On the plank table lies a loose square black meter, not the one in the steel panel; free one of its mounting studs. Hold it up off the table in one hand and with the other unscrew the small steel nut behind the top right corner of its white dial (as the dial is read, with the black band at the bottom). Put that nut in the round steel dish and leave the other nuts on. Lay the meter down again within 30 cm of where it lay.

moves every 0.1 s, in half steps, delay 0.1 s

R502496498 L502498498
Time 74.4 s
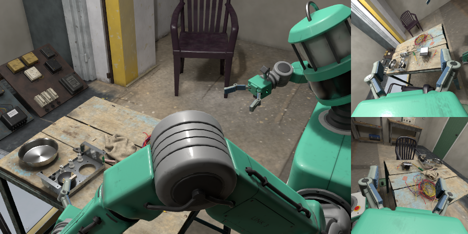C535 R550676523418519447446500584116e679663556 L451655392517523596588540475116e500581339

B499498501
B498494504
L502496498 B496488508
B494482512
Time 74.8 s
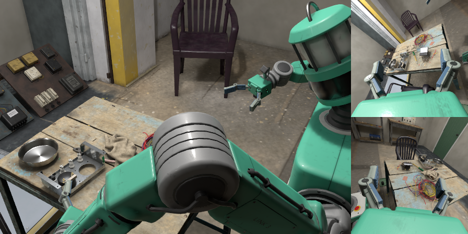C535 R550676523418519446444500583116e679663559 L452656391516523596589540476116e503581339

B493475516
B491469519
B489464523
B488459527
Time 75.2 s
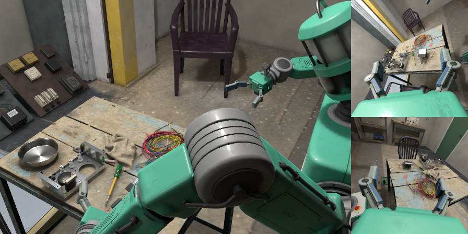C535 R553676529421519442441500580116e681663568 L462656392511523597590540480116e513581342

B486454530
R502498500 B485450533
B484446535
B483441538
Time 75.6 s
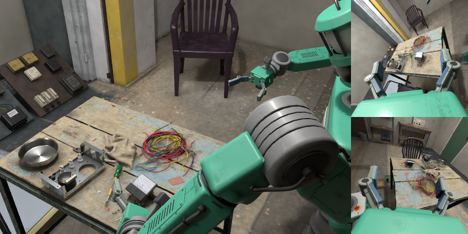C535 R559676541428519434432500574116e681663595 L483655394501523597591540490116e541581351

B482438540
B482435542
B481433543
B481431544
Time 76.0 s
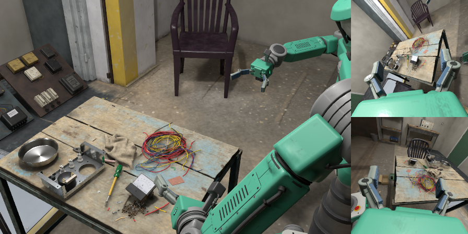C535 R563676554435519426425500566116e679663617 L504655400490523597592540500116e562581361

B481431545
B480430546
B480430546
B480430546
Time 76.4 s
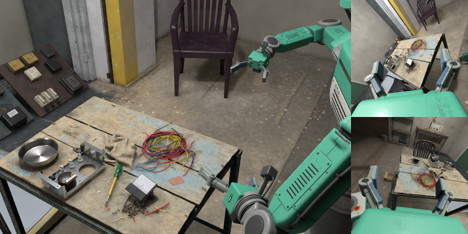C535 R566676570446519418416500555116e673663648 L529655409477523595591540513116e592581379

B481431545
B481432544
B481434542
B482437540
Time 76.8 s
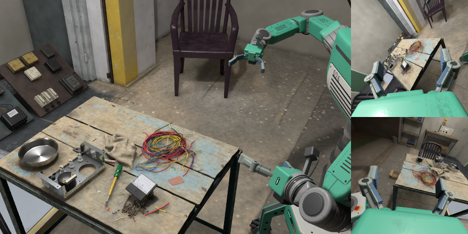C535 R568676586458519411410500543116e662662679 L552655422464523591588540525116e619581400

B483441538
B484445536
B485448534
B486452531
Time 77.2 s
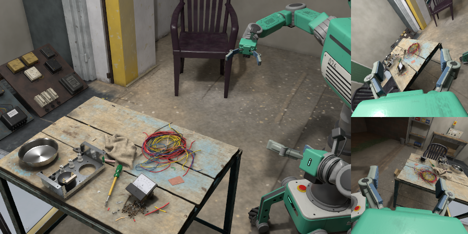C535 R567676601468518407405500532116e650663703 L570655436454523586585540535116e639581422

B487457528
B489463525
B491468521
B492474517
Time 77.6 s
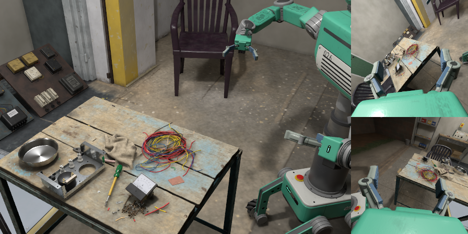C535 R565676611476518405403500525116e639662720 L582655447447523582582540541116e653581439

B493480513
B495486509
B498492505
B500496503
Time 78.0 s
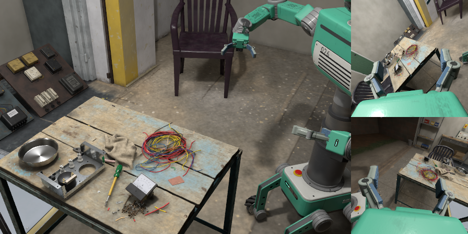C535 R565676615479518404402500521116e633662728 L587655452444523580580540544116e659581447

B502495503
B504491506
B506485510
B509478513
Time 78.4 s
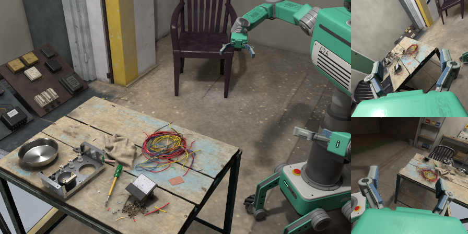C535 R562676614481519404402500520116e630662730 L587656451443523579580540546116e659581450

B512472517
B514467521
B516463524
B519459527
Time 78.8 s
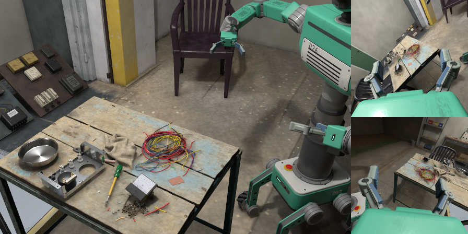C535 R551676620486519403401500514116e615663738 L585655458439523576577540550116e658581460

B521455530
B522450532
B524446535
B526443537
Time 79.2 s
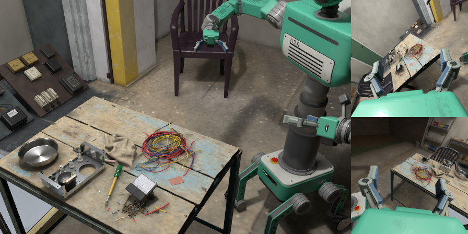C535 R533676625495519402400500505116e587663748 L582656467432523570572540557116e654581475

B527440539
B528438540
B530436542
B531435543
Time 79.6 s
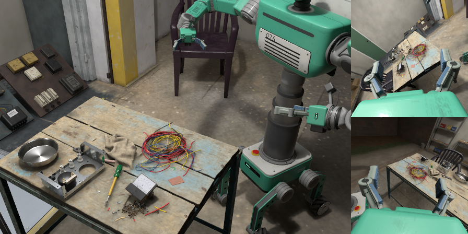C535 R509676630507519402400500493116e548663758 L576655479424523561565540565116e647581494

B531434543
B530433543
B530433544
B531434544
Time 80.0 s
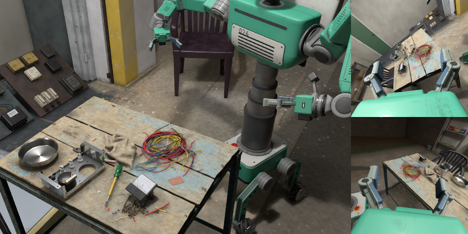C535 R482676631520519404402500480116e504662764 L568655491417523551556540573116e637581515

B531435543
B529437541
B528439540
B527441539
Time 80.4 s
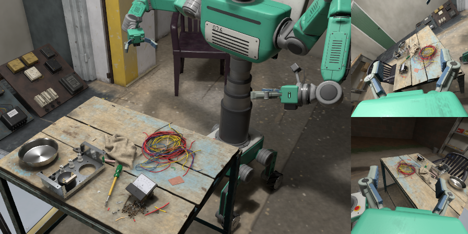C535 R456676630532518407405500467116e460663763 L559655502411523540546540579116e624581534

B525443537
B524447534
B522451532
B520455529
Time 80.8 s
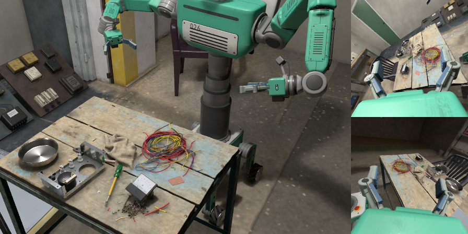C535 R433676626542518411410500457116e423662759 L550655510407523530537540584116e612581550

B518459526
B516464523
B514469520
B511474517
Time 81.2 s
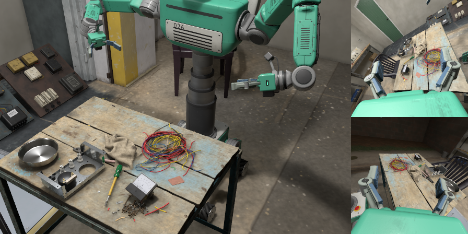C535 R418676621549518415413500450116e396662753 L544655515405523523530540587116e601581559

B508480513
B506486510
B504491506
hold
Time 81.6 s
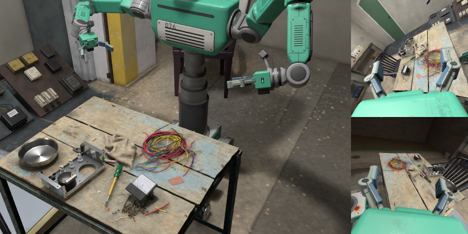C535 R411676619552518416415500447116e382662749 L541655517405523519527540588116e596581564

hold
hold
hold
hold
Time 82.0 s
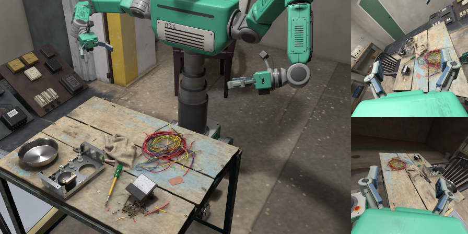C535 R412676618552519417415500447116e381662748 L541655517405523519527540588116e595581565

hold
hold
hold
hold
hold
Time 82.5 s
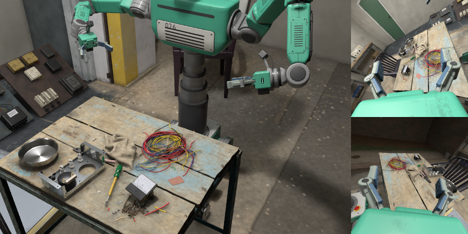C535 R411676619552519416415500447116e381663749 L541655517405523519527540588116e595581565

L498502500
L489510494501498496500
L475522488501498492500e492510487
L464534484502498488500e491516480
L453546479504496486500e486522474
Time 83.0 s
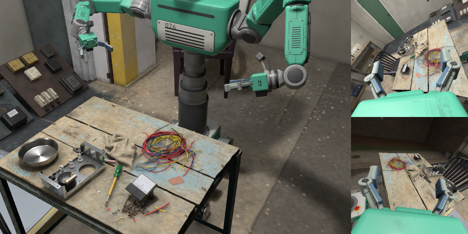C535 R411676619552519416415500447116e381663749 L538658515405526518528539588116e594582563

L441554475504492484500e480526469
L431562471503490482500e479530466
L424568468503488480500e475536464
L416574467503484480500e473542462
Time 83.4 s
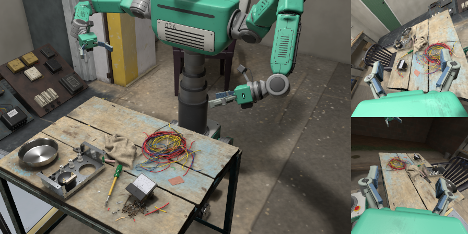C535 R411676619552519416415500447116e381662749 L525670510408536515528533590116e590588557

L410574466503480480500e474548460
L406572468505476481500e474552460
L406568468505472482500e473556462
L408564468504468484500e475560462
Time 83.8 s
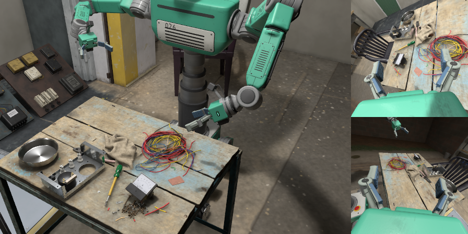C535 R411676619552519416415500447116e381663749 L505687502413549505520526594116e584598548

L414558467506464487500e479564464
L422548466508460489500e481566467
L432542468509458491500e482568469
L444534467511456494500e486570472
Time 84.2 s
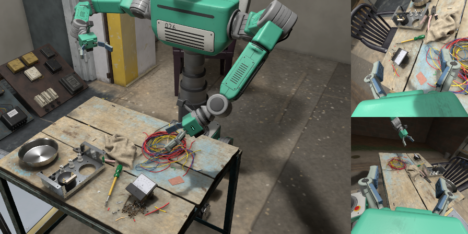C535 R411676619552519416415500447116e381663749 L483701494421559485495519598116e578615539

L456530467511454494500
L471526467513454494500e491570478
L482522469513456496500e492560485
L492518473513458496500e494558487
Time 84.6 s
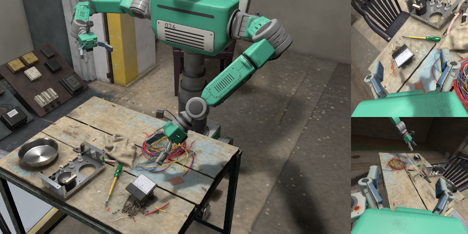C535 R411676619552519416415500447116e381663749 L475708488430564468468511594116e576625536

L502516476513460496500e498554490
L509516479512464498500e497548491
L513514484512468498500e493542493
L512510486510474498500e496532497
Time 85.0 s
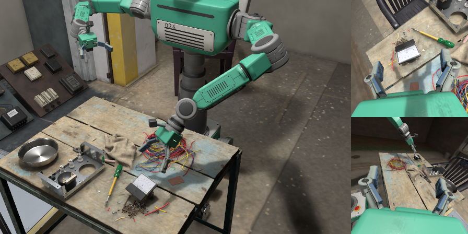C535 R411676619552518416415500447116e381662749 L475713482445571455439503579116e576638533

L511508492506480499500e496528497
L511504496504486499500e494520497
L507498497
hold
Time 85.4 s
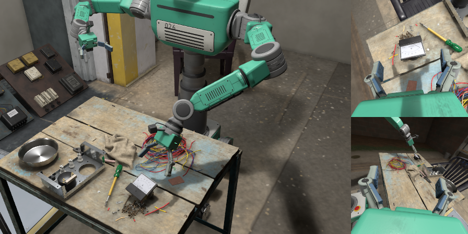C535 R411676619552518416415500447116e381663749 L476715480452574452430500571116e576641533

L502498502500500500500
L502498502
hold
hold
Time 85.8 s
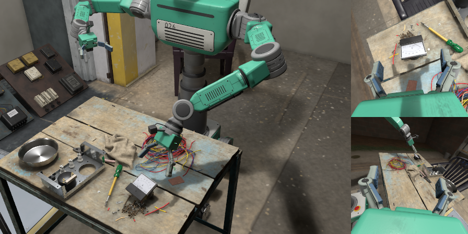C535 R411676619552518416415500447116e381662749 L476715480453574452429500570116e576642533

hold
L504494503
hold
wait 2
L497508495
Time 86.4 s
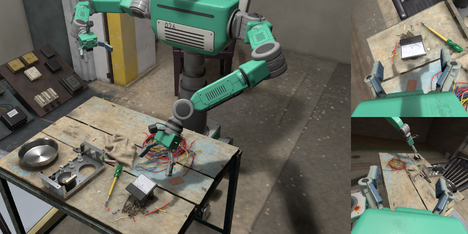C535 R411676619552518416415500447116e381662749 L477714480453574452429500570116e576641533

L487520490
L476534484500498502500
L471542479
L469544477498500502500
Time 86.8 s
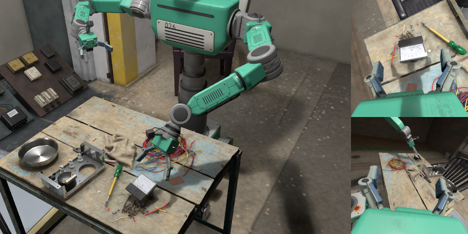C535 R411676619552519416415500447116e381662749 L473719478453574452429500570116e572645533

L469542475
L475538478498500502500
L481530481
L488518488
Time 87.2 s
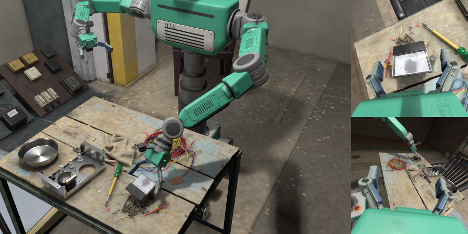C535 R411676619552519416415500447116e381662749 L466730472452573452429500570116e559654535

L493508493
L500504498
hold
hold
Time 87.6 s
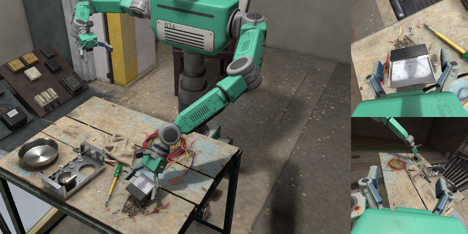C535 R411676619552519416415500447116e381662749 L464732470452573451429500570116e557656535

L502496500500500500460
L502496500500500500460
L502496502500500500460
hold
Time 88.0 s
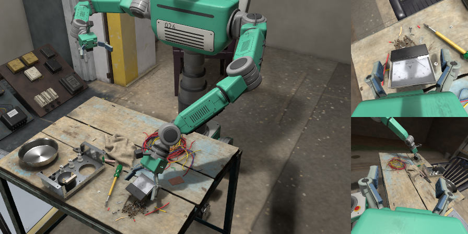C535 R411676619552518416415500447116e381662749 L464732470452573451429500570116e557656535

L504496503500500502460
L502496502500500502460
L502496502500500500490
L502496502500500500490
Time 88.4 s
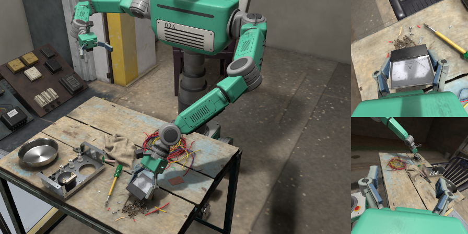C535 R411676619552519416415500447116e381662749 L464733470452573451429500570083e557656535

L504496503500500500490
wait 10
L504494503
hold
hold
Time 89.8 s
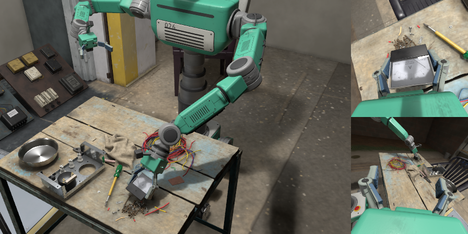C535 R411676619552518416415500447116e381662749 L464732470452573451429500570082e557656535

hold
R504496503500500500460 L502480502
R504496503500500500460 L501458506498500500500
R504496503500500500460 L498434516494506497500
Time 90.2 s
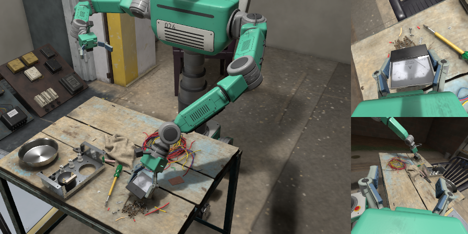C535 R411676619552518416415500447116e381662749 L464730470452573451429500570082e558655535

R502496502500500500460 L494422525491512495500
R502496502500500500460 L494430527479526491500
R502494500500500500460 L494450527468540485500
R500484490500504498460 L494464525460544482500
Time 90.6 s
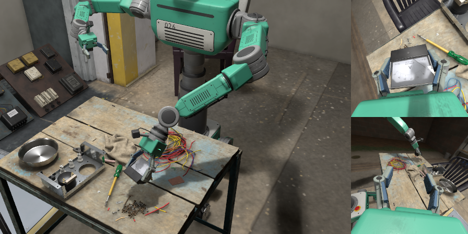C535 R411676619552518417415500447063e381662749 L462716475449569449440513579082e562645534

R494470475501508494461 L494468523460542482500
R489448452501514490500 L492472525459542480500
R484430431502520484500 L492474525457540479500
R486424415505526482500 L494476527457540479500
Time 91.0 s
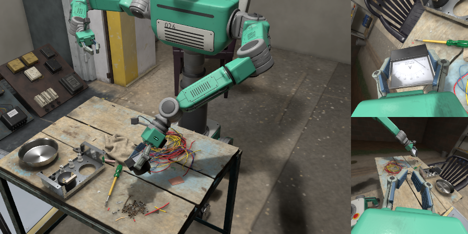C535 R409668611547516413412506454012e377656744 L460710480442561447471546584082e565639534

R492430406509530481500 L494476525456538481500
R503442399513534482500 L494476527456536481500
R514454395519538483500 L492480529455534479500
R528470397524540485500e511370362 L492480529453534479500e500500500
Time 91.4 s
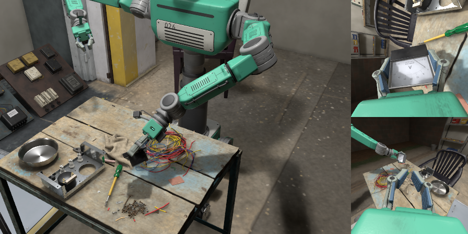C535 R407655589528519406405522476012e370633724 L458705486435552445503574567082e567637534

R541488405528540488500e538360352 L491478531452534481500
R554510423531540493500e563366352 L491480531450532480500
R564524441533538497500e586376357 L491480533451530478500
R562532463532534501500e598394373 L488480537449528478500
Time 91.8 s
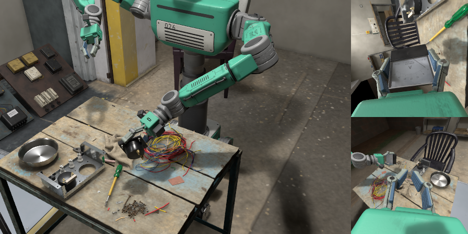C535 R416655570503538408405531509012e378604694 L456702492429542444529590532082e568636534

R556536480530526504500 L488482537448526480500
R541528494521518505500 L488482539446524480500
R526516500514510504500 L488482541447522478500
R518508499506506501500 L483482544447522478500
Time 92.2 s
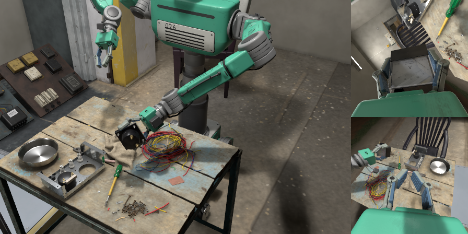C535 R426662565487555417408525531012e396586673 L453699500424532444545588489082e564632535

R522506491502502500500 L481482546447520478500
R534510479 L482484550445518478500
R547512469 L482484554444518480500
R552516463 L481484560444516480500
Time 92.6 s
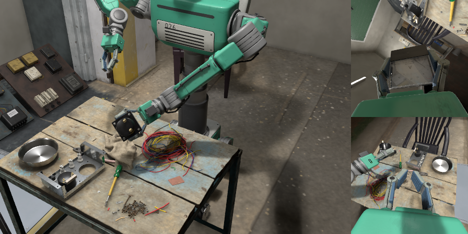C535 R432665562486556419409524533012e402585666 L449696510420522445554567448082e556626539

R553518459 L478484563444514480500
R547524458e534520434 L476484567448510482500
R541526458e532522438 L476488565456508485500
R528524462e522526449 L482490550471506490500
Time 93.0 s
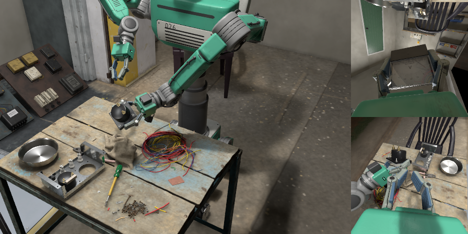C535 R443670552485556419408524533012e409587652 L444693524417512446554532423082e543620545

R517520468 L491492535483504493500
R507514479 L495494519
R502508488 L499496508498500500500
R501502496
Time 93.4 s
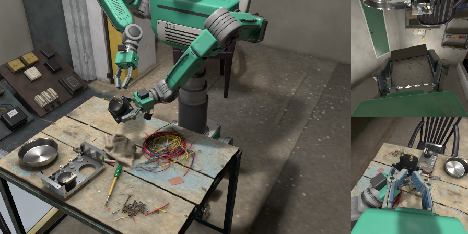C535 R446675546486556419408524533012e413592644 L442692530416509447554521418082e537618550

hold
hold
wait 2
R501496504 L500496500
R501494504
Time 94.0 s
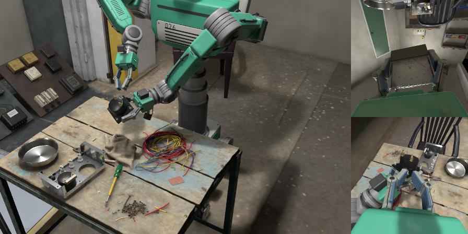C535 R446675545486556418408524532012e413592643 L442693530416509447554521418082e536618550

L500496502
hold
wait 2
R502502498498500502500
R503508492
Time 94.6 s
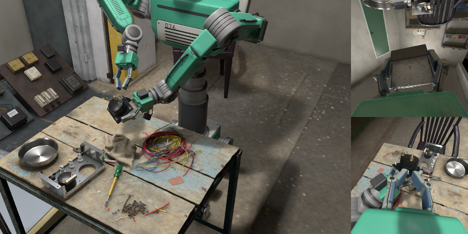C535 R446675546486556418408524532012e413592643 L442693530416509447554521418082e536618550

R502512488498498502500
R502512486497498504500
R500512486
R500510488
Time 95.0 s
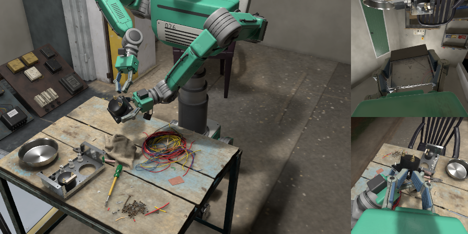C535 R446678543485554417408523531012e413595640 L442693530416509447554521418082e536618550

R501506492
R501502496
hold
hold
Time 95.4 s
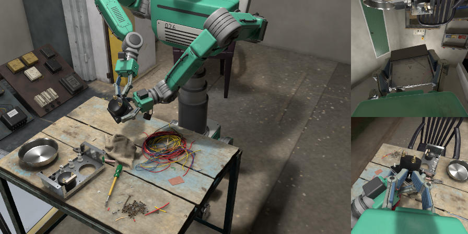C535 R446680540485554417408522531012e413597638 L442693530416509447554521418082e536618550

hold
R500504490500498502500
R494510483
R492504501
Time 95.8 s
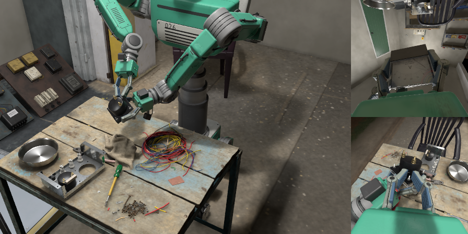C535 R445681538485554417407522530012e413599637 L442693530416509447554521418082e536618550

R491490521498500500500
R508484517
R520488503
R512500488
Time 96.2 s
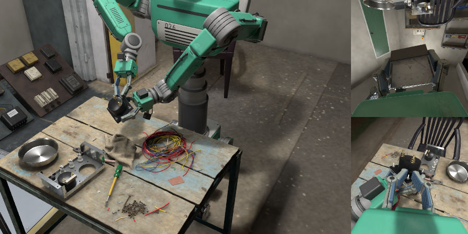C535 R445680541486553417407522530012e412598638 L442692530416509447554521418082e536618550

R494510485
R486504502e494504501
R487490520
R508484517
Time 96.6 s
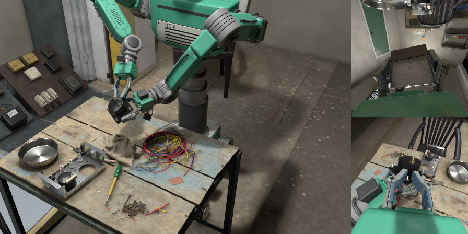C535 R444681539486554417407522530013e412599637 L442693530416509447554521418082e536618550

R520490503
R512502488
R494510485
R486504502
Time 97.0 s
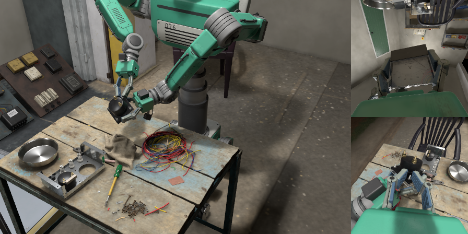C535 R446681539485554417407522530012e414598637 L442693530416509447554521418082e537618549

R487490520
R506486517
R520490501
R512500486
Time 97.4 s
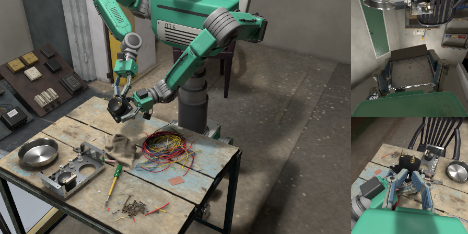C535 R446680540485553417407522530012e413598638 L442692530416509447554521418082e536618550

R494508485
R485504504
R487492522
R508486517
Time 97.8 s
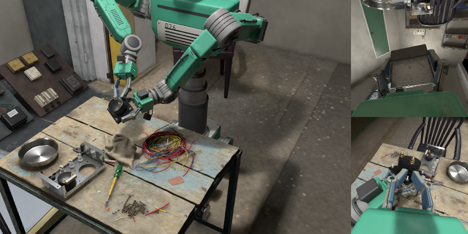C535 R444681539486554417407522530013e412599637 L442693530416509447554521418082e536618550

R520488501
R512500486
R492510485e504512486
R486504502
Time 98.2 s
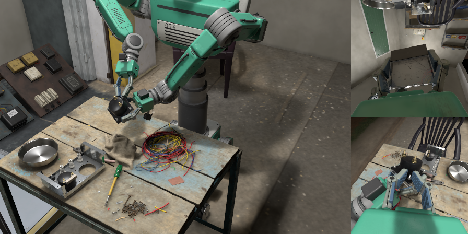C535 R446681539485554417407522530012e413598637 L442692530416509447554521418082e537618549

R489490521
R508486517
R520490501
R512502488
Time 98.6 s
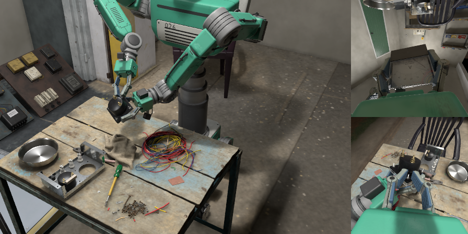C535 R446680541486553417407522530012e412598638 L442692530416509447554521418082e536618550

R494510485
R486504502
R487490520
R508484517
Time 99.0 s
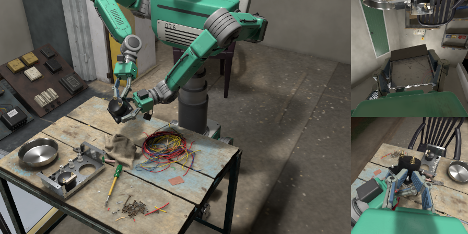C535 R444681540486554417407522530013e412598638 L442693530416509447554521418082e536618550

R520490503
R512502488
R494510485
R486504502
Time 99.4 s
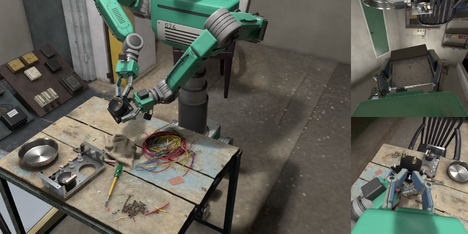C535 R446681539485554417407522530012e413598637 L442693530416509447554521418082e537618549

R487492520
R508486517
R520488501
R512500488
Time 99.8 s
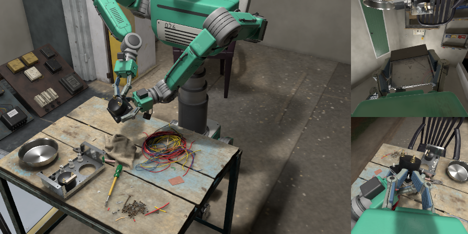C535 R446680541486553417407522530012e412598638 L442692530416509447554521418082e536618550

R494508485e504512488
R486504502
R487492520
R500488516
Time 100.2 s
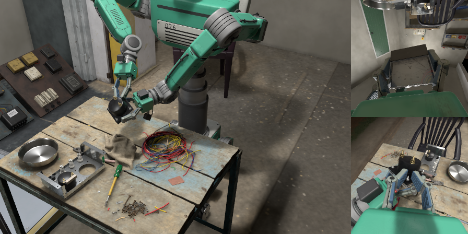C535 R445681539486554417407522530013e413599637 L442693530416509447554521418082e536618550

R510492501
R511496496
hold
hold
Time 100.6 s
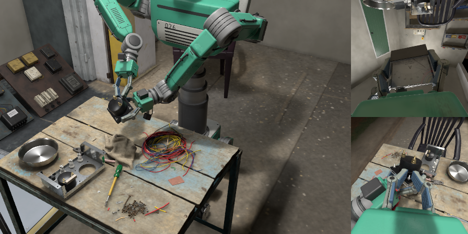C535 R446680540485554417407522530012e413598638 L442693530416509447554521418082e536618550

hold
R499502496
R495506491
R491500505
R493490521
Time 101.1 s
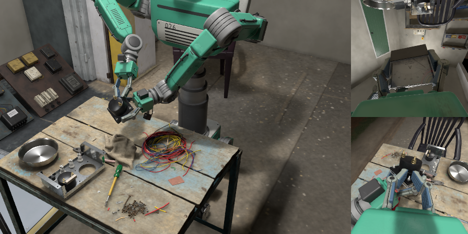C535 R445681539486554417407522530012e413599637 L442693530416509447554521418082e536618550

R508486517
R520488501
R512500486502500500500
R492510485
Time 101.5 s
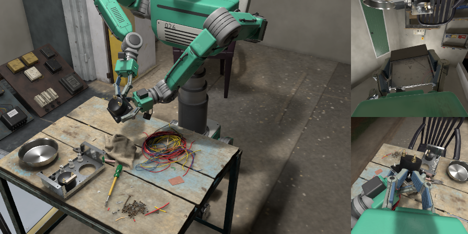C535 R446680541486553417407522530012e413598638 L442692530416509447554521418082e536618550

R486504502 L497496506498500500500
R487492520
R508484517e505490505
R520488501e520494491 L504496501
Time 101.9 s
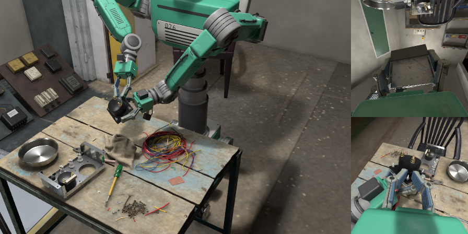C535 R445681540486554417407522530013e412598638 L442693530416509447554521418082e536618550

R512502486e513508484
R492512485e498518488
R484506502e488512500
R487492520e486498512
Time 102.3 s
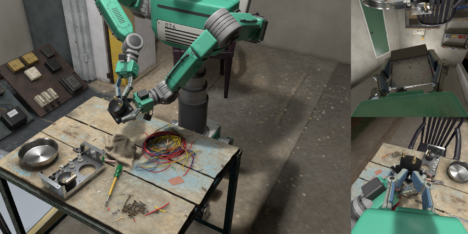C535 R445681539486554417407522530012e413598637 L442693530416509447554521418082e536618550

R508484517
R520490501
R512502486
R492510485
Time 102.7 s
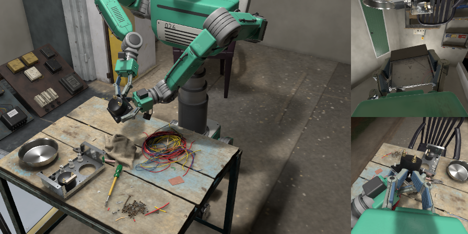C535 R446680541486554417407522530012e414597638 L442692530416509447554521418082e536618550

R486504502
R487492520
R508484517
R520488501
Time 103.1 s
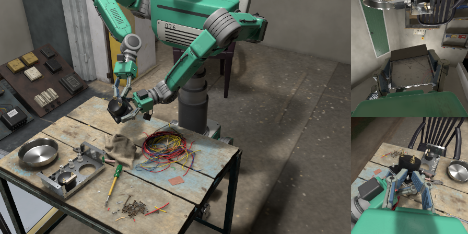C535 R445681540486554417407522530013e412598638 L442693530416509447554520418082e536618550

R512500486
R492510485
R484506502
R487492520
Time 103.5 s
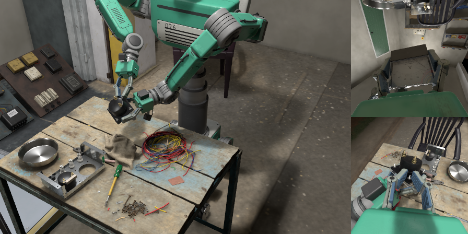C535 R446681539486554417407522530012e413598637 L442693530416509447554521418082e536619549

R508484517
R520488501e520494491
R512502488e517506484
R494510485
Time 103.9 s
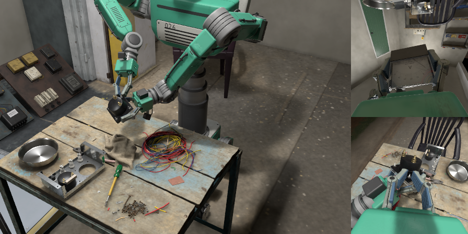C535 R446680541486554417407522530012e413597638 L442692530416509447554521418082e536618550

R486504502
R487492520
R506486517
R520490501
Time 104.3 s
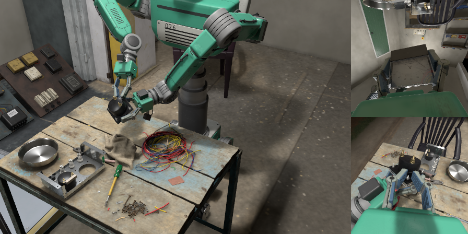C535 R445681540486554417407522530013e412598638 L442693530416509447554520418082e536618550

R512502486
R494510485
R486504502
R487492522
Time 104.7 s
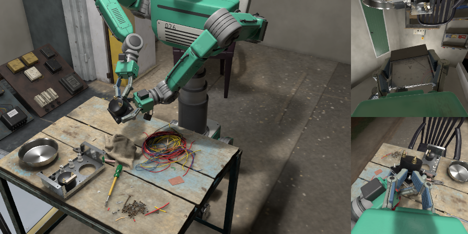C535 R446681539486554417407522530012e414599637 L442693530416509447554521418082e536619549

R508484517
R520488501
R512500486
R492510485
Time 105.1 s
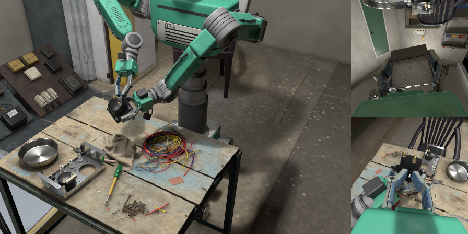C535 R446680541486554417407522530012e413597638 L442692530416509447554521418082e536618550

R486506502e492508499
R487494520e490494511
R502488516
R510494501
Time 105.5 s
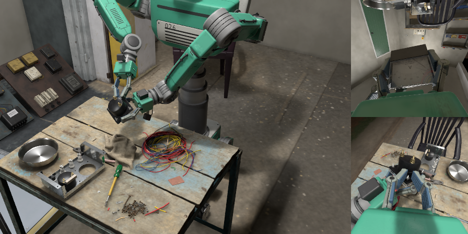C535 R445681540486554417407522530013e412598638 L442693530416509447554520418082e536618550

R511498496
hold
hold
R502496502
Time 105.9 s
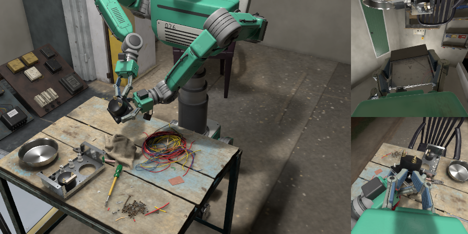C535 R446680540486554417407522530012e413597638 L442693530416509447554521418082e536618550

hold
R499502494
R496506489
R491500505
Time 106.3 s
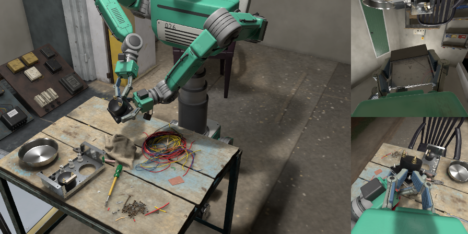C535 R446681539486554417407522530012e414598637 L442693530416509447554521418082e536618550

R491488521498500500500
R508484517
R520488501
R512502486
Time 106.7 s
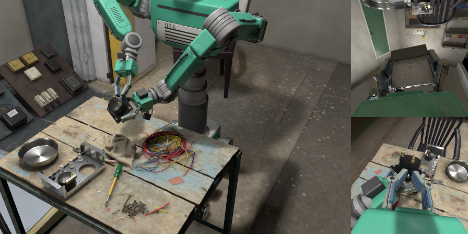C535 R446680541486554417407522530012e412598638 L442692530416509447554520418082e536618550

R492510485
R484504502
R489492521
R508486517
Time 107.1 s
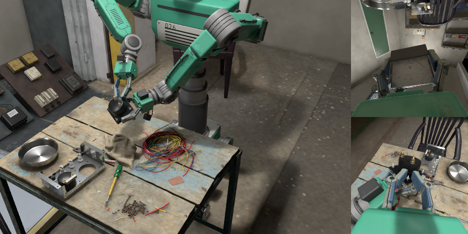C535 R445681540486554417407522530013e412598638 L442693530416509447554520418082e536618550

R520488501
R512500486e518504485
R492510485
R484504502
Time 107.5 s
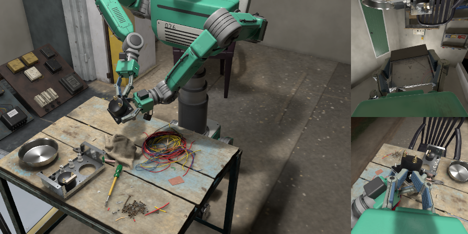C535 R446680539485554417407522530012e414597637 L442693529416509447554521418082e536618549

R487494518
R506486517
R520490501
R512502486
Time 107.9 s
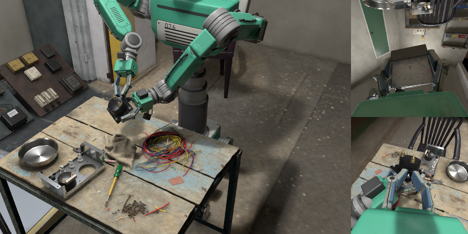C535 R446680541486554417407522530012e412597639 L442692530416509447554520418082e536618550

R492510485
R486504502500500500500
R489492521
R508484517
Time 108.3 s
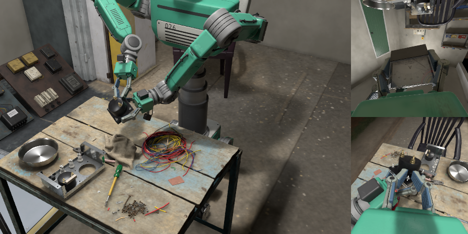C535 R445681540486554417407522530013e413599637 L442693530416509447554521418082e536618550

R520488501
R512502488
R492510485
R484506502
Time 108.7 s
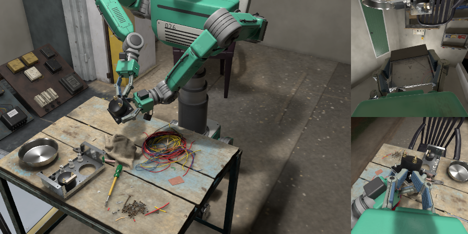C535 R446680539485554417407522531012e414598637 L442693529416509447554521418082e536619549

R489494521
R508486517
R520488501e520492491
R512500486e517504484
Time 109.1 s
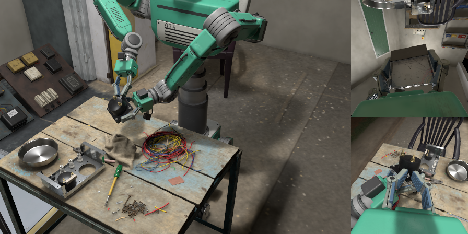C535 R446680541486554417407522530012e412598638 L442692530416509447554520418082e536618550

R492510485e500516488
R484506502
R487494520
R506484517
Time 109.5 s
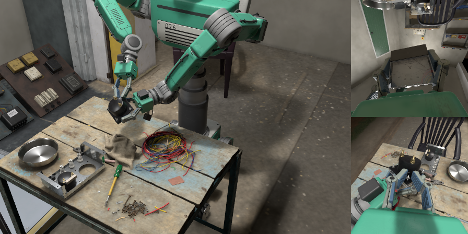C535 R445681540486554417407522530013e413598637 L442693530416509447554521418082e536618550

R520488501
R512502486
R492510485
R484504502
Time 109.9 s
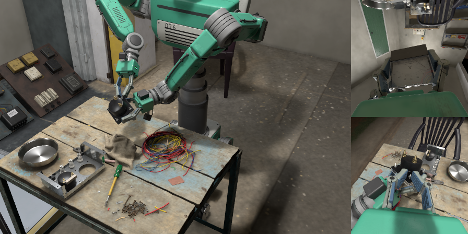C535 R446681539485554417407522531012e414598637 L442693530416509447554521418082e536619549

R489492521
R508486517
R520490501
R512502486
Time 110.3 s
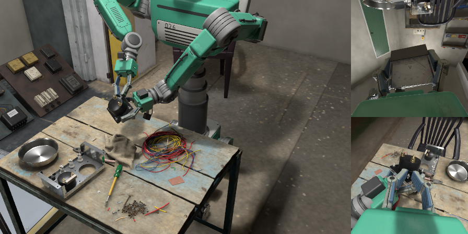C535 R446680541485554417407522530012e413597638 L442692530416509447554521418082e536618550

R492510485
R486504502
R487492520e490494513
R500488516
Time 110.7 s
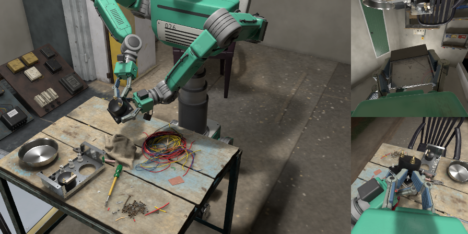C535 R445681540486554417407522530012e412599637 L442693530416509447554521418082e536618550

R510494501
R511498496
R506498499
hold
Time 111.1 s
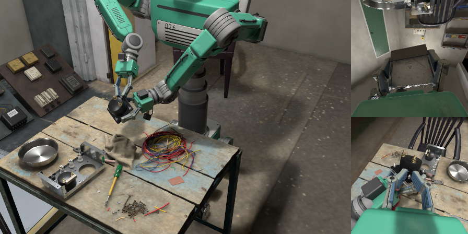C535 R446680540485554417407522531012e413598638 L442693530416509447554521418082e536618550

hold
R497500493
R494502487
R491498503
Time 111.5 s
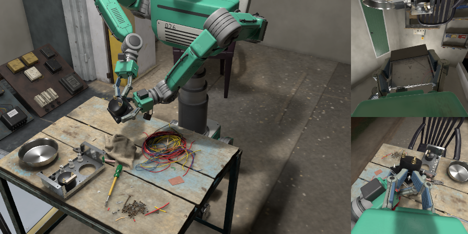C535 R445681539485554417407522530012e413598637 L442693530416509447554521418082e536618550

R491490521
R508484517
R520488501
R512502486
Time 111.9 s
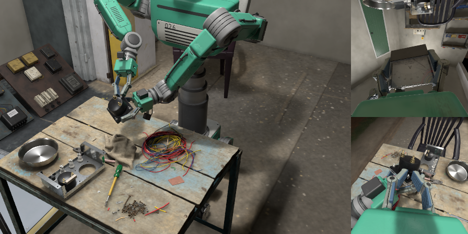C535 R446679541486554417407522530012e412597639 L442692530416509447554520418082e536618550

R492510485
R486504502
R487492520
R508486517
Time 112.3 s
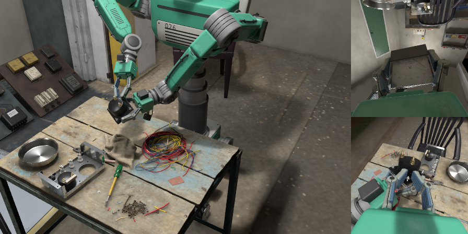C535 R445680539486554417407522530013e413599638 L442693530416509447554521418082e536618550

R520490501e520494491
R512502486
R492510485
R484504502
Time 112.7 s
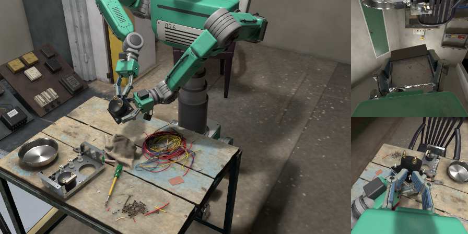C535 R446680539485554417407522531012e414597637 L442693529416509447554521418082e536619549

R487492520
R508484517
R520488501
R512502486
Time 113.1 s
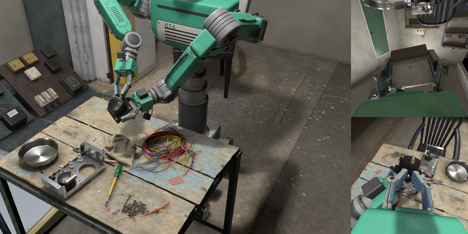C535 R446679540485554417407522530012e414597638 L442692530416509447554521418082e536618550

R492510485
R484504502
R487492520
R508486517
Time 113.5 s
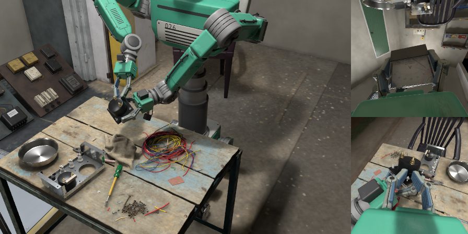C535 R444680539486554417407522530013e413598637 L442693530416509447554521418082e536618550

R520490501
R512502486
R492510485e502514486
R486504502e492506499
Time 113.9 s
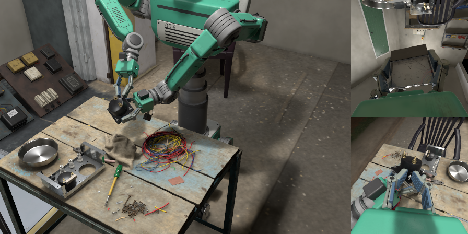C535 R446680539485554417407522531012e414598637 L442693530416509447554521418082e536619549

R489492521e488496512
R508486517
R520490503
R512500488
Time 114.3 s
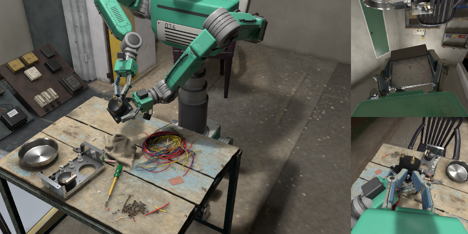C535 R446679541485554417407522530012e414597638 L442693530416509447554521418082e536618550

R492508485
R484504502
R487494520
R508486517
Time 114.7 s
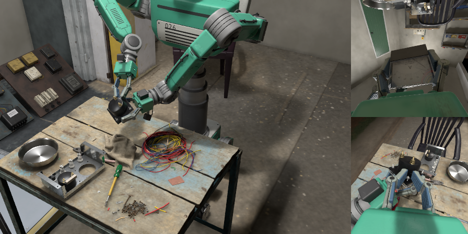C535 R445681540486554417407522530013e413598637 L442693530416509447554521418082e536618550

R520488501
R512500486
R492510485
R484506502
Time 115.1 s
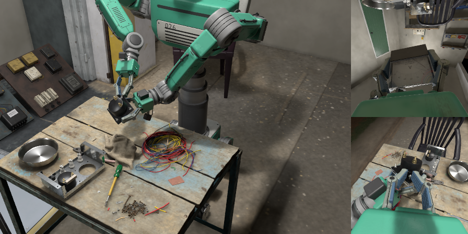C535 R446680539485554417407522530012e413598637 L442693530416509447554521418082e536619549

R487494520
R508484517e505490505
R520488501e520492491
R512500486e513508484
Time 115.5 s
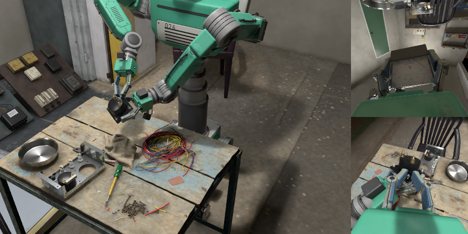C535 R446679541486554417407522530012e412597639 L442692530416509447554520418082e536618550

R492510485e498518488
R484506502e488512500
R487494520e484498512
R500488516
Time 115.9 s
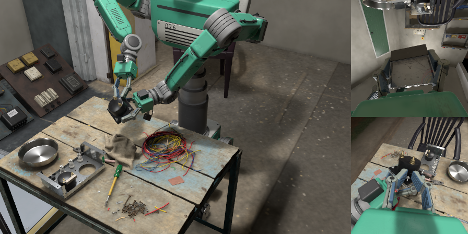C535 R444680540486554417407522530013e412598638 L442693530416509447554520418082e536618550

R510492501
R511498494
hold
R504496503
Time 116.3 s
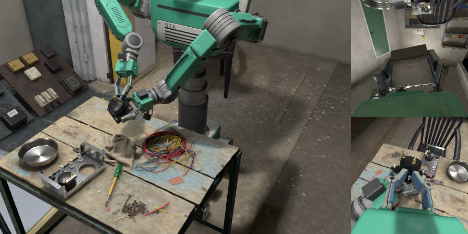C535 R446680540485554417407522531012e413597638 L442693530416509447554521418082e536618550

hold
R502496502
R497502493
R494504489
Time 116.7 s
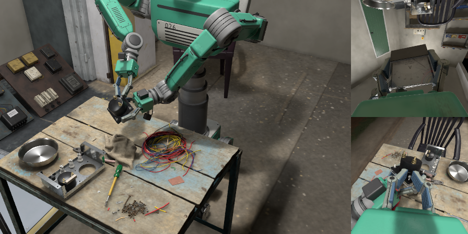C535 R446680539485554417407522530012e414598637 L442693530416509447554521418082e536618549

R489498504
R491488521
R508484517
R520488501
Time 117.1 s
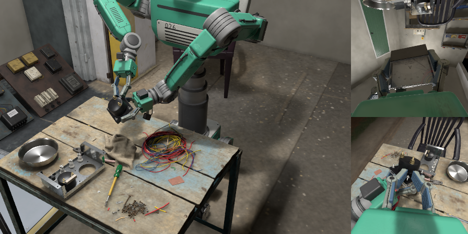C535 R444679541486554417407522530012e412597638 L442693530416509447554520418082e536618550

R512502486
R492510485
R484504502
R487494518
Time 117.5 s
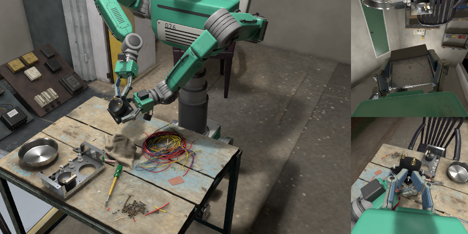C535 R445680538485554417407522531012e413598637 L442693530416509447554521418082e536619549

R508486517
R520490501e520494491
R512500486
R492510485
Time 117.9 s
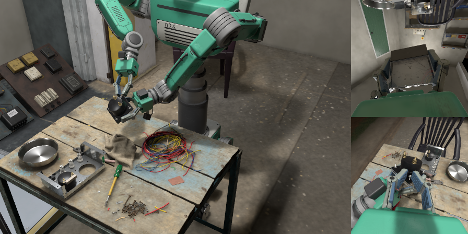C535 R446679539485554417407522531012e414597638 L442693530416509447554521418082e536618549

R486504502
R487492520
R508484517
R520490501
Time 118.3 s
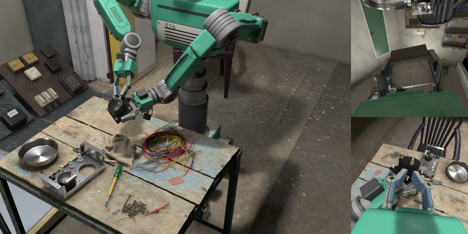C535 R445679541486554417407522530012e413597639 L442692530416509447554520418082e536618550

R512502486
R492510485
R486504502
R487492520
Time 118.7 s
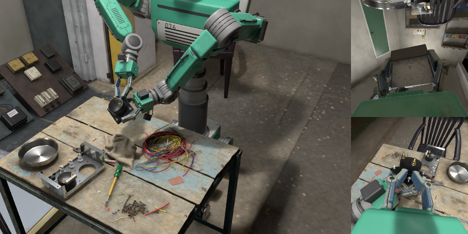C535 R445681538485554417407522531012e414598637 L442693530416509447554521418082e536618549

R508484517
R520488501
R512502488
R492510485e502514488
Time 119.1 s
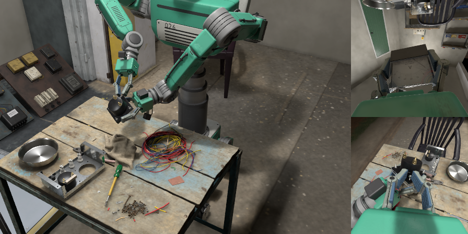C535 R446679540485554417407522530012e413597638 L442693530416509447554521418082e536618550

R484506502e492508499
R489494521e488498510
R508486517e501494506
R520488501e515498492
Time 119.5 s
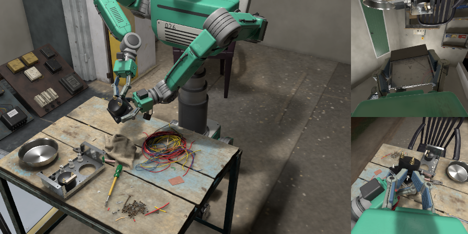C535 R444679541486554417407522530012e412597638 L442693530416509447554520418082e536618550

R512500486e511508483
R492508485e498516488
R484504502e488512500
R487494518e486502510
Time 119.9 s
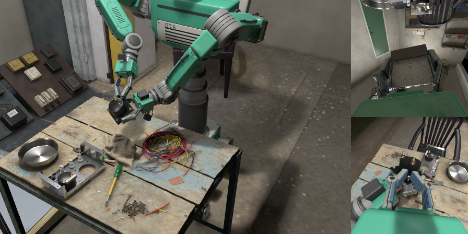C535 R445680539485554417407522531011e414597637 L442693529416509447554521418082e537619549

R506488517e499494504
R520490501e516498490
R512500486e513510484
R492510485e498518488
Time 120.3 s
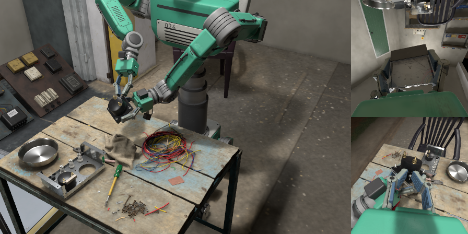C535 R446679540485554417407522531013e414596638 L442693530416509447554521418082e536618550

R486504502e488510500
R487492520
R508486517
R520488501
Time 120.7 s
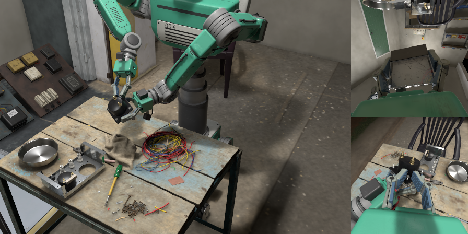C535 R444679541486554417407522530012e413597639 L442693530416509447554520418082e536618550

R512500488
R492508485
R484504502
R487494520
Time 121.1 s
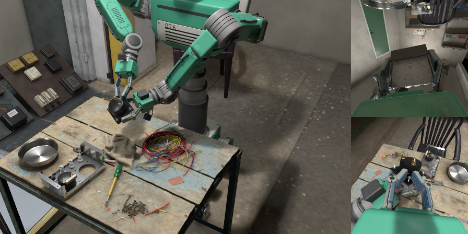C535 R445680538485554417407522531012e414598637 L442693530416509447554521418082e537619549

R500490516
R510494501
R511496494
R507498497
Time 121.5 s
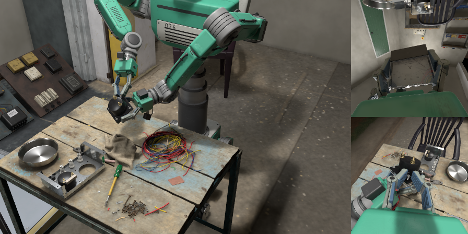C535 R445679540485554417407522530012e413597638 L442693530416509447554521418082e536618550

hold
hold
R497500493
R494502489
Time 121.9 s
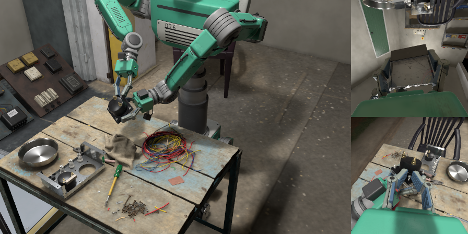C535 R445680539485554417407522530012e413598638 L442693530416509447554521418082e536618550

R490496502
R493488521
R508486517e506490503
R520490501e520494491
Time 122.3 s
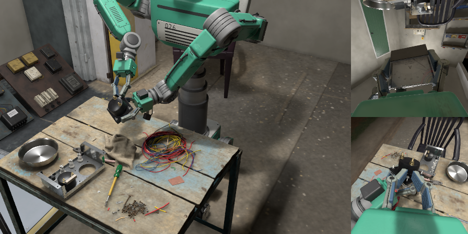C535 R444679540486554417407522530012e412597639 L442693530416509447554520418082e536618550

R512500486e515508484
R492510485
R484504502498500500500
R487492520
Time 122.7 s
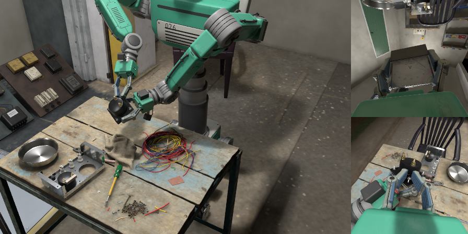C535 R445680538485554417407522531012e414597637 L442693530416509447554521418082e536619549

R508486517
R520488501
R512500486
R492510485
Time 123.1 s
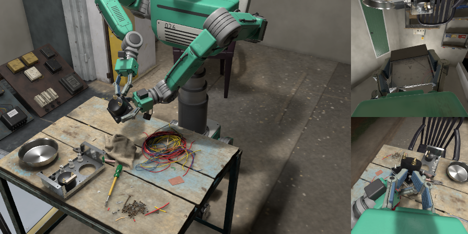C535 R446678540485553417407522531012e414597638 L442693530416509447554521418082e536618550

R486504502
R489492521
R508484517
R520490501
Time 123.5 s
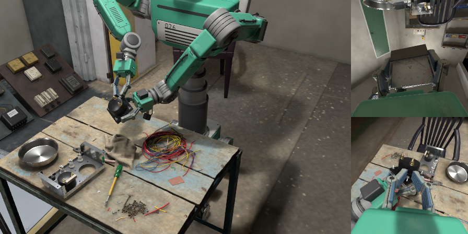C535 R444679540485553417407522530012e412598639 L442693530416509447554520418082e536618550

R512502486
R492510485e504512486
R486504502
R489492521
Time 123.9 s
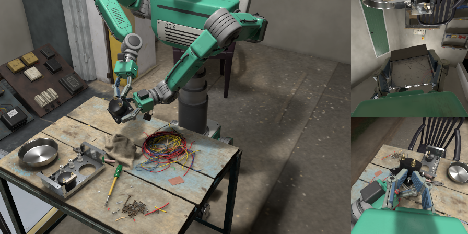C535 R444680538485553417407522531012e413598638 L442693530416509447554521418082e536618550

R508486517
R520490501
R512500488
R492510485
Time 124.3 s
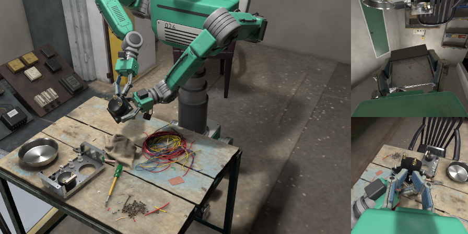C535 R446678540485553417407522531012e414596638 L442693530416509447554521418082e536618550

R484504502
R487494520
R500488516
R510494501
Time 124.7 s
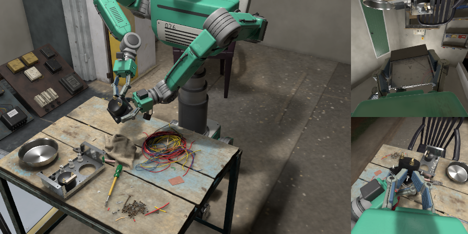C535 R444679540486553417407522530012e412597639 L442693530416509447554520418082e536618550

R511496494
hold
R504496503
hold
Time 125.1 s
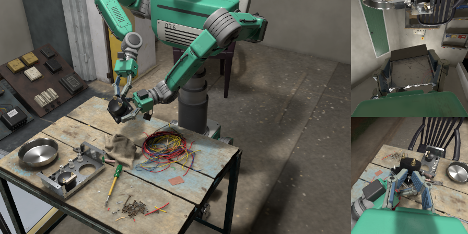C535 R445679539485553417407522531012e413597638 L442693530416509447554521418082e536618550

hold
hold
R505500493
R506502487
R495502493
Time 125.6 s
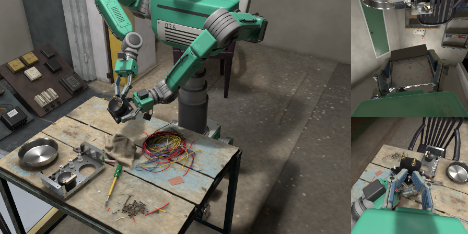C535 R446679539485553417407522531013e414597638 L442693530416509447554521418082e536618549

R483502506500500500500
R483496518
R499488520
R512486512
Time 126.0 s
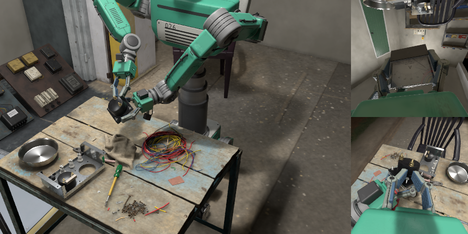C535 R444680539485553417407522530013e412598638 L442693530416509447554520418082e536618550

R520490501
R516498486e520502485
R503504482
R489506490
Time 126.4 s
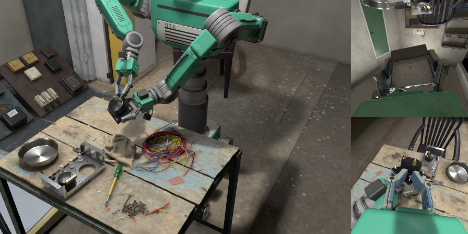C535 R446679539485553417407522531012e414597638 L442693529416509447554521419082e536619549

R481504503
R485496516
R499488520
R512488512
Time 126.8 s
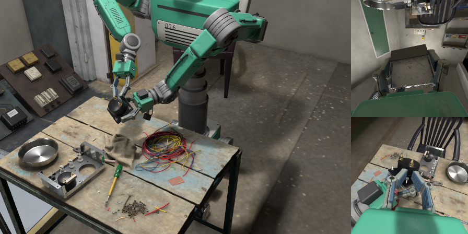C535 R444680539485553417407522531013e413598638 L442693530416509447554520418082e536618550

R520490501
R516498488
R504504484
R489508490
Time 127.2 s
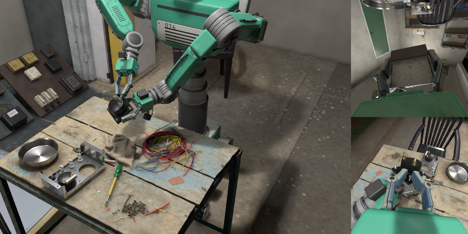C535 R446679539485553417407522531012e414597638 L442693529416509447554521419082e536618549

R482504501
R485496516
R499488520
R512486512
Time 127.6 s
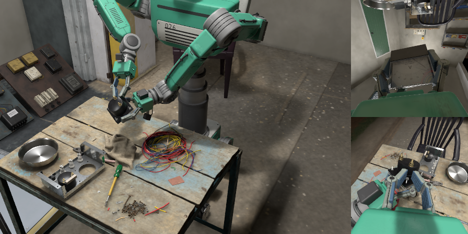C535 R444680539485553417407522531013e412598638 L442693530416509447554520418082e536618550

R520490501
R516498488
R504504484e513508484
R489508490
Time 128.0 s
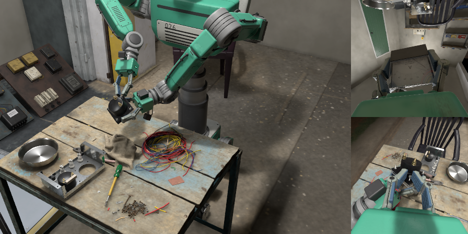C535 R446679539485553417407522531012e414597638 L442693529416509447554521418082e536618549

R481504503
R485496516
R499488520
R508488511
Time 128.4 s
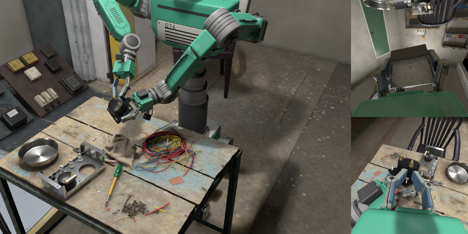C535 R444680539485553417407522531013e413598638 L442693530416509447554520418082e536618550

R512494502
R511496496
hold
R502496502
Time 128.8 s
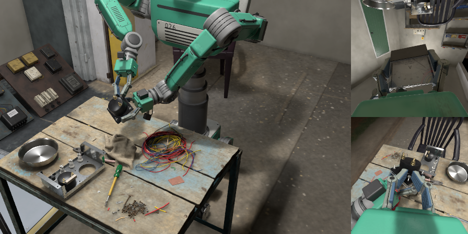C535 R445679539485553417407522531012e414597638 L442693530416509447554521418082e536618550

hold
hold
R503498492
R504502486
R495504493
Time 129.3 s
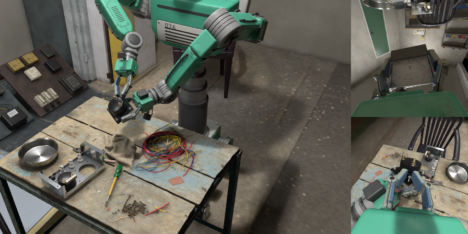C535 R445679539485553417407522531012e414597638 L442693530416509447554521418082e536618549

R483502506
R485496516
R499488520
R508488511
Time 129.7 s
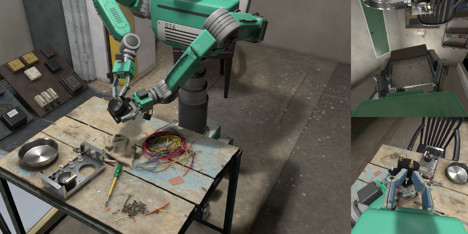C535 R443680539485553417407522531013e412598638 L442693530416509447554520418082e536618550

R512492500
R511496496
hold
hold
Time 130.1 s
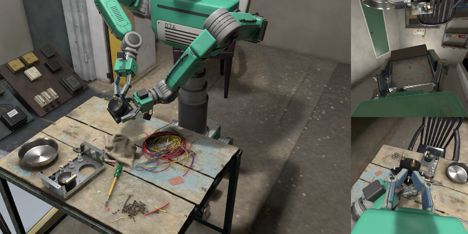C535 R445678539485553417407522531012e413597638 L442693530416509447554521418082e536618550

hold
R505500493
R506502487
R495504493
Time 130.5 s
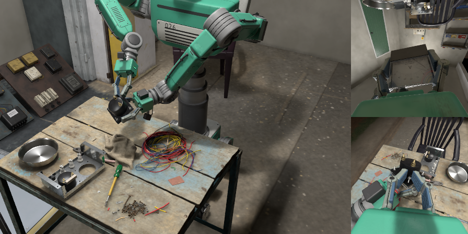C535 R445679538485553417407522531013e414597638 L442693530416509447554521418082e536618549

R483502506e491504503
R485496518e493496509
R499488520e497492510
R508490511502500500500e504496501
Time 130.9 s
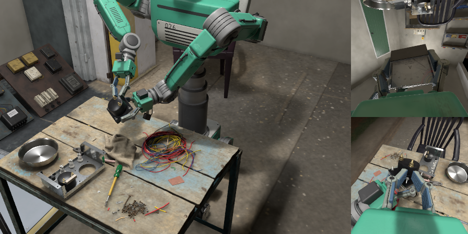C535 R443679539485553417407522530013e413597638 L442693530416509447554520418082e536618550

R512494500
R511496496
hold
hold
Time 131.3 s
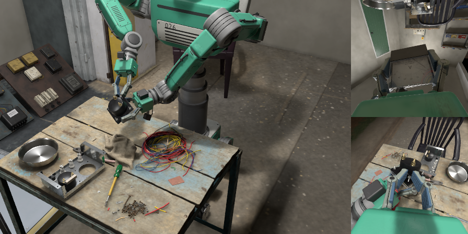C535 R445679539485554417407522531012e414596638 L442693530416509447554521418082e536618550

hold
R502496502503510507503 L506494501495490495500
R500498500508522511500 L510494498492478489500
R502498500510528514500 L515492496490472486500
R502500498510528516500 L514492498488472486500
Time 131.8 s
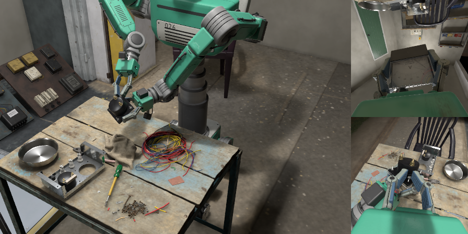C535 R445679539477556420409517538012e420594636 L443692529420510440561516422082e534617552

R502500500508520511500 L512494500492478489500
R502498502505512507485 L508496499495486493500
R502496502503506505500 L504496501497494495500
R502496502
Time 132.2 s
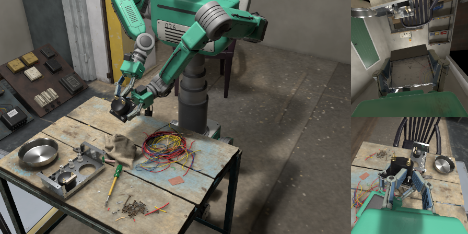C535 R445679539461558428415507552015e432592632 L446692529432512428573506432082e529615556

R502496502500500500500
hold
hold
R502496502498498498500 L497496504500502502500
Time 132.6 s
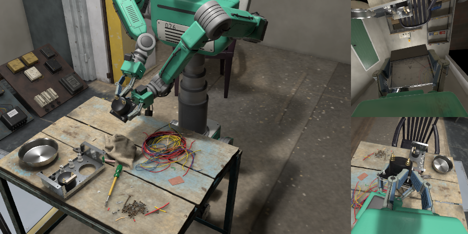C535 R445679539459558429416506553008e432592632 L446692529432512427573505432082e528614557

R500496502491484491500 L491498505507516509500
R500496502486468484500 L482500509514532516500
R498498502483456477500 L476500513517544523500
R500498502482452475500 L475500517518548525500
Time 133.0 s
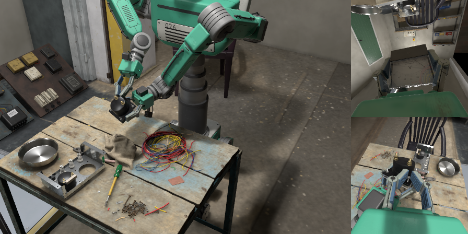C535 R445679539472556422411514542008e424593635 L444692529423511437564514425082e532616553

R500498502481456477500 L479500519517544523500
R500496502485464482500 L483496518513536520500
R500492502490476488500 L490496515508524513500
R500492502495488495500 L497496510505512507500
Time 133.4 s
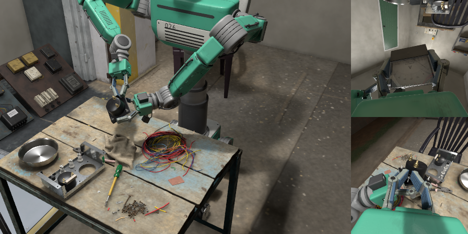C535 R444679539511546412407535507008e395609645 L439693532405502468531534411082e543625544

R502492500
R502492498498500500500
L504498503498500500500
hold
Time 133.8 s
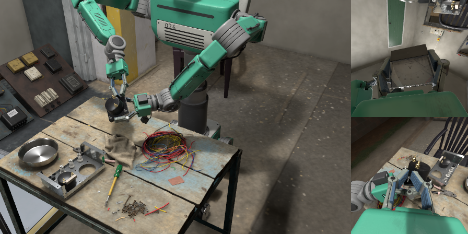C535 R444679539515545412407536503008e394610646 L439692532404501471527537411082e544625543

hold
R502496500503510505500 L506500499495490495500
R502498500507518509510 L509500495491482491500
R504496501505514507507 L509498497491486493500e489496506
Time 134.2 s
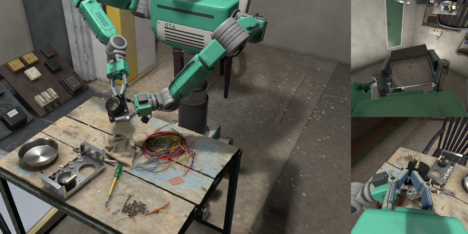C535 R444679539510547412406534508008e396609645 L439693532406503467532535412082e543624544

hold
hold
hold
hold
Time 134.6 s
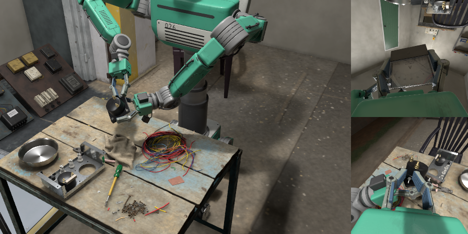C535 R445679539506548413406532512015e400605643 L440693532407504464536531412082e542624544

R500498502500502502500 L504494501500498500500
R502498502505512507500e539476484 L507494497495488495500
R504498503510524514500 L511494492490474488500
R506496503515538520500 L520492491485462482500
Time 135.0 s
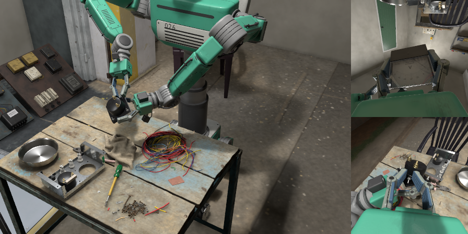C535 R445679538499550414406529518015e403603642 L440693531410505458542528414082e541623545

R504496503518546525500 L526492492482454475500
R504496503517544523500 L524492491481456477500
R502496502513536518485 L519494495487464482500
R500498502508522511500 L510496500492478489500
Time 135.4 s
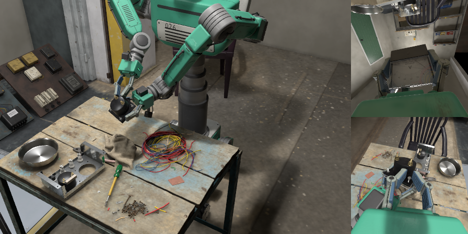C535 R445679538463557427414509550015e432591633 L445692529430512430571508430082e530615555

hold
L500496502
R502496502500496500500 L498496502502502500500
R502496502493482491500 L489498504507516509500
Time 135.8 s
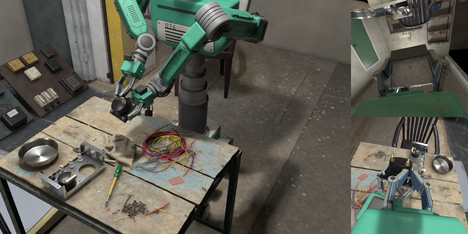C535 R445679539459558429416507553008e435591632 L446692529432512428573506432082e529615556

R500496502487468482500 L481498507511532518500
R499498504483458477500 L476500513517544523500
R499498504482452475500 L475500517521548523500
R499496504481456477500 L479498517519544523500
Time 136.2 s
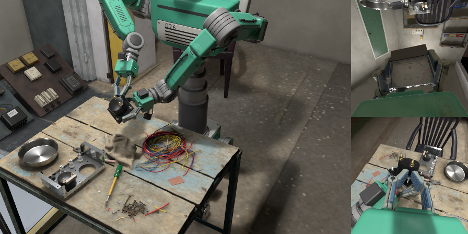C535 R445679538492552415406526524007e411598639 L441693530412507453548525416082e539620548

R499494504485464482500 L482496515515536520500
R500494502490476488500 L490496513508524513500
R500492502495488495500 L497496508503512505500
R502492502498496498500 L501496504502504502500
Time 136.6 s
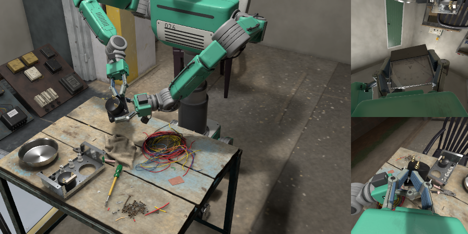C535 R444679539514545412407536504007e395609645 L438692532404501471528535411082e544625543

hold
hold
hold
R502496500503508505500 L506500499495490495500
R504498503505516509510 L509500495491484491500
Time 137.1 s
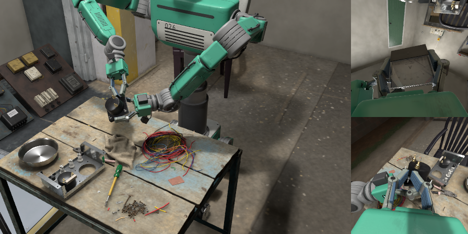C535 R444679539515545412407537503007e395609645 L439692533404501471527536411082e544626543

R506496503503512509507e539472482 L509498497493488493500
hold
hold
hold
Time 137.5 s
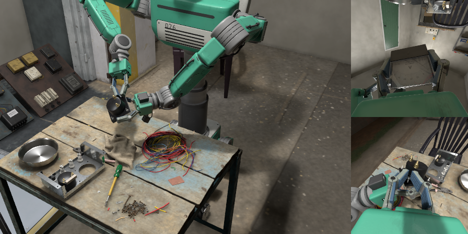C535 R445679539506548412406532511009e402604643 L440693532407504464535532412082e542623544

R499498504
R502498502502504500500 L504494501498498500500
R502498502505514505500 L507494497495488495500
R504498503510524514500 L511494494490474488500
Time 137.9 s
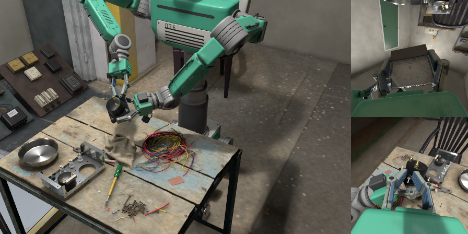C535 R445679539504549413406532514015e405601642 L440693531408504462537530412082e541623545

R504496503515536520500 L519492493485462482500
R504496503518546525500 L526492492481454477500
R504496503518544525500 L524492491483456477500
R504496503515536518485 L519494497487464482500
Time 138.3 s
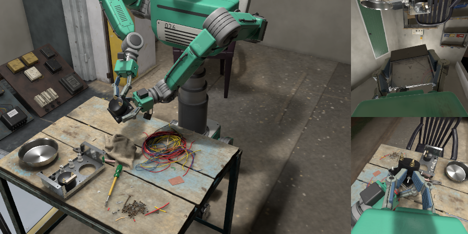C535 R445679539478555420409518538015e424592636 L443692530420510441560516422082e534617551

R502496502508522511500 L510494500492478489500
R500498502
hold
hold
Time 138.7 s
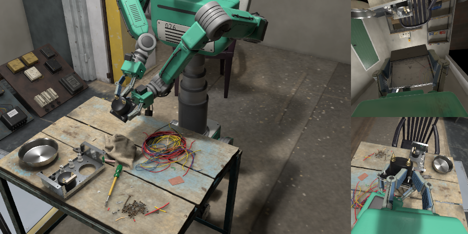C535 R445679538459558429416506554015e438590632 L446692529432512427574505432082e529615556

hold
R502496502498496498500 L497496504500502500500
R502496502493484491500 L491498505507516509500
R500498502487468482500 L480500509513532518500
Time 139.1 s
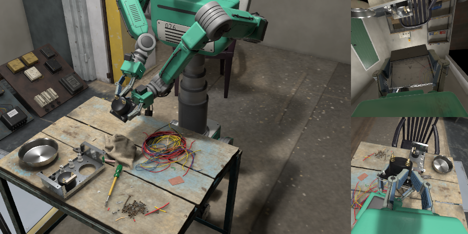C535 R445679538460558429415507553007e438590633 L446692529432512428573506432082e529615556

R499498504483456477500 L476502513517544523500
R499498504482452475500 L473500516518548525500
R500496502483456477500 L479498517519544523500e549546457
R500494502485464482500 L483496516515536518500e540544465
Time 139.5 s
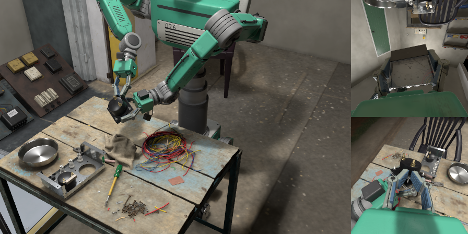C535 R445679538492552415406526524007e413596639 L441693530412507453548525416082e538620548

R499494504490476488500 L492496513508522511500
R499494504495488495500 L497496510503512507500
R500492502496496497500
hold
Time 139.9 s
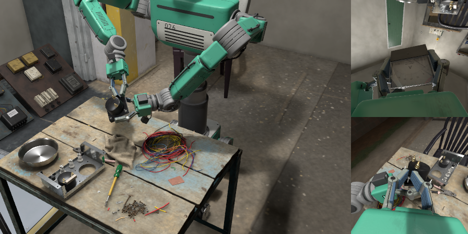C535 R444679539514545412407536503007e396607645 L439693533404501470528535411082e544626543

R500494498
hold
hold
R502496500503510505500 L506500499495490495500
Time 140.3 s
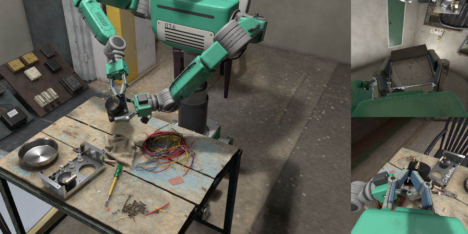C535 R444679539515545412407537503007e396608645 L439692532404501471527536411082e545626543

R504498503507518509510 L509500497493484491500
R506496503505512509507 L509498497493488493500
hold
L500498500
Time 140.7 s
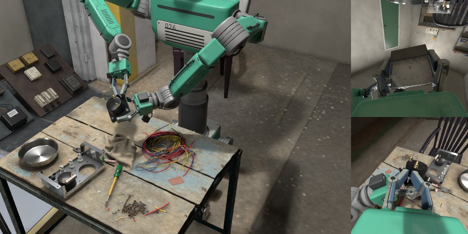C535 R445679539506548412406532511009e402603643 L440693532407504464536531412082e543624544

hold
hold
R501498504500502500500 L502496502500498500500
R502498502505514505500 L507496497495488495500
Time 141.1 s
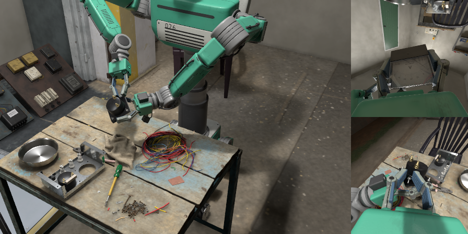C535 R445679539506548412406532512015e403602643 L440693532407504463536531412082e542624544

R502498502510526514500e587450471 L511494494490474488500
R504496501515538520500 L520490491485462482500
R506496503518546525500 L526492492482454475500
R504496503517544523500 L524494491483456477500
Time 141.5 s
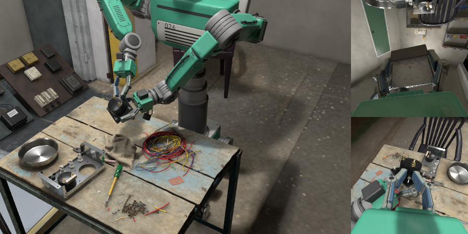C535 R445679539477555420409517538015e427591636 L443692530420510441560516422082e535617551

R504496503515536518485 L519494495487464482500
R500498502508520511500 L510494498492480489500
R500496502503508505500 L504496501497492495500
L500496502
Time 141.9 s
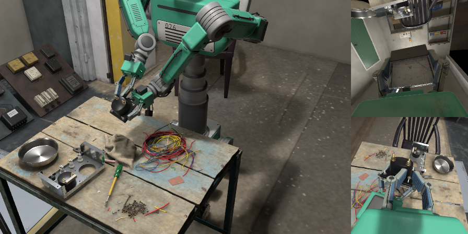C535 R445679538460558429416507553015e441588633 L446692529432513428573505432082e529615556

hold
hold
R502496502498496500500 L497496504500502502500
R500498502493482491500 L491498505505516509500
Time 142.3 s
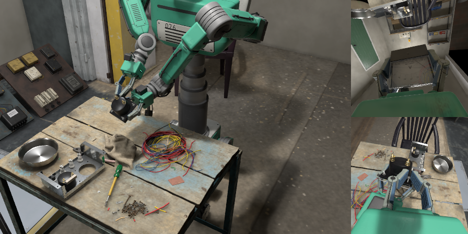C535 R445679538460558429415506553008e441588633 L446692529432512428573506432082e529615556

R500498502487468482500 L482500509512532516500
R497498504481458477500 L476500515517544523500
R499498504482452475500 L473500516520548525500
R500498502483456477500 L477498517519544523500
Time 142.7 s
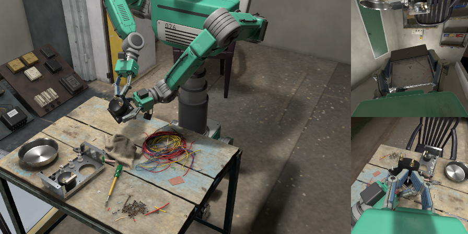C535 R445679539487553416407523529008e424591637 L442693530415508448552522417082e536618550

R500496502485464482500 L483496516515536518500
R502494502490476488500 L492494513508524513500
R500492502495488495500 L497494510503512507500
hold
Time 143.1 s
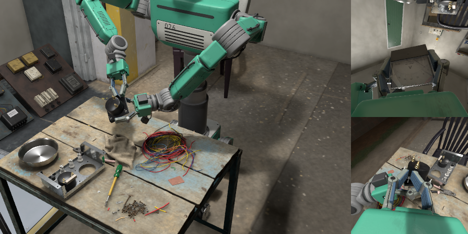C535 R444679539513545412407536505008e399605644 L439693532405501470528535411082e544625543

R502496500498498500500
hold
hold
hold
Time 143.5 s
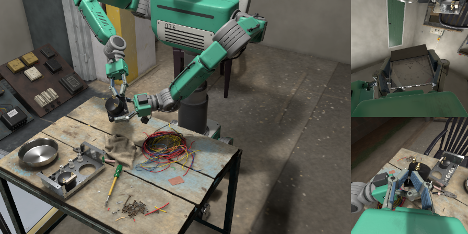C535 R444678538515544412407536503008e397607645 L439693533404501471528535411082e544626543

hold
hold
R491484507502502500500
R476472513
R443472518505506505500
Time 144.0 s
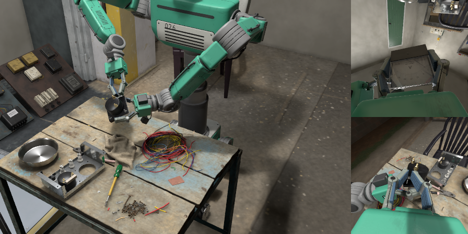C535 R443677539514545412407536504008e397606646 L439693532404501471528535411082e544626543

R408482519509512509500e505458533
R389498512510514512500e511464524
R384514503512516512500
R385528495514516512500
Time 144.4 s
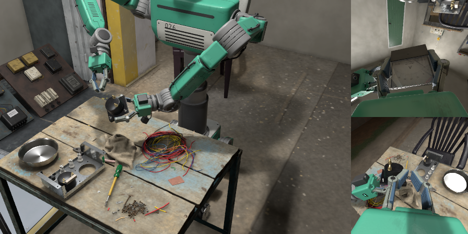C535 R419676542502552415405529515008e397597654 L439693533404501471528535411082e544626543

R388536489514516512500
R393544484512518512500
R398550481510518512500
R400556477512516512500
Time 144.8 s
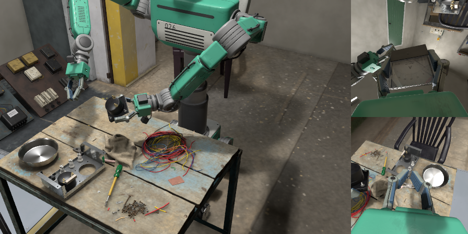C535 R398684539489559420406520527008e399598650 L439693533404501471528535411082e544626543

R403560475512514512500
R409562472510514512500
R411568471510514512500
R416574469510514512500
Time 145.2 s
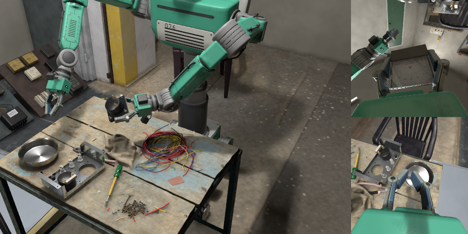C535 R377698533477564427408510538008e403607639 L439693533404501471528535411082e544626543

R426578471509514509500
R443578475505512509500
R461572480503508507500
R479554489503504505500
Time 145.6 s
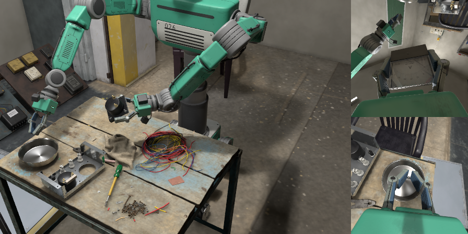C535 R361715526466567434411502546008e410625625 L439693533404501471528535411082e544626543

R494532497
R501514504
hold
R501500504
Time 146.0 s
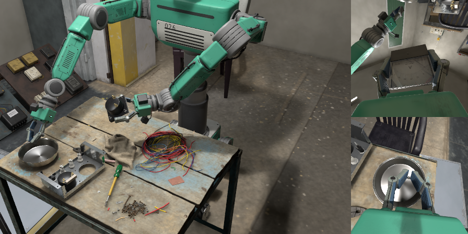C535 R359722525465567435412500547008e412634621 L439693533404501471528535411082e544626543

hold
hold
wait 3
R503494505
hold
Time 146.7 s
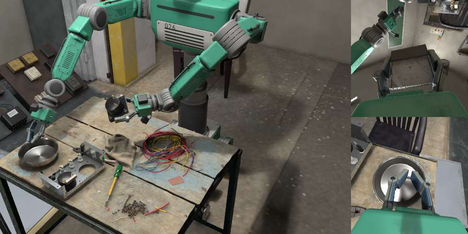C535 R359722525465567435412500547008e412635621 L439693533404501471528535411082e544626543

hold
R501498504
hold
R501504504
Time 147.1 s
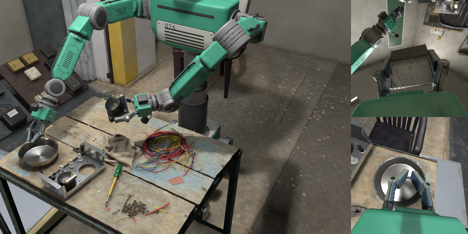C535 R359722525465567435412500547008e412634621 L439693533404501471528535411082e544626543

R502516502
R502528502
R500536500
R502538502
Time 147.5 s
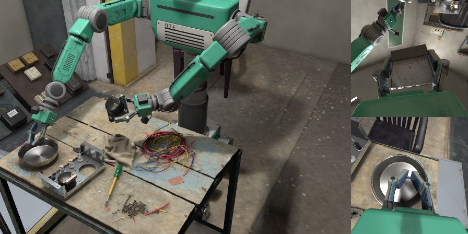C535 R359726525465567435412500547008e411638621 L439693533404501471528535411082e544626543

R502534502
R501522504
R503514505
R501504504498500500512
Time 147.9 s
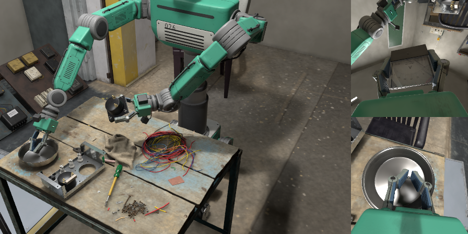C535 R359734524465567435412500547008e411646620 L439693533404501471528535411082e544626543

hold
hold
R503496505
hold
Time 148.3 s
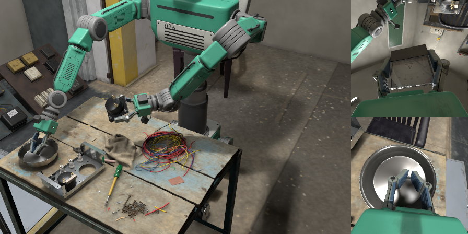C535 R359735525465567434412501547011e410647621 L439693533404501471528535411082e544626543

hold
hold
hold
R501484504 L508496485508498503500
R503468507 L515496466518494505500
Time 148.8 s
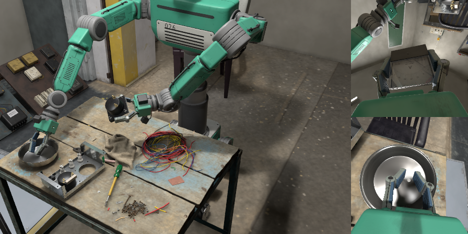C535 R359735525465567434412501547020e410647621 L439693532404501471528536411082e544626543

R508444513 L527496443531486507500
R513426524 L533496426545480511500
R515418535 L534500424553478512500
R522422544 L531502430554478514500
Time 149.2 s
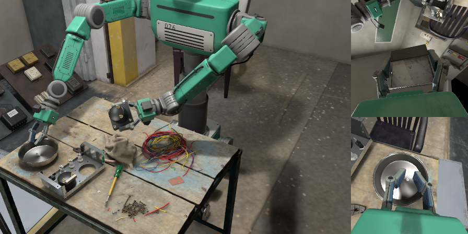C535 R361722528465566434412500547020e408635623 L444693519408504460534560428082e551628540

R527428551502500500500e504414527 L527504439556476515500
R528434555e508420527 L524504445557476513500
R526444554e503432531 L524506451557476513500
R523456550e502448529 L521506455554476514500
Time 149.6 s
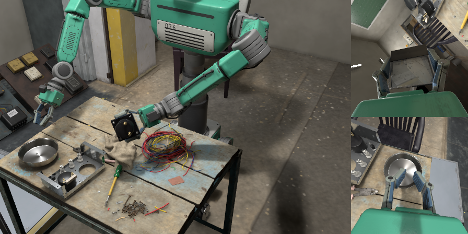C535 R366708538465567434412500547020e407614631 L449695505415515449536587467082e560631536

R517470537 L520510459554474514500
R511482524 L520512461555474512500
R506492511 L518510462554474514500
L517510466553474514500
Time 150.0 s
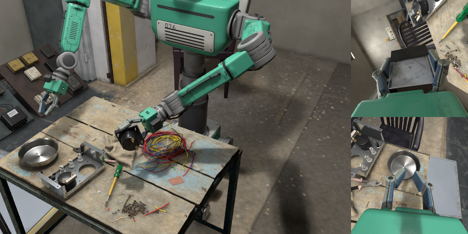C535 R370702544465567434412500547020e407605637 L454698495424530443528595512082e564633535

L517514468553472514500
L516514472553472514500
R499496504 L516514474554470514500
L514514474552470516500
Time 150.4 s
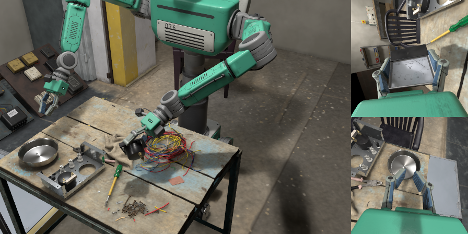C535 R370702544465567435412500547020e407605637 L457702488432546443511584554082e565632535

L512516475550468518500
L512516475548464519500
L512516475546462519500
L511518477544462519500
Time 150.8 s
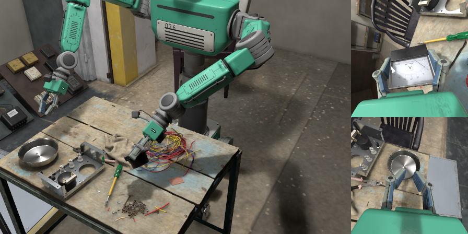C535 R370702544465567435412500547020e407604637 L459706482439558446483557580082e563631536

L511520479542460518500e480518501
L513524480542458518500e480526499
L513528480540456518500e478526501
L511528479538458518500
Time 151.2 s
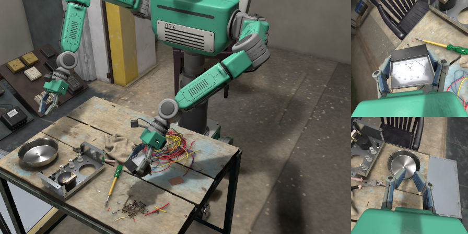C535 R370702544465567435412500547020e407605637 L462712477446567449451525584082e560634536

L509534481532462515500
L511542483525468512500
L510550487515480508500
L508552489
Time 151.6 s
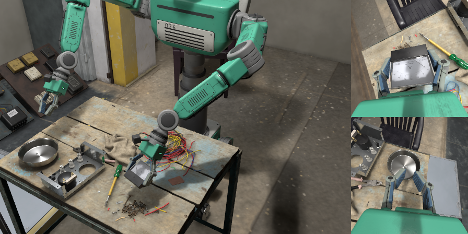C535 R370702544465567435412500547020e407604637 L464721472452573451429501571082e556641536

L505548495
L504538499
L502522502
L503512505
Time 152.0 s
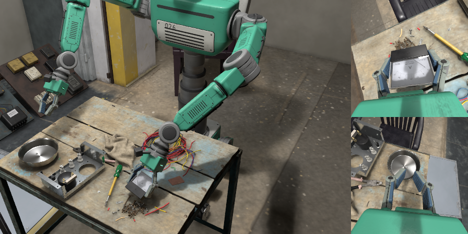C535 R370702544465567435412500547020e407604637 L464731470452573451428499570082e554649536

hold
L501498504
hold
hold
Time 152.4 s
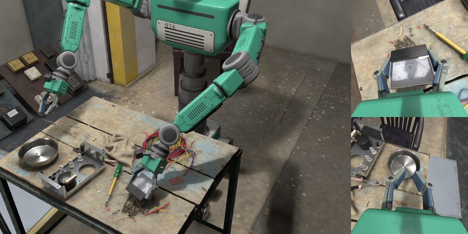C535 R370702544465567435412500547020e407604637 L464732470452573451428500570082e553651536

hold
hold
R500498502
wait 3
L501498504500500500530
hold
hold
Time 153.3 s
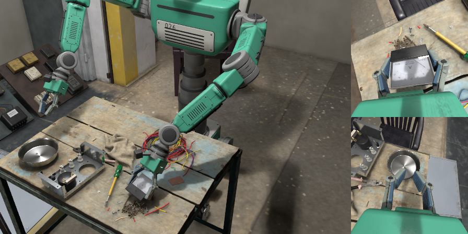C535 R369702544465567435412500547020e407605637 L464733470452573451428500570082e553651536

hold
hold
hold
L503494505
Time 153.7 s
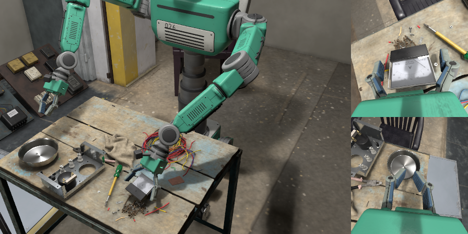C535 R369702544465567435412500547020e407605637 L464733470452573451428500570116e553651536

hold
L507490507
L512480514
L521460523
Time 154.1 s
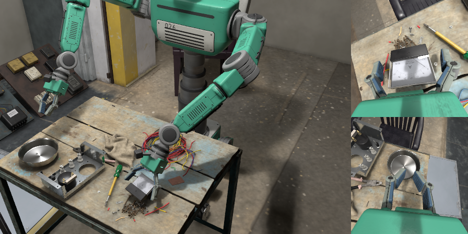C535 R369702544465567435412500547020e407605637 L464732470452573451428500570116e554650536

L533440535
R502496502 L538424542
L540414542
L535416538
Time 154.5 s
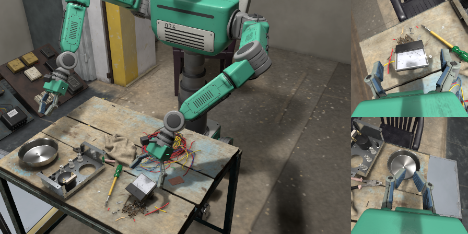C535 R370702544465567435412500547020e407605637 L471719477452573451428500570116e567635534

L530424531
R500498502 L523440524
L514458516
L507478509
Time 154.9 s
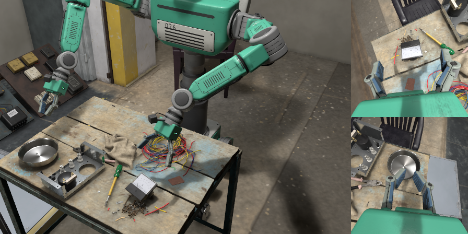C535 R370702544465567435412500547020e407605637 L477705483452573451428500570116e575627535

L503490505
hold
hold
hold
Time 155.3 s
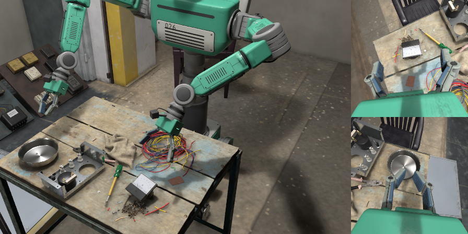C535 R370703544465567435412500547020e407605637 L478703484452573451428500570116e576625536

hold
hold
hold
hold
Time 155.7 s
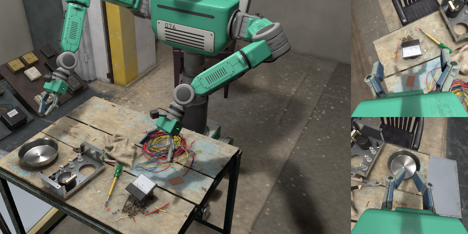C535 R370702544465567435412500547020e407605637 L478703484452573451428500570116e576625536

hold
hold
hold
hold
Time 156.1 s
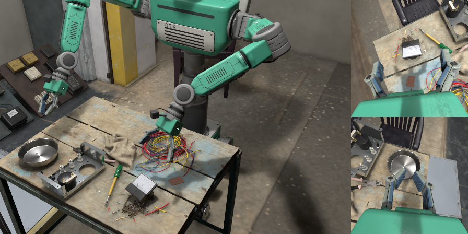C535 R370702544465567435412500547020e407605637 L478703484452573451428500570116e576625536

done
